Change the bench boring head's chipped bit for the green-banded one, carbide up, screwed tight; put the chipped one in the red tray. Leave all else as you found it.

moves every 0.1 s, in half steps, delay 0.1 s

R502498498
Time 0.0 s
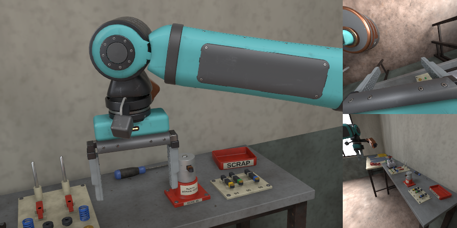C517 R483577391500600500403500476110

B500503498
B498511492
R502498498 B496523484
B495534476
B495544469
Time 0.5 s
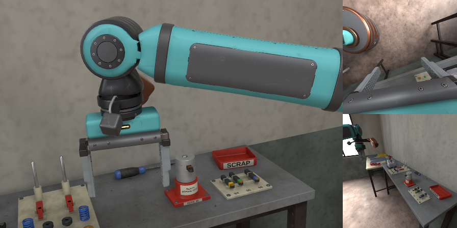C517 R476577395500600500402500481110

B494552463
B493558458
B492563455
R504496499 B492565453
B493566453
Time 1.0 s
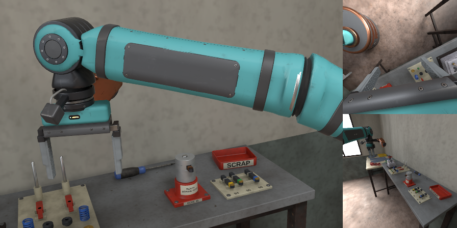C517 R455577411500600500400500495110

B493564454
B493560457
B493554461
B494547466
B495538472
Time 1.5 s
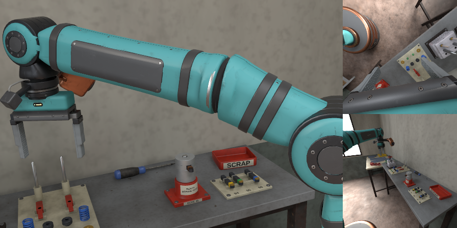C517 R434577433500600500401500511110

B497527480
B498516488
hold
hold
hold
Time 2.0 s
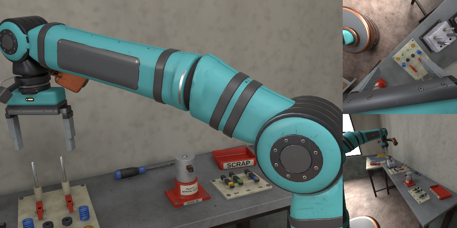C517 R429577441500600500401500516110

hold
R509502509506500499460
R526504525514500498460
R552510553528500496462
R574516578540498494500
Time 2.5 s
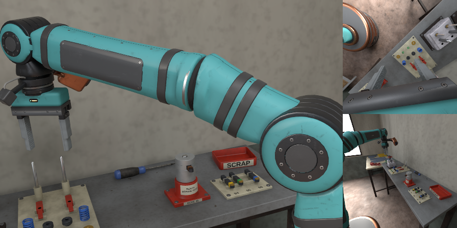C517 R432578446501600507401500516067

R596522603551498493500
R608524618559498491500
R608522618559498491500
R596518605553498492500
R572512577542498494500
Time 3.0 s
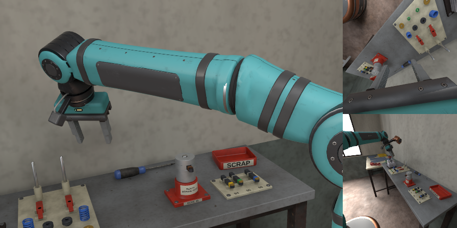C517 R452583468506590542401500515060

R550506551530500496500
R526502525
R511498508508500499500
R504498501
hold
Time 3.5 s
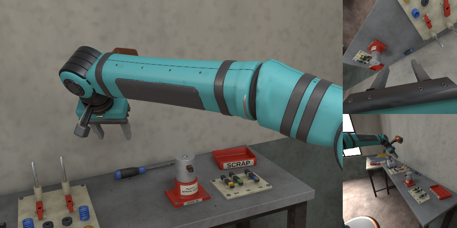C517 R460585477508582557401500514060

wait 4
R501496496
R503494495
hold
R503494495
hold
hold
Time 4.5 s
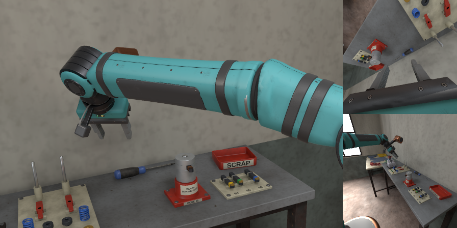C517 R460584477508582557401500514060

hold
R501504508500506500500
R499514522498512500500
R495534547498526500500
R492550570496538501500
R489566591494550501500
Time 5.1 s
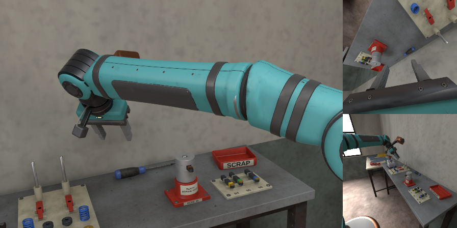C517 R460588482514582555403500524060

R485574605494558503500
R486580611494562503500
R484582613496562503500
R484582613496562503500
R484580611497562505500
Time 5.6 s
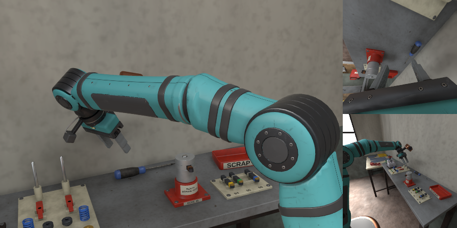C517 R455608509535586538427500568060

R485574603497558505500
R486564589497550505500
R489546564498538502500
R494530541498524502500
R497512519500512500500
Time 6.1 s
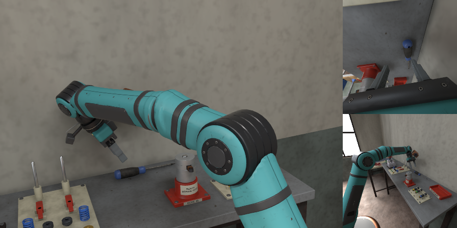C517 R452621527543587522454500589060

hold
R500498500
hold
hold
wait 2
R504502501502500500500
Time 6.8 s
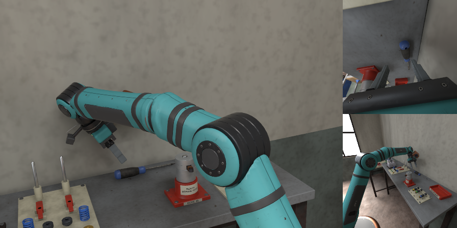C517 R452622529544587521457500590060

R505510505503500495500
R508522515505500491500
R511536521506500487500
R514546526508500485500
R514550526508500485497
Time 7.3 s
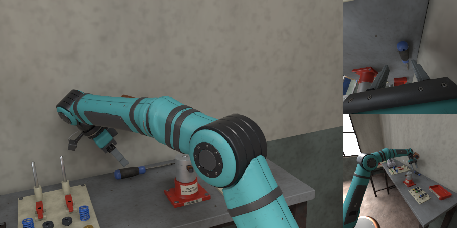C517 R453627532549584523457500590060

R511550521506498489497
R508546513503498493497
R505538507
R505534503502500498496
R502524502
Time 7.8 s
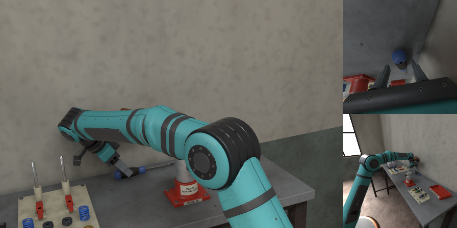C517 R455638536554580526456500590050

R502514500
hold
hold
R502498498
R502498498500500502497
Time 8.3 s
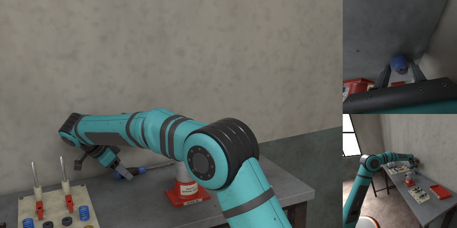C517 R455641536555579527456500590050

hold
R502496498500500500497
hold
R502496498500500500497
R502496498
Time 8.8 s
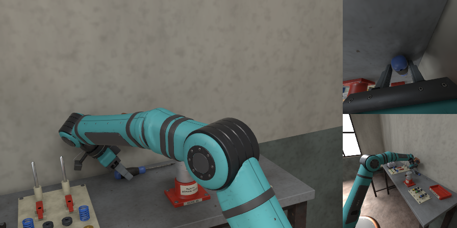C517 R455642536554579527456500590041

R502496498500500500497
hold
R502498500500500500497
hold
R502496498500500500497
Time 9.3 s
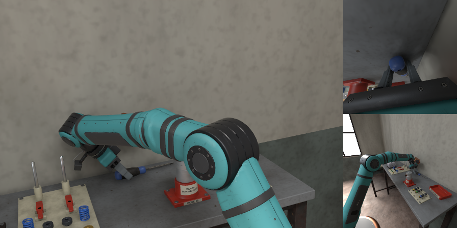C517 R455642536554580527456500590035

hold
R502496498500500500497
R502496498500500500497
R502496498500500500497
R502496498500500500497
R502496498500500500497
R502496498500500500497
R502496498500500500497
R502496498500500500497
R502492498500500502497
R502484498500500502497
R505468493499500504500
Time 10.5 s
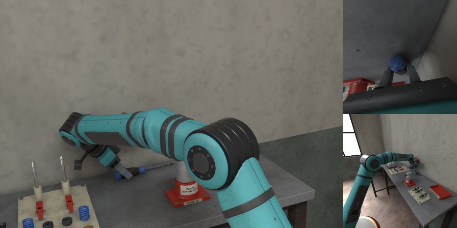C517 R455641536554580526456500590034

R514446486495498511500
R527422476489496524497
R541400464481494537500
R550388452475492548497
R555382446470492555497
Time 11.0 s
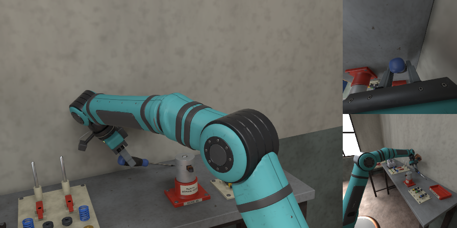C517 R461624531536591519453500588033

R558380441468490557497
R560378439466490557497
R560376439466490557497
R560374439466490555497
R560372439464490556497
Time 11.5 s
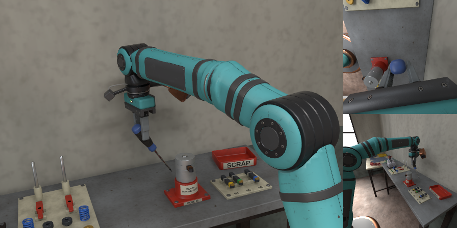C517 R474598518492600495446500584032

R560370437461490554497
R564370438461490554497
R566372438461490554497
R573390443461490550497
R575416449462490546497
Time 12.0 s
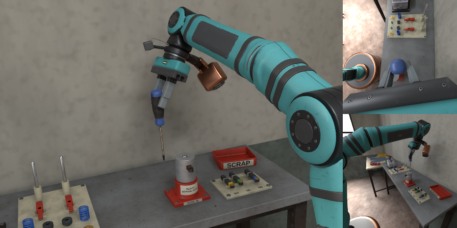C517 R486573506457585469441500580032

R571454459469492537497
R561490471476494528497
R542512482484496516497
R521524491493498507497
R508524497498498502497
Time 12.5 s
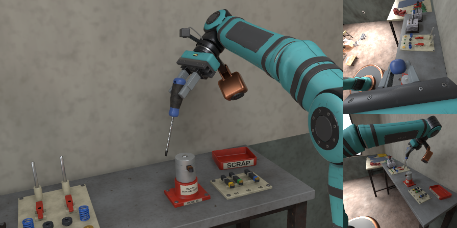C517 R499566499441565452437500577032

R504518497500500500497
R504508499502500498497
R504502497505498493497
R502500498510496488497
R502500498517492479497
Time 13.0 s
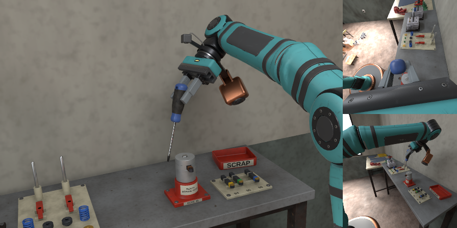C517 R500570499443567452436500577032

R504500499524490472497
R504500497532488467497
R504502499535488465497
R504500497537486464500
R504500499539488464500
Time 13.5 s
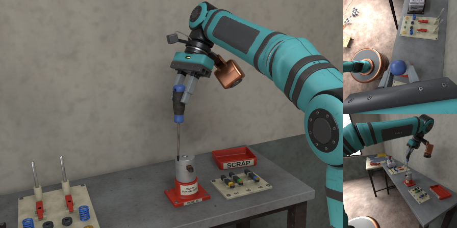C517 R500571499464586464430500571032

R504500499539488464500
R504500499541490464500
R504500501541490464500
R504500501540494466500
R504500501536496471497
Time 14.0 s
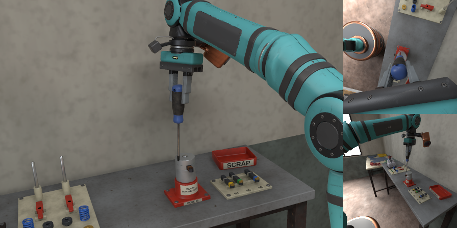C517 R500571499495600494424500565032

R504500499531498475500
R504500497522500483500
R502500498513500490500
hold
R502502500504500497500
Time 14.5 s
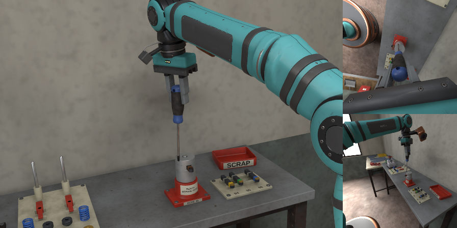C517 R501571499507599509423500564032

R502502500502500500497
hold
R502502498500500500497
R502502498500502500497
R502502498500502500497
R502502498500500500497
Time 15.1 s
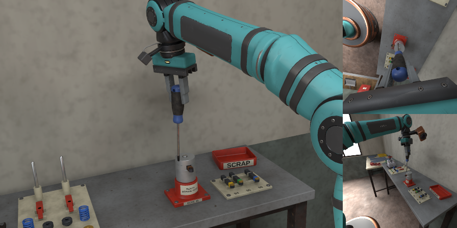C517 R501571500508599509423500564032

R502502498500500500497
R502502498500500500497
R502502498500500500497
R502502498500500500490
R502502498500500500490
R502500498500500500490
R501496496
R504492497502494502500
R504486499502484502500
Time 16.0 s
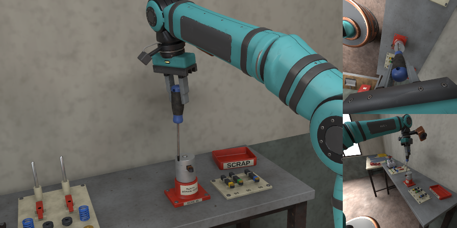C517 R501571500508599509423500564031

R507480505503466504500
R508480513505442503500
R509486519503420506500
R510492525503406506500
R508498527501404506500
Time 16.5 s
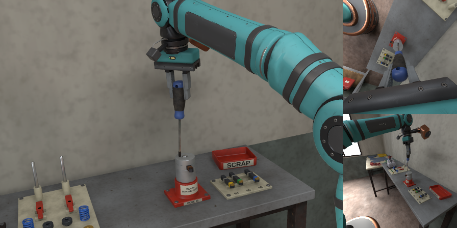C517 R502568503501599512404497529031

R508500525501412506500
R507500519501428506500
R506500513501450504500
R505500505500472502500
R502498502500488502500
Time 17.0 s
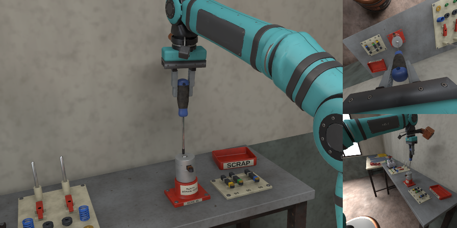C517 R503569508491599510404494473031

hold
hold
hold
hold
R503498492504500499500
R504498485508500501500
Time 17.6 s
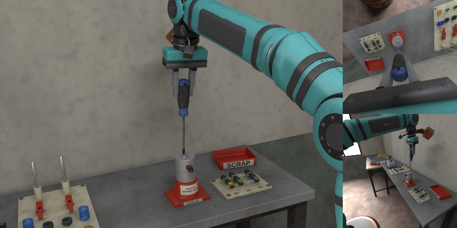C517 R503569508490599510405493470031

R505496479510500501500
R505496479510500501500
R504500487506500501500
R503504493
hold
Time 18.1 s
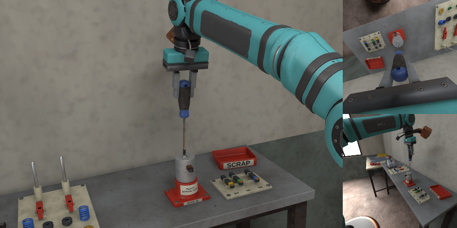C517 R503569505490598516405495469031

R502506498
R501506496
R503506493
R505506491
R505506489
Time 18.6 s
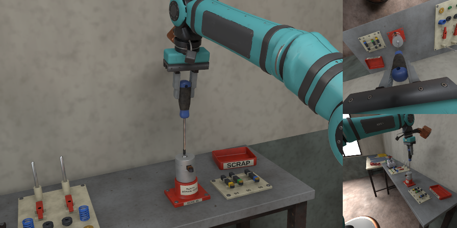C517 R504569505489598517405495469031

R505506489
R505506489
hold
R501508496
R500510500496498499500
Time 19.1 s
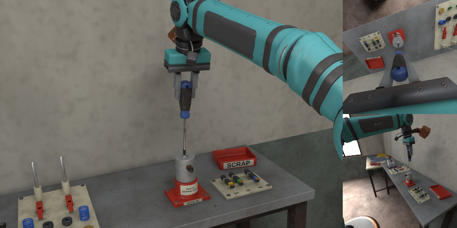C517 R504569503489598518405495469031

R499512504496494499500
R499514504496488499500
R499514504498484498500
R499514504498488500500
hold
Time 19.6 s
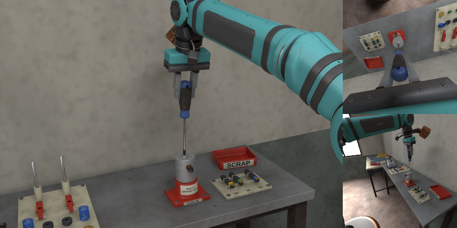C517 R504569504488598516407495464031

hold
R498514500
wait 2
R498510500
R498508500
R494502503502500498500
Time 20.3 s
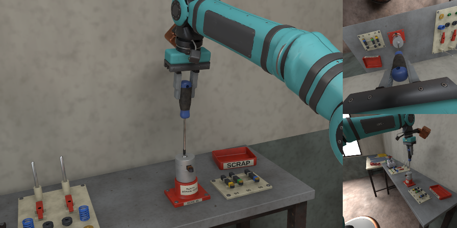C517 R504569504488598515408495461031

R491496505501500496500
R487494508503500495500
R487490508505500495500
R491490505503500495500
R490492503501500496500
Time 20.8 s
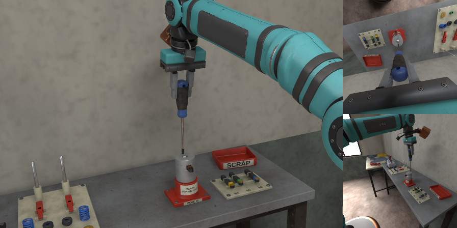C517 R502569506491598517408498461031

R494496503
hold
hold
hold
hold
R505496495500504502500
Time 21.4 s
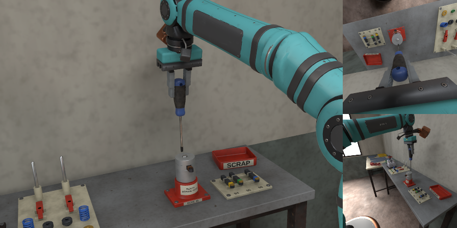C517 R500568507493598517408500461031

R511496492498510502500
R517496490497516505500
R520498487495520507500
R519498489497518507500
R515498490497514505500
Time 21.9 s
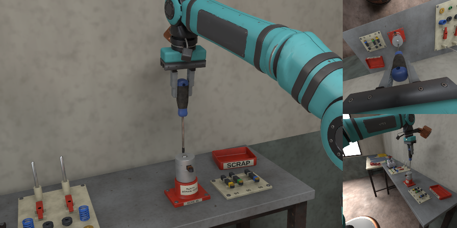C517 R503568505491598516404496471031

R509500493498508502500
R505504495
hold
hold
R503498495
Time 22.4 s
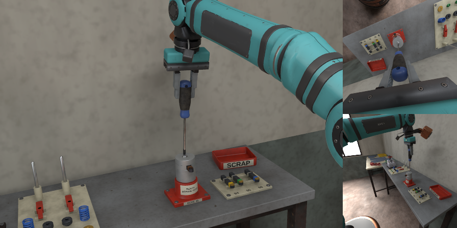C517 R504569505490598515403494476031

R503498493
R503498492
R505498489
R505498489
R505498489
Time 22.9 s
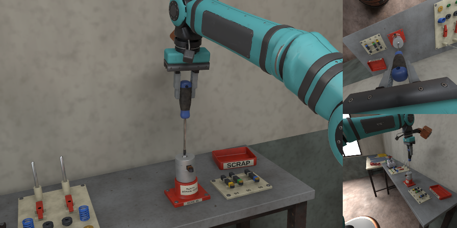C517 R504569504490598516403494475031

R503498490
R503498490
R503500493
R502502498
R500504502496498501500
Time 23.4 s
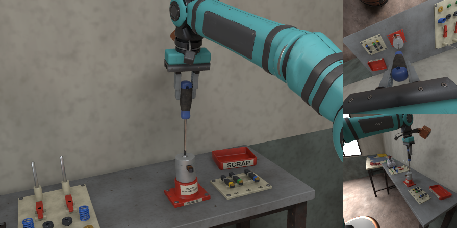C517 R505569503490598517403494475031

R499504504496494499500
R499506506498488500500
R499506504498486500500
R500506502500488500500
hold
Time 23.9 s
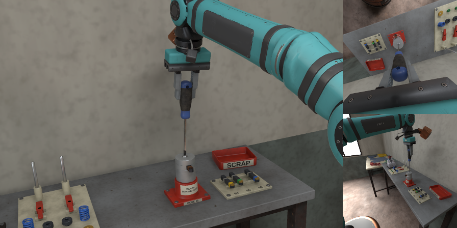C517 R504570504489598514405494469031

hold
hold
R500504500502494500500
R498504498502488500500
R494504499502474498500
R492504497504460497500
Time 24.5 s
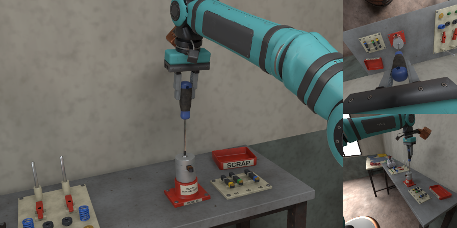C517 R504570504489598513407494464031

R489504495504448497500
R491504493506438497500
R491504493504432497500
R493504493504430497500
R495504495502430500500
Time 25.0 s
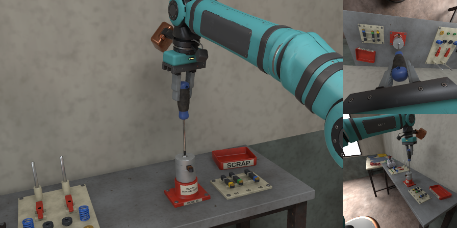C517 R502570503487599511426498433031

R497504494502430500500
R497504494500430502500
R497504494500430502500
R499504494500430502500
R499504494498432502500
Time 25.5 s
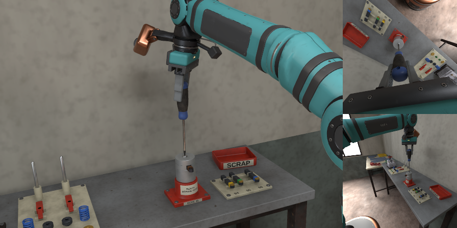C517 R501570502484599505471500404031

R499504494498432502500
R501504494498432502500
R501504494498438502500
R501504494498444502500
R501504496498458500500
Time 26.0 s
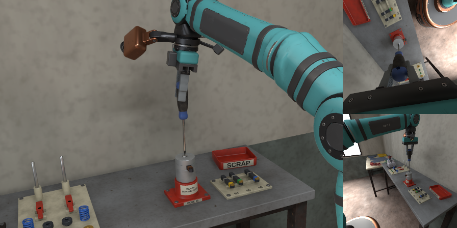C517 R501570501484599496522500403031

R501504496498472500500
R501504496498486500500
hold
hold
hold
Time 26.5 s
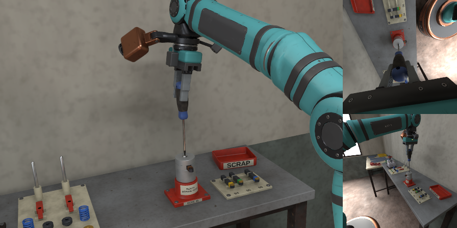C517 R501570501485599493542500409031

R502498498498500500506
R500490498
R498478500498504502500
R496468503499514504500
R490474512499536506500
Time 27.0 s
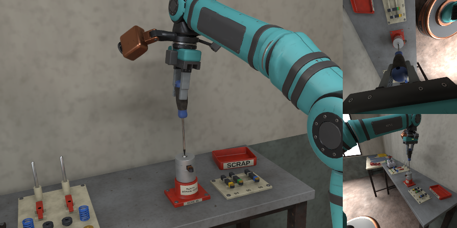C517 R501568501485599492541499409032

R481490525497558508500
R471514538498584512500
R465532550500604516500
R462542556505616518500
R462546560509620519500
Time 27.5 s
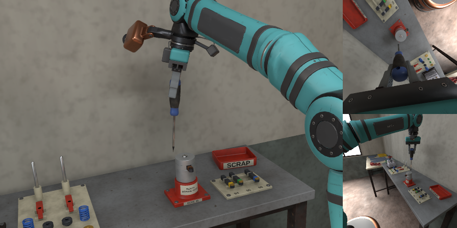C517 R494571511474596505476498403032

R464548560512620516500
R468546559516618514500
R472544557518614510500
R475542554517610508500
R477542552519608505500
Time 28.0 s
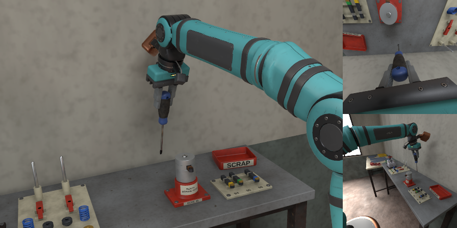C517 R487581523481592533412500452032

R479542550518606501500
R479542548518608499500
R479544548518610495500
R481544547519614491500
R482546545516616488500
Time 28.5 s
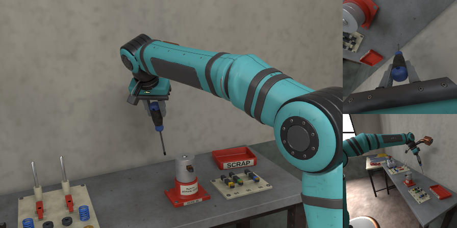C517 R483591535516587547406499533032

R482546541514614486500
R482546533510598486500
R485544522508578489500
R494538511505550491500
R499530504501526496500
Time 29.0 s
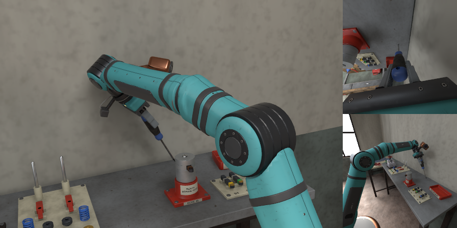C517 R478603543554580527457500590032

R502520500500510498500
R500512498
R493510495
R482514490
R467526482
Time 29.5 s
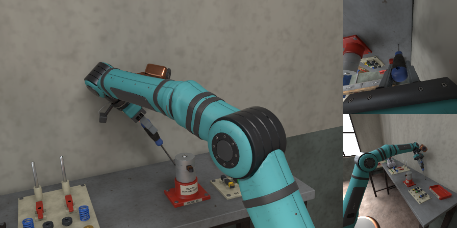C517 R477607543557579524461500592032

R452540479500500502506
R442558474
R437574471
R441586472
R448588473
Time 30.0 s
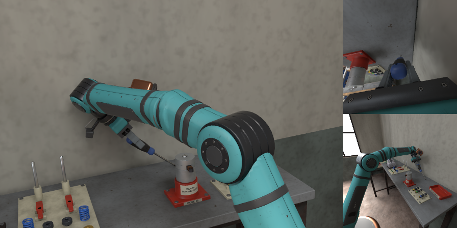C517 R465620538557579525461500592032

R458590478
R469588482
R480576487
R489558492
R493536495
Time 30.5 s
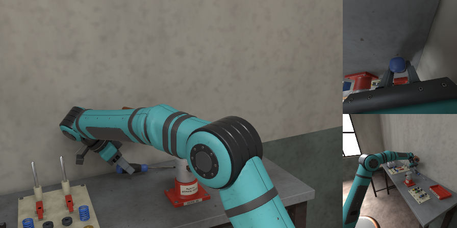C517 R458638534557579525461500592032

R497520496498500502500
hold
R502500498500500500522
R502500498
hold
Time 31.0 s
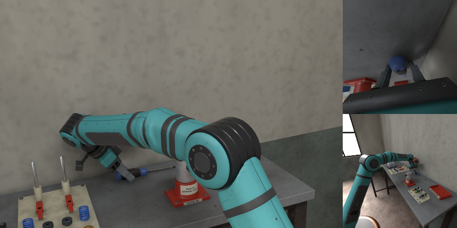C517 R457642534557579524461500592054

hold
hold
hold
R500488498
R499478496
R499456494500502502500
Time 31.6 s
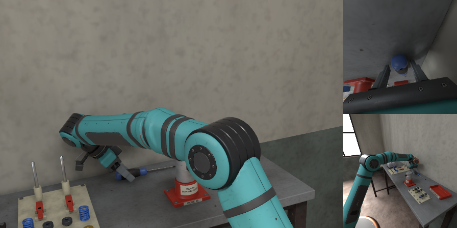C517 R457641534556579524461500592054

R503436492498504502500
R510410486497510507500
R519392479497516508500
R531378473498522512500
R540374468496528515474
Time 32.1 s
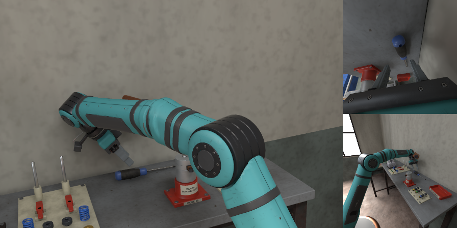C517 R459624532555581519467500594054

R546376465494532517500
R551386462495534519500
R562410455497542523500
R575442445498552529500
R588478435501564534500
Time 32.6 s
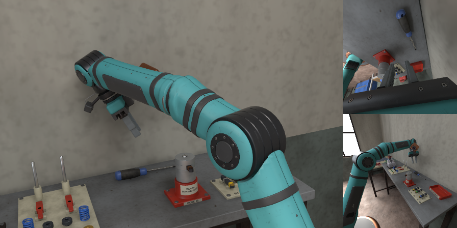C517 R471599522543590501498499600028

R599504429504572540500
R605520426510578541500
R607524428514578540500
R598526435517572536500
R585528445518562530500
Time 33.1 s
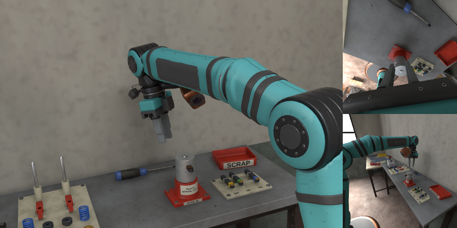C517 R492603508514599493549499587028

R561530461515544522500
R541530474510528513500
R521530489505514505500
R509526495
R504518497
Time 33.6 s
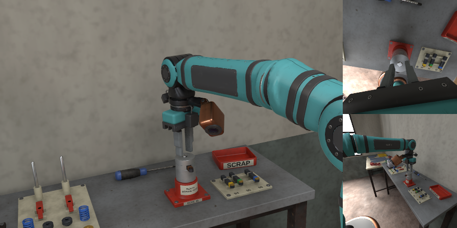C517 R502610502500600500571500571028

R502510498
R502504498
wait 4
R502498498
R502496498500500500472
R502494498
hold
hold
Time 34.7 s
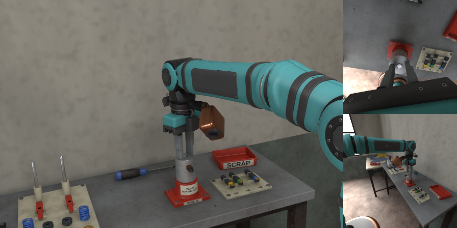C517 R503612502500600500571500570028

hold
hold
hold
hold
R502498498500496500500
R502498498500478500500
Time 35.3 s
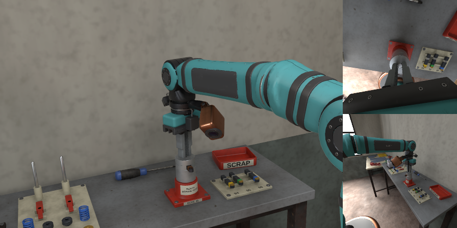C517 R502611502500600500571500571013

R502498498500456500500
R502498498500424500500
R502498498500398500500
R502498498500382500500
R502498498500378500500
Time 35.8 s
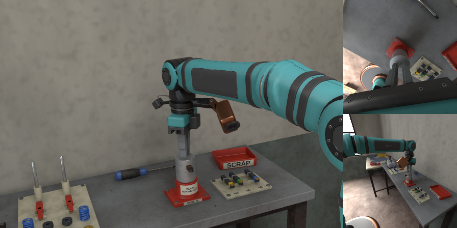C517 R502611502500600499518501598013

R502498498500378500500
R502498498500378502500
R502498498500378502500
R502498498502376502500
R502498498502376500500
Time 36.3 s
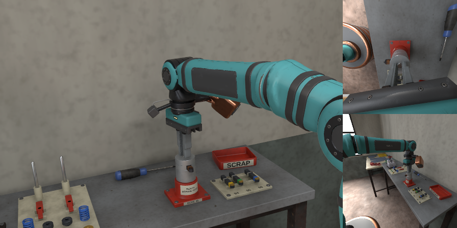C517 R502611502500600499437501578013

R502498498502376502500
R502498498500378502500
R502498498500378502500
R502498498500378502500
R502498498500378502500
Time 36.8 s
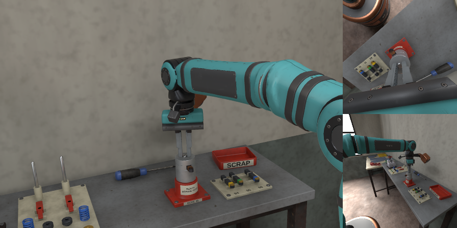C517 R502611502501600499400501493013

R502498498500376502500
R502498498500376502500
R502498498500376502500
R502498498500378500500
R502498498500378500500
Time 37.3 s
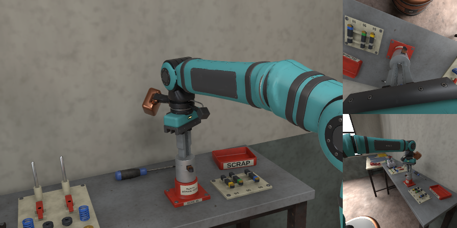C517 R502611502501600500457501410013

R502498498498378500500
R502498498498376500500
R502498498498376500500
R502498498498378500500
R502498498498378500500
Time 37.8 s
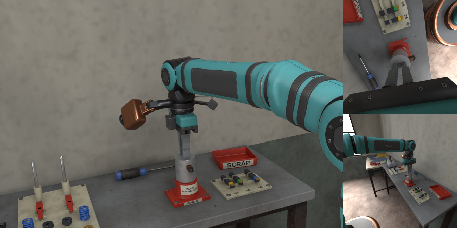C517 R502611502500600501541500409013

R502498498500378500500
R502498498500376500500
R502498498500376500500
R502500498500380500500
R502500498500398498500
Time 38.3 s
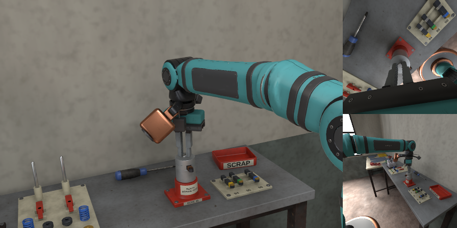C517 R502611502499600501599501490013

R502500498500422498500
R502500498500454498500
R502500498500480500514
hold
hold
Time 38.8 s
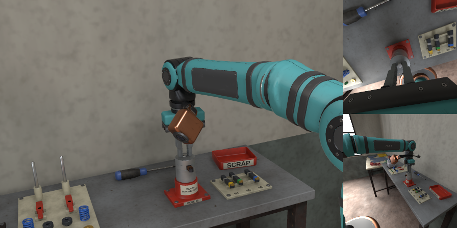C517 R502611502499600500597500526026

R502496498
R502496498500504500500
R502496498500522500500
R502496498500546500500
R502496498500576500500
R502498498500602500500
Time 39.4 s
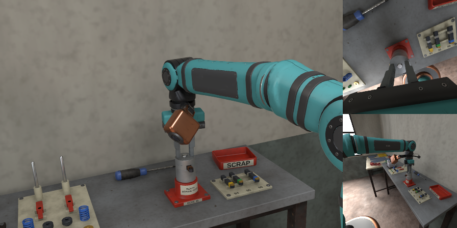C517 R502611502500600500600500508027

R502498498500616500500
R502498498500622500500
R502496498502622500500
R502496498502622500500
R502496498502622500500
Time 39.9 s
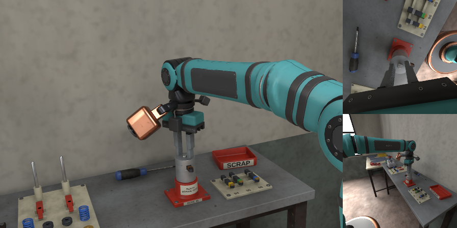C517 R502612502501600500575500434027

R502498498500622502500
R502498498500622502500
R504498497502622500500
R502496498502622500500
R502496498502622500500
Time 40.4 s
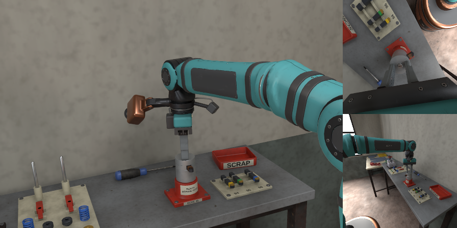C517 R503612502501600499489500401027

R502496498502622500500
R502498498500622500500
R501498496500622500500
R502498498500622500500
R502496498502622500500
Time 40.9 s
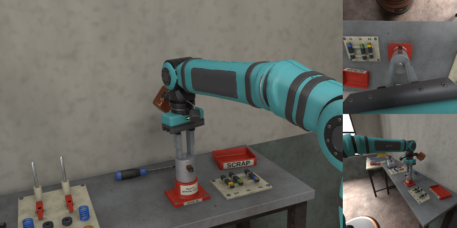C517 R503612502500600499413500451027

R502496498502618498500
R502498498500600498500
R500498498500578500500
R500498498500546500500
hold
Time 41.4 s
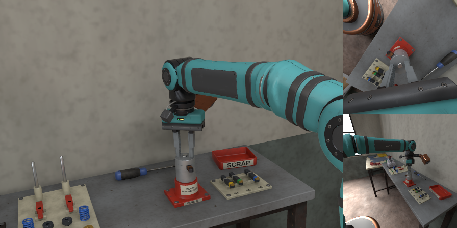C517 R502612502500600499407500536027

hold
hold
hold
R502496498500500500473
hold
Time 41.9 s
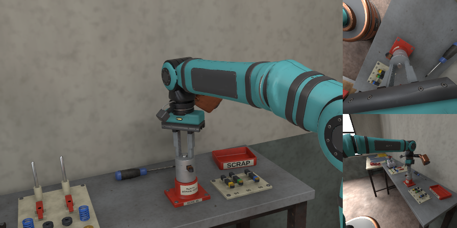C517 R502611502500600499408500540024

hold
R502498498
R502498498500486500500
R502498498500460500500
R502498498500428500500
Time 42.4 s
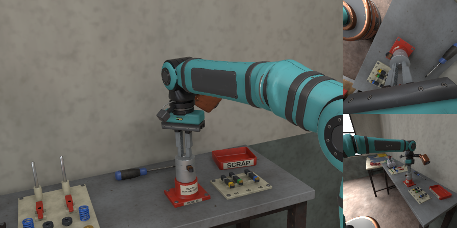C517 R502611502500600499405501532013

R502498498500400500500
R502498498500382502500
R502498498500374502500
R502498498500372502500
R502498498500372502500
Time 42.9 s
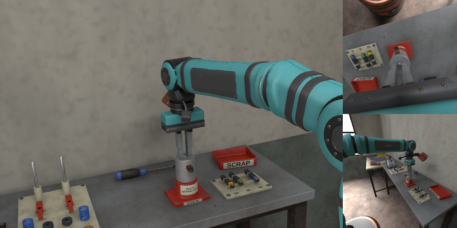C517 R502611502501600500415501447013

R502498498500372502500
R502498498500372500500
R502498498500372500500
R502498498498372500500
R502498498498372500500
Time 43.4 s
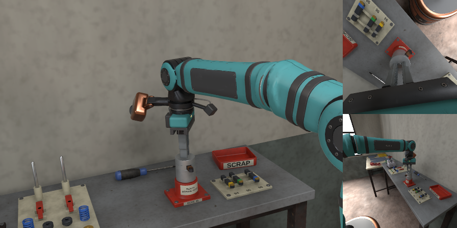C517 R502611502501600501488501401013

R502498498498372500500
R502498498498382500500
R502498498498398500500
R502498498500428500500
R502498498500460500500
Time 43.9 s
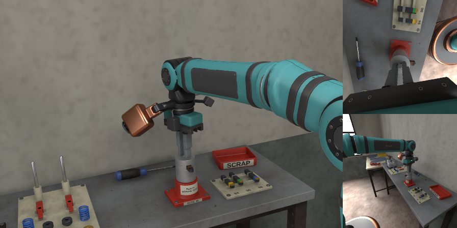C517 R502611502500600501574500433013

R502498498500486500514
hold
hold
hold
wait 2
R502490498
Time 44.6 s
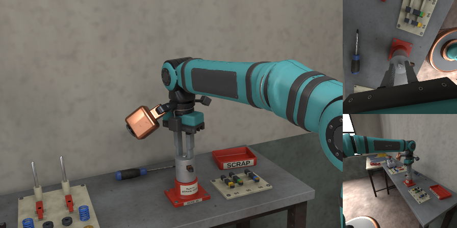C517 R502611502500600501578500437027

R502482498500504500500
R503474493496516503500
R504472487493534507503
R505478481490560514500
R508486475487584520500
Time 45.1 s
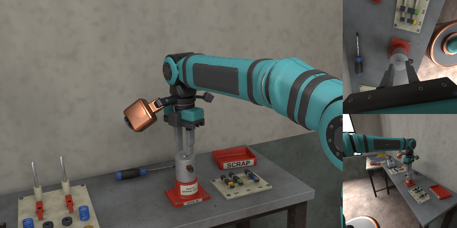C517 R503608501498600498569500428030

R508494473488600526500
R508498473490608530500
R506500475494612531500
R509500477501614532500
R509504478507614531500
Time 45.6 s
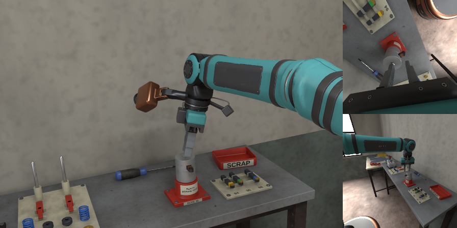C517 R504607495475597501496500400030

R513506478512612531500
R513514478516604526500
R513520478519596521500
R511526480521586517500
R510532486520576513500
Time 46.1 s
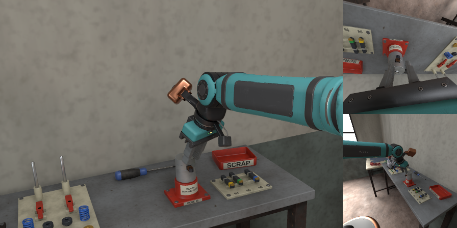C517 R506611491470589534424499435030

R505534495515556508500
R499534506510534503500
R494528513506516501500
R494518513502506500500
R497508507
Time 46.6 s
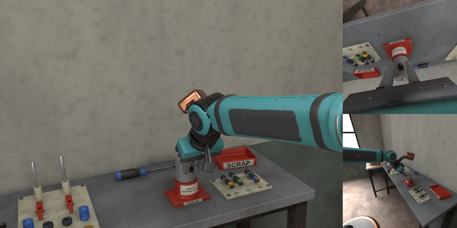C517 R506618492480584551407500464030

hold
R502498498500500500470
R502498498
hold
hold
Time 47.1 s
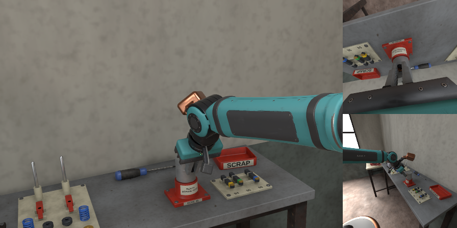C517 R506619492480584551407500464012

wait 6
R501498496
R503500490
R509500478
R513498466
R518498455
R521498449
R523498446
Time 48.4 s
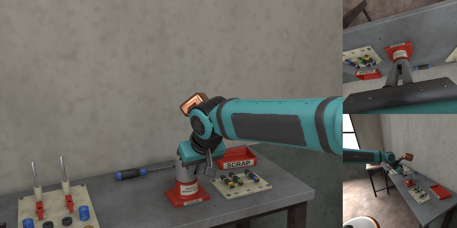C517 R508619488480584551407500464012

R521498449
R516498459
R514500472
R518500487500494500500
R530502500500484500500
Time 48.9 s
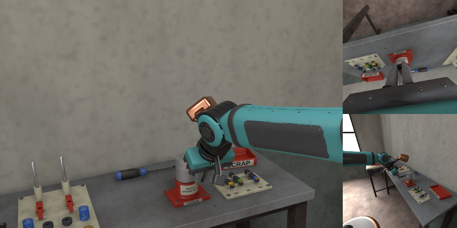C517 R512619478480584551407500464012

R553504517498470498500
R571508532498460498500
R577510560498454498500
R573512586498452498500
R559512613497452496500
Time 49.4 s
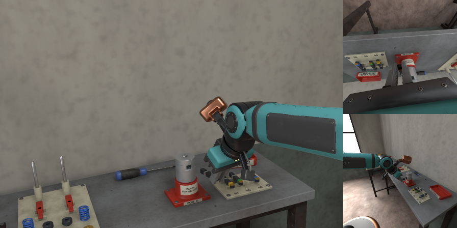C517 R524621483470585543417500444012

R549510628497456496500
R544510635497458496500
R542508637499458496500
R542508635500458498500
R542508637500458498500
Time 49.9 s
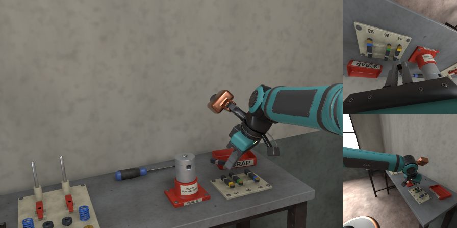C517 R535624511459587529442500419012

R542510637500458498500
R542510635499458496500
R541510628499462496500
R537508616500466498500
R529504589500474498500
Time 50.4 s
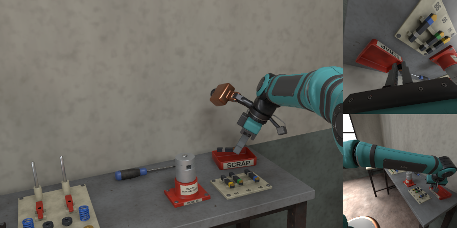C517 R545626541455588514471500404012

R521502562500482498500
R510498531500490500500
R506498511
hold
R502496498502500500500
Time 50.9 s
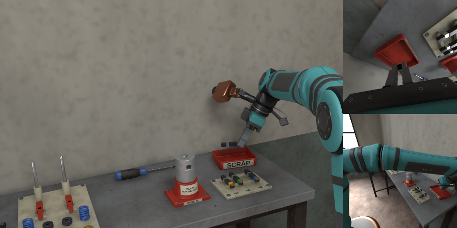C517 R549628555454588507484499401012

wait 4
R500496498
hold
hold
hold
R502504500500492500500
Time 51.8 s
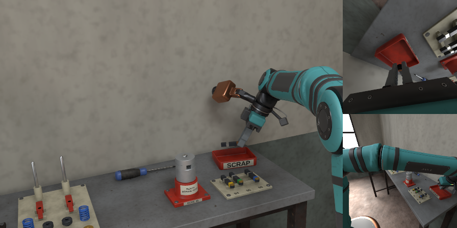C517 R549628555454589507484500401012

R502516502500484500500
R503536504500478502500
R503550504498476502500
R503554504498480502500
R502546502500486500500
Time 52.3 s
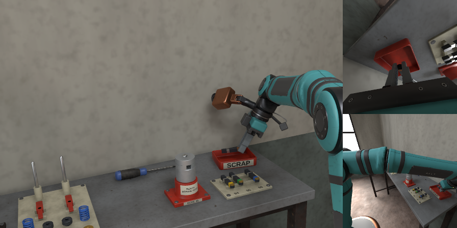C517 R549635556453588501498500400012

R502532500
R502518498
hold
R500500498500500500511
hold
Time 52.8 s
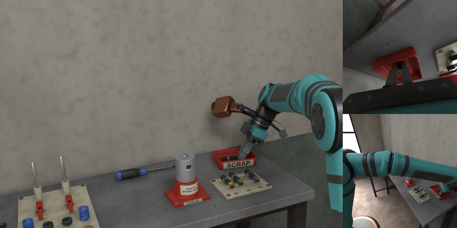C517 R549641556453588499502500400012

hold
hold
hold
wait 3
R502490498
R501480496
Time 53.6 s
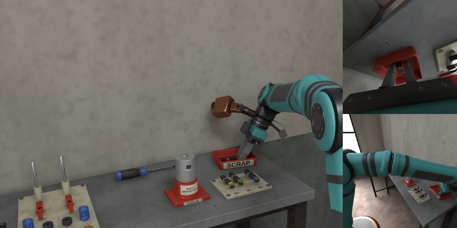C517 R549641556453588499502500400023

R501464492500504502500
R498452484500510502500
R495448466500524502500
R492452443500538502500
R489466413501556504500
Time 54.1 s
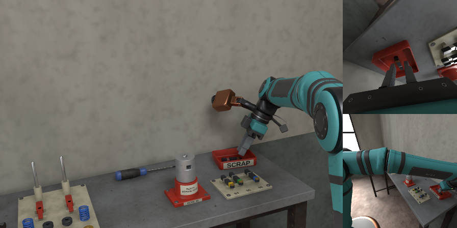C517 R549634554453588502496500400023

R489478393503570506500
R489488380503580506500
R490490376505584505500
R490492374505584505500
R490492376505582505500
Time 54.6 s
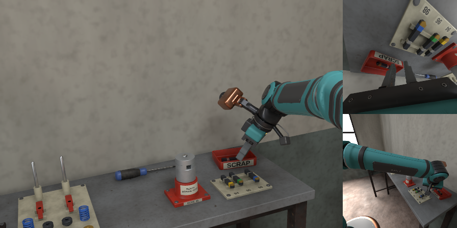C517 R546629532457586527446500416023

R491492384507576503500
R494492400507566503500
R497492424504550501500
R499494450502534502500
R500496474
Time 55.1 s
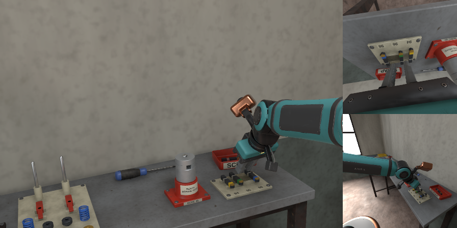C517 R544628508476583550410500457023

hold
R499498496500502500500
R500498498
hold
hold
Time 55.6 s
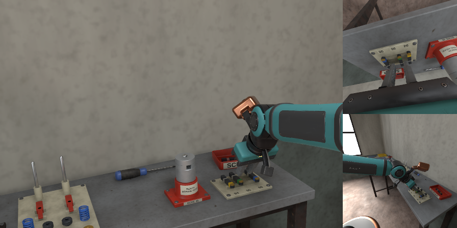C517 R544628504480583552407500464023

hold
R498508502500500500497
R497518507
R495534511498500498500
R494542513
R494544513
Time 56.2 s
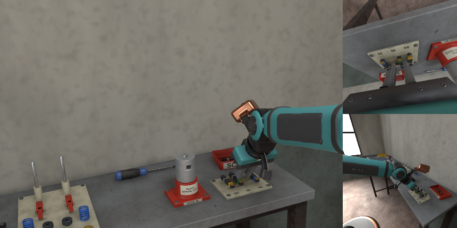C517 R543633506480584551407500464020

R495538509
R497526505
R498514502
R500504500
hold
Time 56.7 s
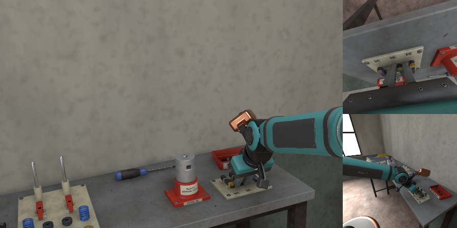C517 R542639508481584551407500464020

hold
R500498498500500500480
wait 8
R500500498
hold
hold
R500494498
R500488498
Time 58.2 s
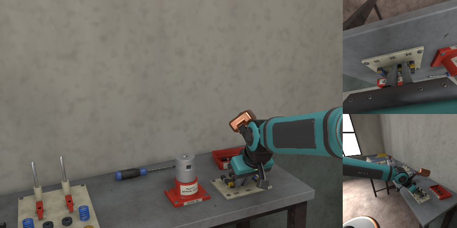C517 R542639508481584551407500464012

R497474494
R494462489
R480454475
R463452457
R442452436
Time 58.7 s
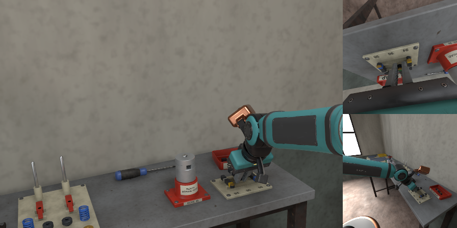C517 R541634506481584551407500464012

R428454419
R418458409500498502500
R416460405
R418464411
R424466420
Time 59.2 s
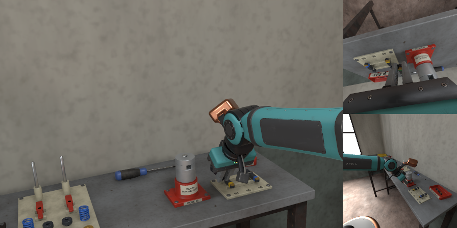C517 R525624490480584551407500464012

R437474442
R452480464500498500500
R472488486
R486494498
hold
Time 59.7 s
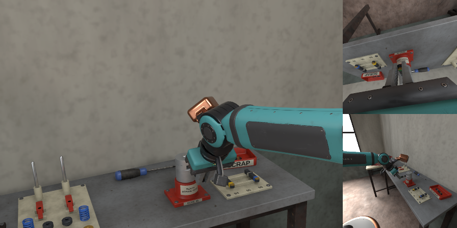C517 R512619478480584551407500463012

hold
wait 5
R498496502
R497496507
R494496513
R493496519500502500500
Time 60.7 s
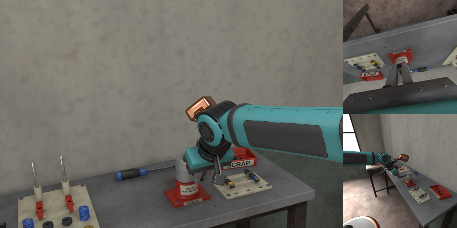C517 R511619479480584551407500463012

R490498526
R486498532
R483498539
R482496543
R484498541
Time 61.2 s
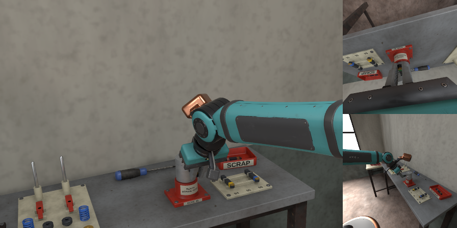C517 R509619486480584551407500464012

R487496534
R491498523
R494498515
hold
hold
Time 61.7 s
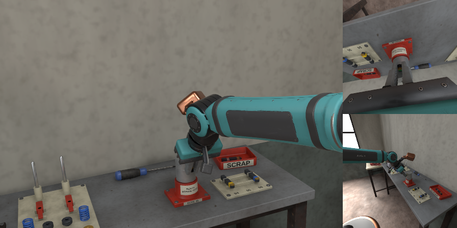C517 R506619492481584551407500464012

R499498504
R500498502502500502519
hold
R500498500
hold
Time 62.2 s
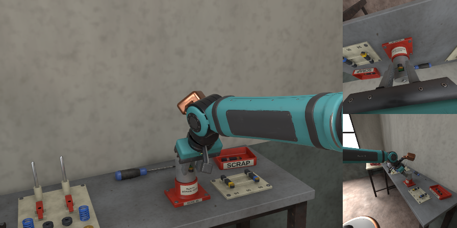C517 R506619493480584551407500464031

hold
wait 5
R502496498
hold
hold
R503490495
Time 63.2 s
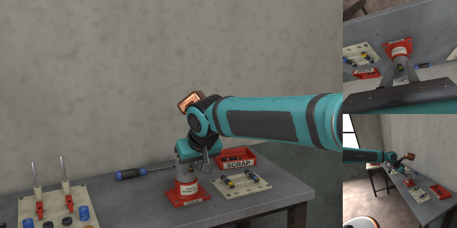C517 R506619493480584551407500464031

R503482492500498500500
R501466492498488500500
R497454496496474499497
R491448507491452493500
R486448516487432492500
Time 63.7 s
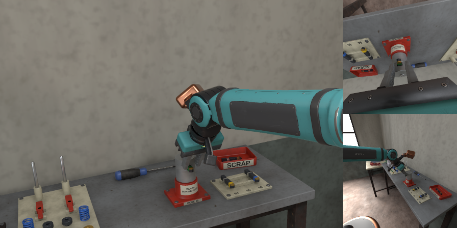C517 R506612492475585546413500451028

R483458521486416488500
R484468518486404486500
R488480512487396482500
R493488507489390479500
R496496503493388477500
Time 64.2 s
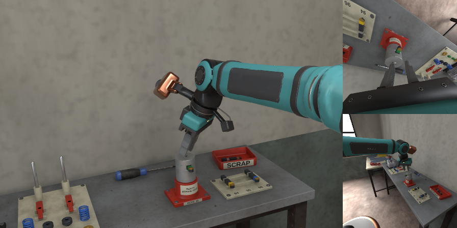C517 R503606496465592516460501408028

R500498502497386476500
R503500504501386476500
R503500506505386475500
R505500509511386476500
R506498511515386478500
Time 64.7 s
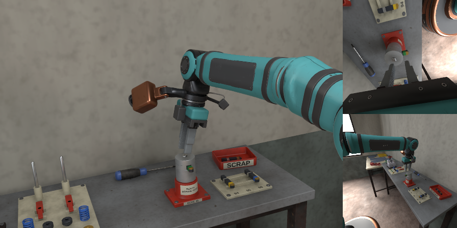C517 R502606498481598491545501411028

R504500512518388481500
R502500514518394485500
R502506512517410490500
R501512510513432494500
R501518506510458497500
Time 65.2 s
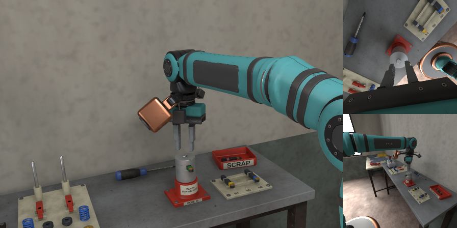C517 R503607501499600498597500475028

R500522502504478497500
R500520500
R502514498500498500500
R502508498
hold
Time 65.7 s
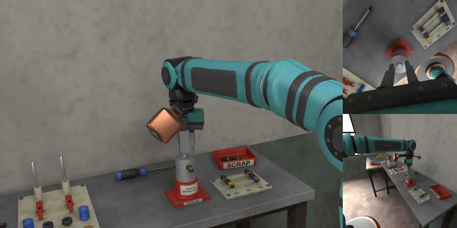C517 R503611502500600499599500485028

hold
hold
hold
R502496498500500500472
hold
hold
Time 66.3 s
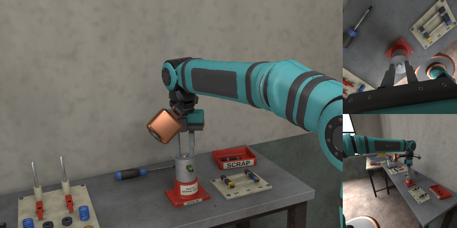C517 R503611502500600499599500485016

hold
R504498497500506500500
R504498497500524500500
R504498497500548500500
R504498497502580500500
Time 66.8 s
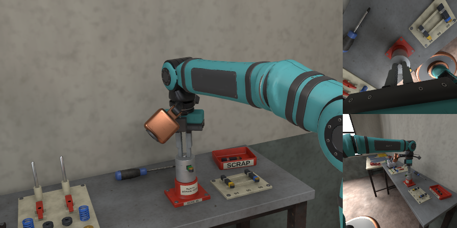C517 R502611502500600499596500472013

R504498497502604500500
R504498497500618500500
R504498497500622500500
R504498497500622500500
R504498497500624500500
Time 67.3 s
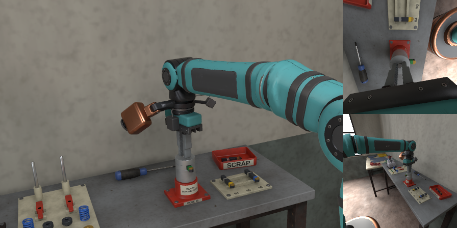C517 R502612502500600499549500413013

R504498497500624500500
R504498497500624498500
R504498497500624498500
R504498497500624498500
R504496497502624498500
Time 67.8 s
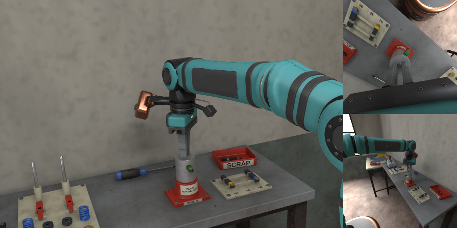C517 R502612502499600499449499414013

R504496497502624498500
R504496497502624498500
R504496497500622498500
R504496497500622498500
R504496497500624498500
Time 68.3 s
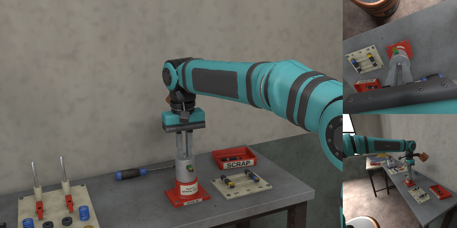C517 R502612502499600500402499482013

R504496497500624498500
R504496497500624498500
R504496497500622498500
R504496497500622498500
R504496497500622498500
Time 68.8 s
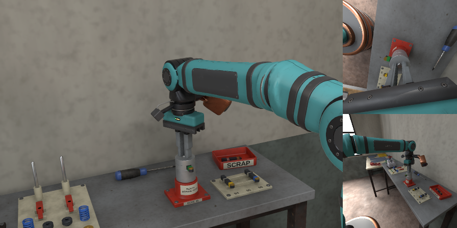C517 R502612502499600500429499570013

R504496497500624498500
R504496497498624498500
R504496497498622500500
R504496497498622500500
R504496497500618500500
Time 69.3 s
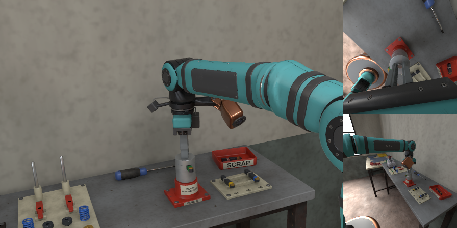C517 R502612502500600501525500597013

R504496497498600500500
R504496497498576500500
R504496497498544500500
R504496497500520498514
hold
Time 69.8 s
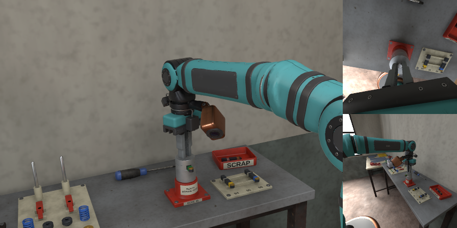C517 R502612502500600500570500571013

R502496498500500500500
hold
R500498498500494500500
R502498498500476500500
R502496498500452500500
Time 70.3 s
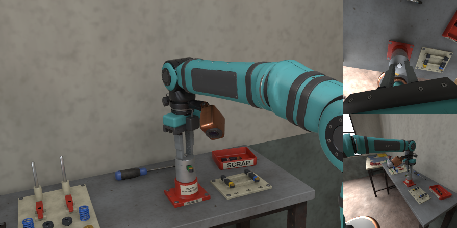C517 R503612502500600500570500572027

R502496498500422500500
R502496498500398500500
R502498498500384500500
R502498498500380500500
R502498498500378500500
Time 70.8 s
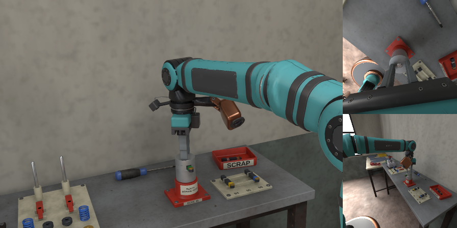C517 R503612502500600500508500600027

R502498498502378500500
R502496498502378502500
R501496496500378502500
R501496496500378500500
R502498498500380500500
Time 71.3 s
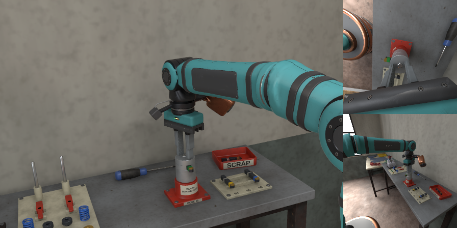C517 R503611502500600500424500564027

R502498498502380502500
R502498498502380502500
R502496498500378502500
R502496498500378500500
R502498498500378500500
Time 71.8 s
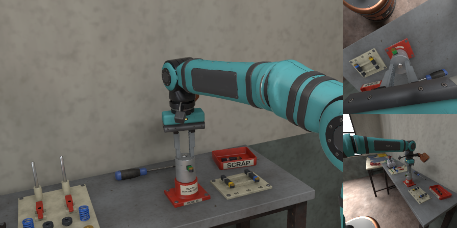C517 R503611502500600500403500476027

R502498498500378502500
R502496498500380502500
R502496498500384502500
R502496498500402500500
R502498498500426500500
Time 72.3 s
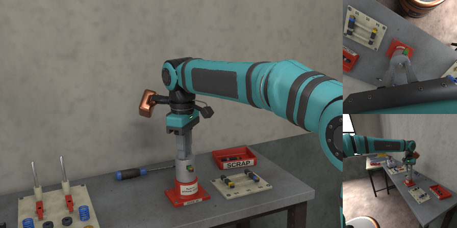C517 R503611502500600500461500408027

R502498498500458500500
hold
hold
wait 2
R502496498500500500473
hold
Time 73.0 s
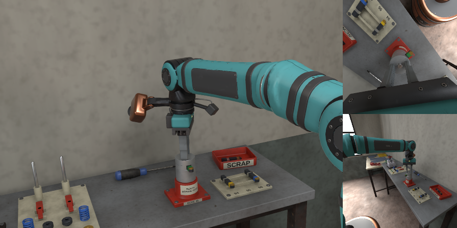C517 R503612502500600500486500401027

hold
hold
R502498498500504500500
R502498498500522500500
R502498498500548500500
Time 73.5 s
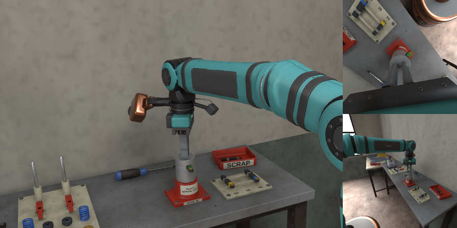C517 R503612502500600500484500401013

R502498498500580500500
R502498498500602500500
R502498498500616500500
R502498498500620500500
R502498498502622500500
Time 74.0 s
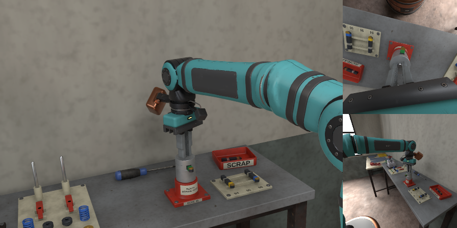C517 R503612502500600499425500434013

R502498498502622500500
R502498498502620500500
R502496498500620500500
R502496500500620498500
R504496499500622498500
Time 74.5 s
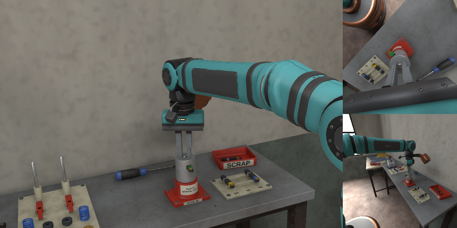C517 R502612502499600500402499522013

R504496499500622498500
R504496497500622500500
R504496497500622498500
R504496497500622498500
R504496497500620498500
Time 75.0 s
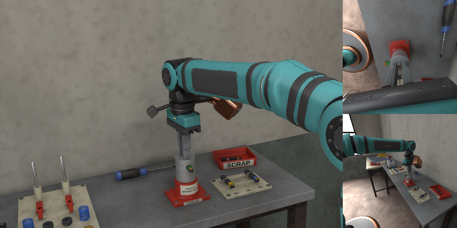C517 R502612502500600500461499592013

R504496497500620500500
R504496497498622500500
R504496497498618500500
R504496497498598500500
R504496497498574500500
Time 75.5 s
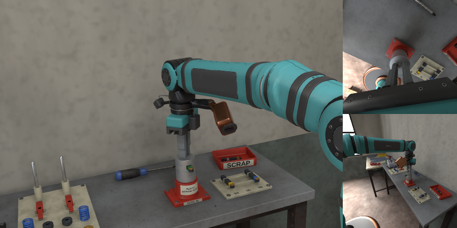C517 R502612502500600501551500586013

R504496497498542500500
R503496495500518498514
hold
R503496495500500500500
hold
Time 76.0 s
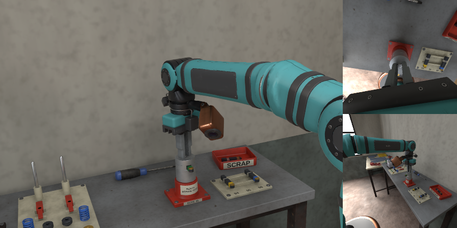C517 R502612502500600500571499570013

hold
hold
hold
hold
R502492498
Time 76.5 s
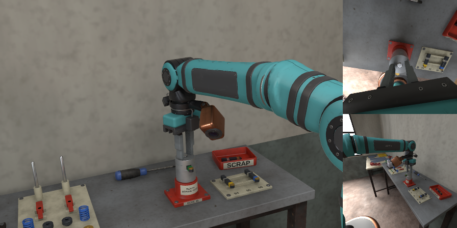C517 R503612502500600500571500570027

R500484500500498500500
R488476504497490496500
R471474512495480493533
R445480524490464487500
R425490537487450482500
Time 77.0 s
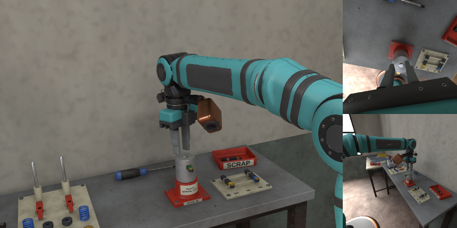C517 R499608503503600498565500576039

R406506546487438478500
R394520552486432474500
R391532554490428471500
R391540558493428469500
R391542558497426468500
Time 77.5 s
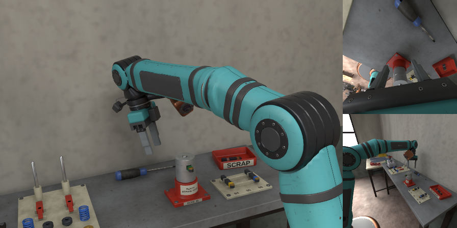C517 R478611515524597495521500598060

R391542560500428470500
R399538555504434473500
R410532549507442477500
R435522538508456483500
R457514526506472489500
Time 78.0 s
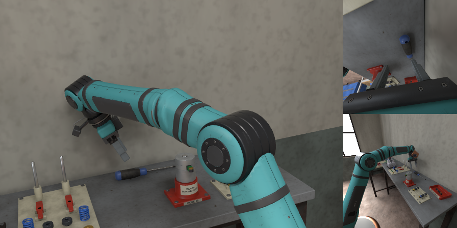C517 R455620527543589513471501596060

R480506513503486493500
R492500503502494498500
hold
hold
hold
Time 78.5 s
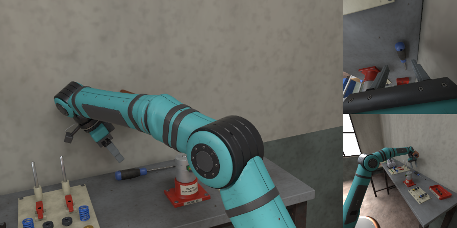C517 R451622530545587519462500592060

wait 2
R506504499502500498500
R508510503501500496500
R513524508505500491500
R518538512506500487500
R522548513508502485500
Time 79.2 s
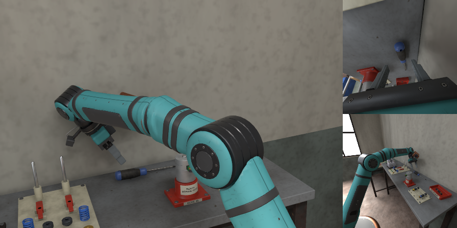C517 R452625531548585520462500592060

R522552513506502485497
R518550512504500487500
R513546508503500492497
R509540505
R506534501502500500497
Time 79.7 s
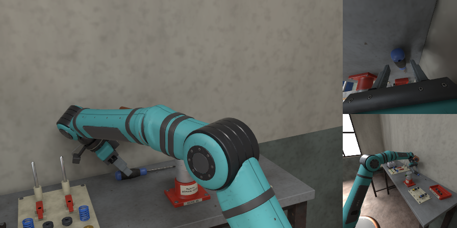C517 R456638534557579523462500593054

R504524499
R502514500500500500496
hold
hold
hold
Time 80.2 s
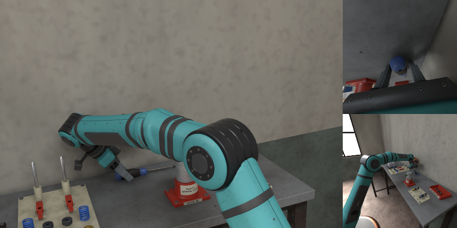C517 R456642534557579523462500593047

R501496496500500502497
R502496498500500502497
R502496498500500500497
hold
R502498498500500500497
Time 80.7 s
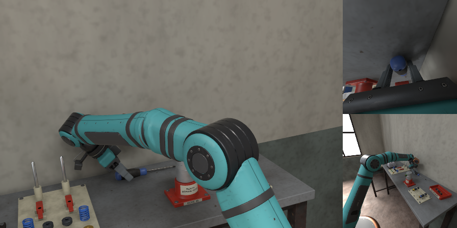C517 R456642534556579523462500593041

hold
R502496498500500500497
hold
R502496498500500500497
R502496498
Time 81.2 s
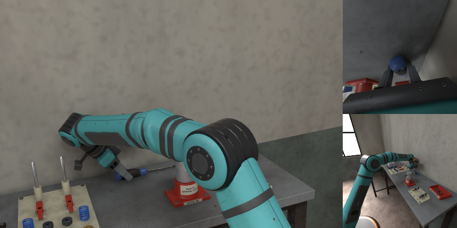C517 R456642534557579523462500593034

R502496498502500500497
hold
R502496498500500500497
R502496498500500500497
R502496498500500500497
R502498498500500500497
R502498498500500500497
R502498498500500500497
R502492498
R502484498500500502500
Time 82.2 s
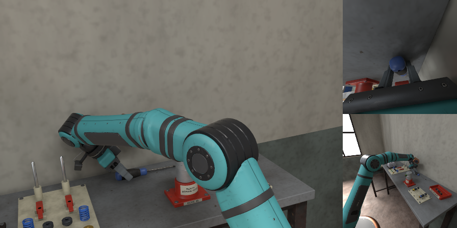C517 R456642534557579523462500593033

R505468495499500506497
R511446490496498513500
R522422483489494524497
R533402473485492536497
R543388463479490548497
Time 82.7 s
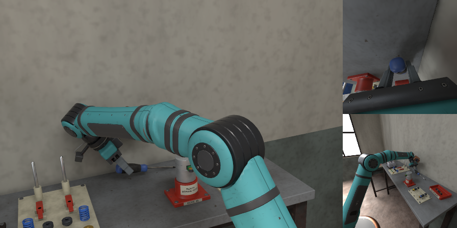C517 R458634533551584521461500592033

R548382457473488554497
R550380456470486559497
R552378454470486559497
R552374452468488559497
R554372452466488557497
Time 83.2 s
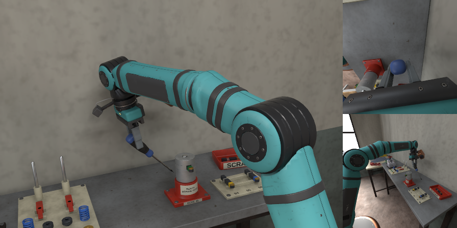C517 R469606524507600503451500587032

R554370452466488557497
R554370452464486556497
R555370450464486556497
R559374449461486554497
R567388446463488550497
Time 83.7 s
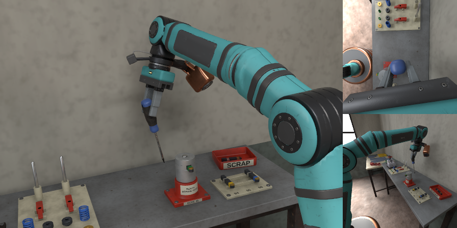C517 R479581514468592478444500583032

R579412442464488546497
R581444442471490537497
R577476446478492527497
R559498459484494516497
R539508476491496509497
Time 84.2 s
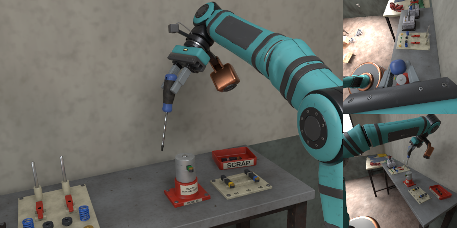C517 R495564502444569455437499578032

R520506487494498503497
hold
hold
R502498498
hold
R502498498500500500497
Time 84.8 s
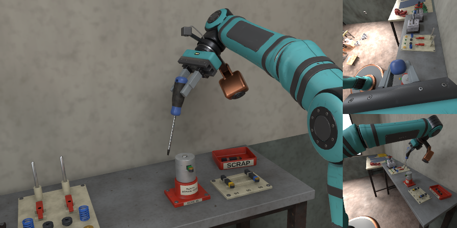C517 R500565499442565451436501577032

R502498498500500500497
R502496498500500502497
R502496498500500502497
R502496498500500500497
R502498498502500498497
R501498496505500495497
R499500496510500488497
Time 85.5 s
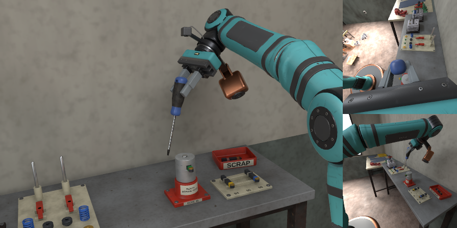C517 R500565499443566452436500577032

R499502494518500481497
R497508494521500477500
R497512492523500475500
R497516494519500479500
R499518496
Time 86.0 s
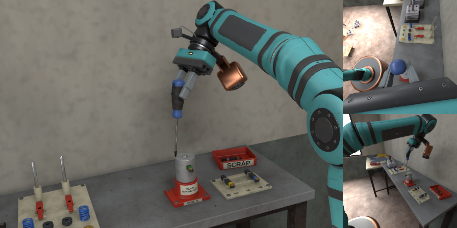C517 R499567498454580461436500577032

R502518498505500495500
R502514498502502498497
R502508498504500497500
R502510498505500493500
R502510498512498484500
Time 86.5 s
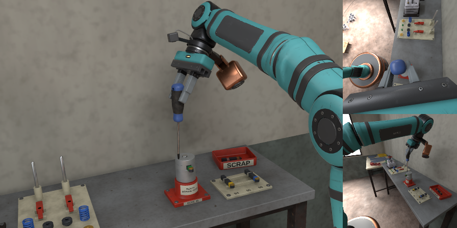C517 R499570498457583465436499577032

R502510498521498475500
R500510498528496468500
R502510500533496461500
R502508502534496459500
R504508501536498458500
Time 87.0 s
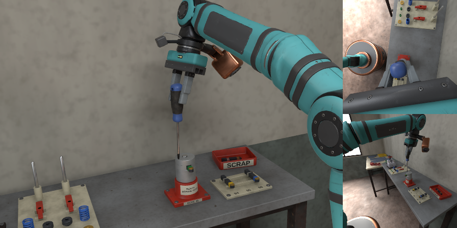C517 R499571499476595480434499575032

R504506499536498458500
R504506499535498461500
R504506499530498467500
R504506499521500477500
R504504499514500484500
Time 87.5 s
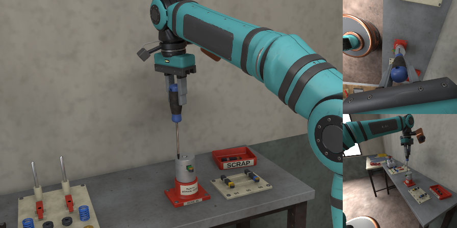C517 R499571499504600504433499574032

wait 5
R502504498500500500497
R502504498500500500497
R502504498500500500497
R502504498500500500497
R502504498500500500497
R502504498500500500497
R502504498500500500497
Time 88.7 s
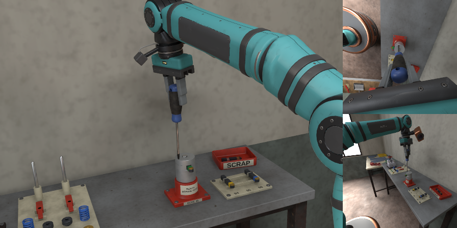C517 R500571499508599509433499574032

R502504498500500500497
R502504498500500500497
R500504498500500498497
R500504498500500498497
hold
R502506498500500500490
hold
R502504498
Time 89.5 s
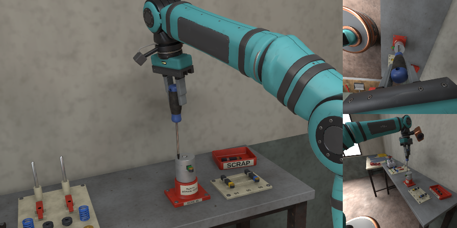C517 R500571499509599509433500574032

R502500498
R500496500500496500500
R500488500500486500500
R498482500500466500500
R498480502500440500500
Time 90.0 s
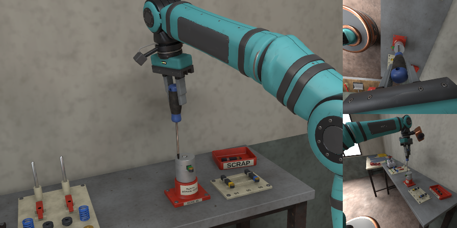C517 R499571500509599509431500572032

R495484505500414498500
R493488507500394498500
R493492505500382498500
R494494503500376500500
R494496499500374500500
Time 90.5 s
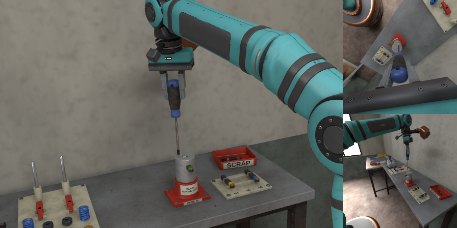C517 R498569501503599512400502505031

R495498497502374500500
R497498494502376500500
R501498494502376500500
R503500492502380500500
R503502492502390500500
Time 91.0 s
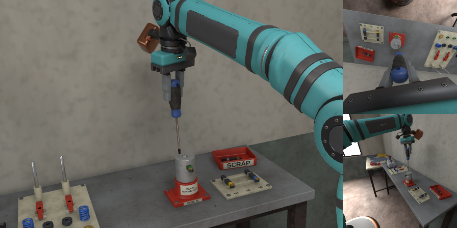C517 R497569501493599511433503426031

R505502491502410500500
R505500493502436500500
R503498495500462500500
hold
hold
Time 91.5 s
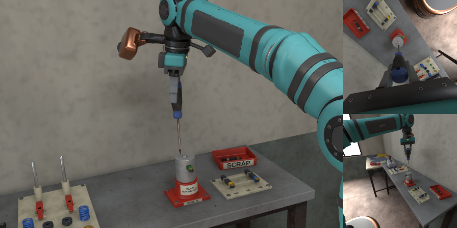C517 R497570500488599506490505401031

hold
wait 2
R508498497
R514498498502498502500
R520498497
R518496497
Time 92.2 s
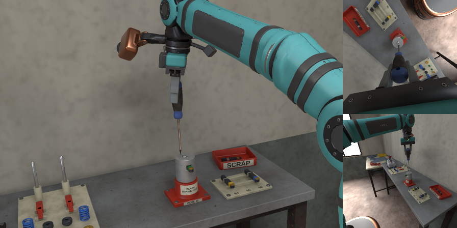C517 R498570500488599505493505400031

R512500496
R506504497
hold
R504500497
R506500497
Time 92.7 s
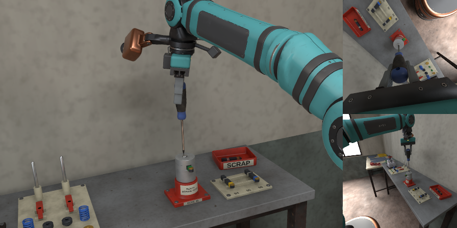C517 R500570500487599506493505400031

R508500497
R510500497
R512500496
R514500498
hold
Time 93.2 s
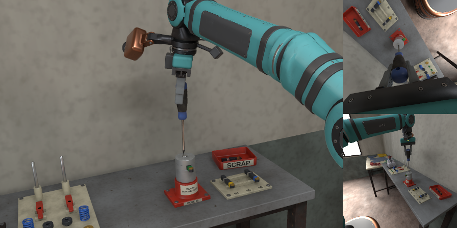C517 R501570500486599506493505400032

R508500497
R502502498
R497500496500502498500
R495502497500506500500
R494502499500512500500
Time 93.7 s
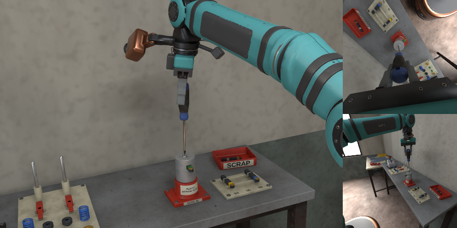C517 R502571500487599506493505400032

R496504499500516502500
hold
R498504498500506502500
hold
hold
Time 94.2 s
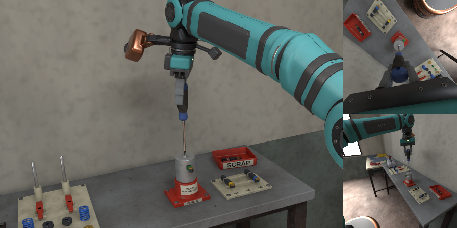C517 R501571500489599507485506401031

hold
R500504500499506504500
R500504502499512504500
R499504504497526505500
R499504506496538503500
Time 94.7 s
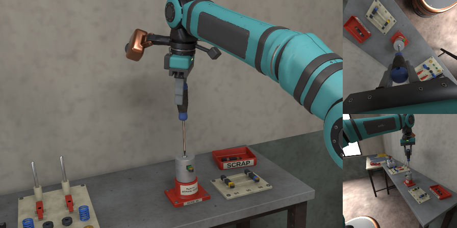C517 R501571500489599507480505402031

R499504508497552505500
R501504510497560505500
R503504510497564505500
R503504508499564504500
R505504505501566504500
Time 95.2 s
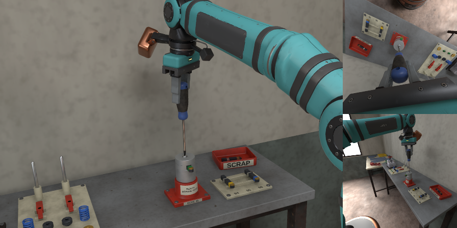C517 R501571502491599508442501419031

R505504503503566504500
R505504503502566502500
R503504504502566502500
R505504503502562502500
R504504501502556502500
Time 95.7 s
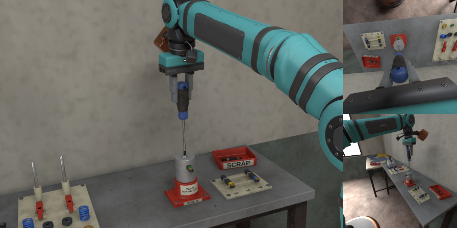C517 R502571503495599511410500456032

R504504499502544500500
R502504500502532500500
R502504500502520500500
hold
hold
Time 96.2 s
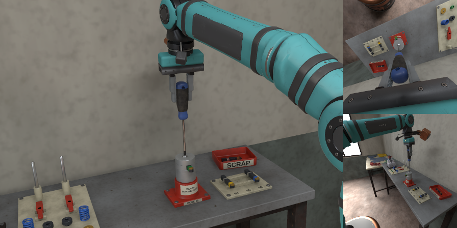C517 R502571503497599512403500477032

hold
R502502500502502500506
R502500498502494500500
R500490498502484500500
R500478500502476500500
R495470507502486500500
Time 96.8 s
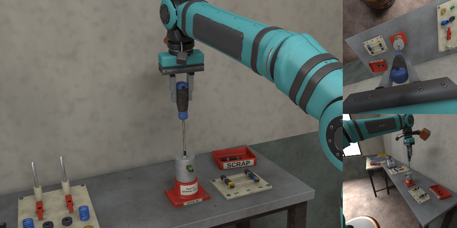C517 R502571503496599513404500473032

R488472516507504503500
R473500538513534504500
R462528558523560505500
R451560580529584502500
R446580589534596497500
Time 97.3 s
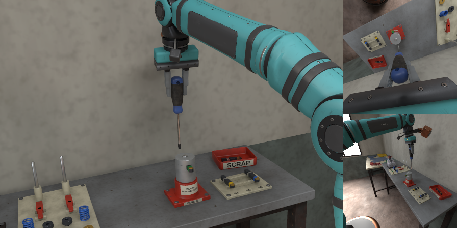C517 R497571511498597523400500491032

R443590593535604491500
R443592593534604487500
R446590591532602481500
R449588584527600478500
R456582571523590477500
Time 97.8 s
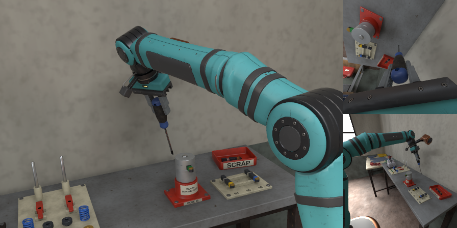C517 R484591532531588536424501564032

R462576558517576479500
R475562536510552484500
R488548518505530491500
R497530507
R500516500
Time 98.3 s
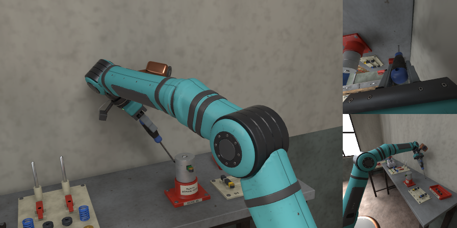C517 R478606543556579524460500592032

R495510497
R491510493
R476520487
R463534481
R450552477
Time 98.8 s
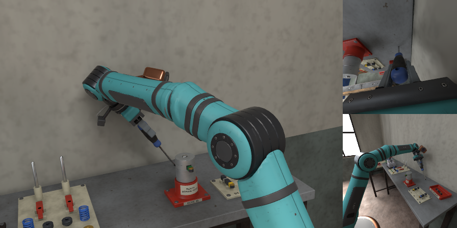C517 R476609542556579525460500592032

R444566474
R446580473
R450586475
R458588478
R467586482
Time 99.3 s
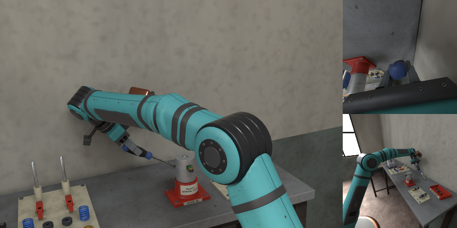C517 R464624537557579524460500592032

R478574487
R486560490
R493538493
R497522496
R500508498
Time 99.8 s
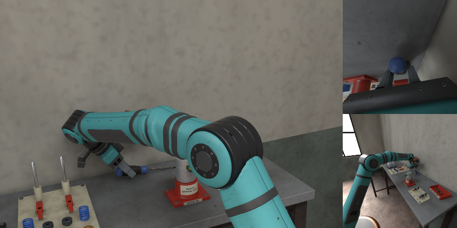C517 R458641535556579524460500592032

R502502498500502500522
hold
hold
hold
hold
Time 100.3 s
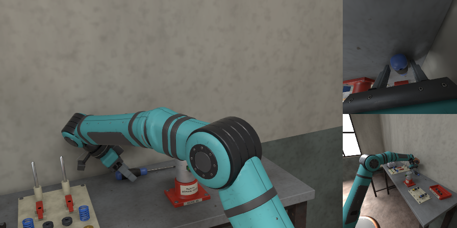C517 R458642535556579524461500592054

hold
hold
R500488498
R499476496
R499454494500496500500
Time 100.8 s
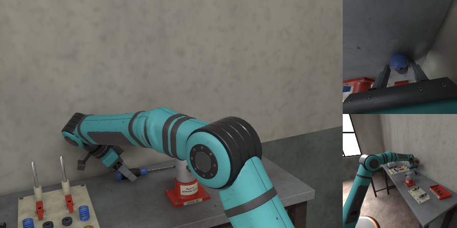C517 R458641535556579524461500592054

R501432490498492502526
R504408485499482504500
R511388478497472507500
R520376469495458509500
R526372458492444513500
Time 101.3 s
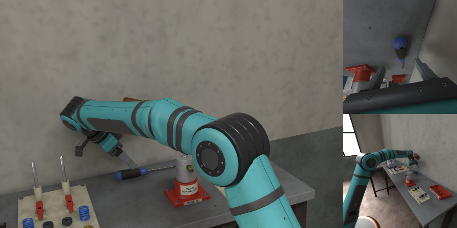C517 R458626533552581528452501588080

R535376447490428514500
R538380440488420514500
R538392440486420512500
R534406445485428510500
R526432458489446508500
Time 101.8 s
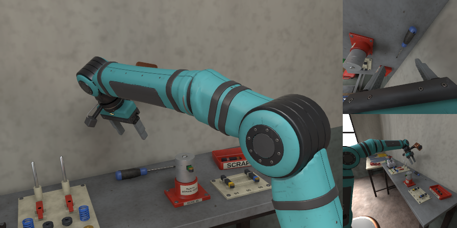C517 R465599522526588541414501552080

R516452469493464505500
R510474482496482503500
hold
hold
R502498498
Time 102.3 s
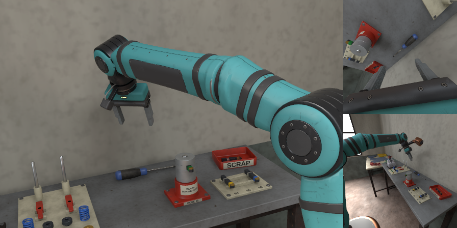C517 R469590516511591541404500526080

hold
hold
hold
hold
hold
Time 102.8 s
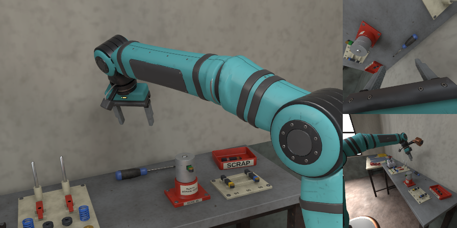C517 R469590516511591541404500527080

hold
hold
hold
hold
hold
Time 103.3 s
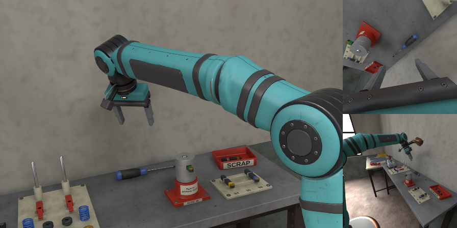C517 R469590516511591541404500527080

done
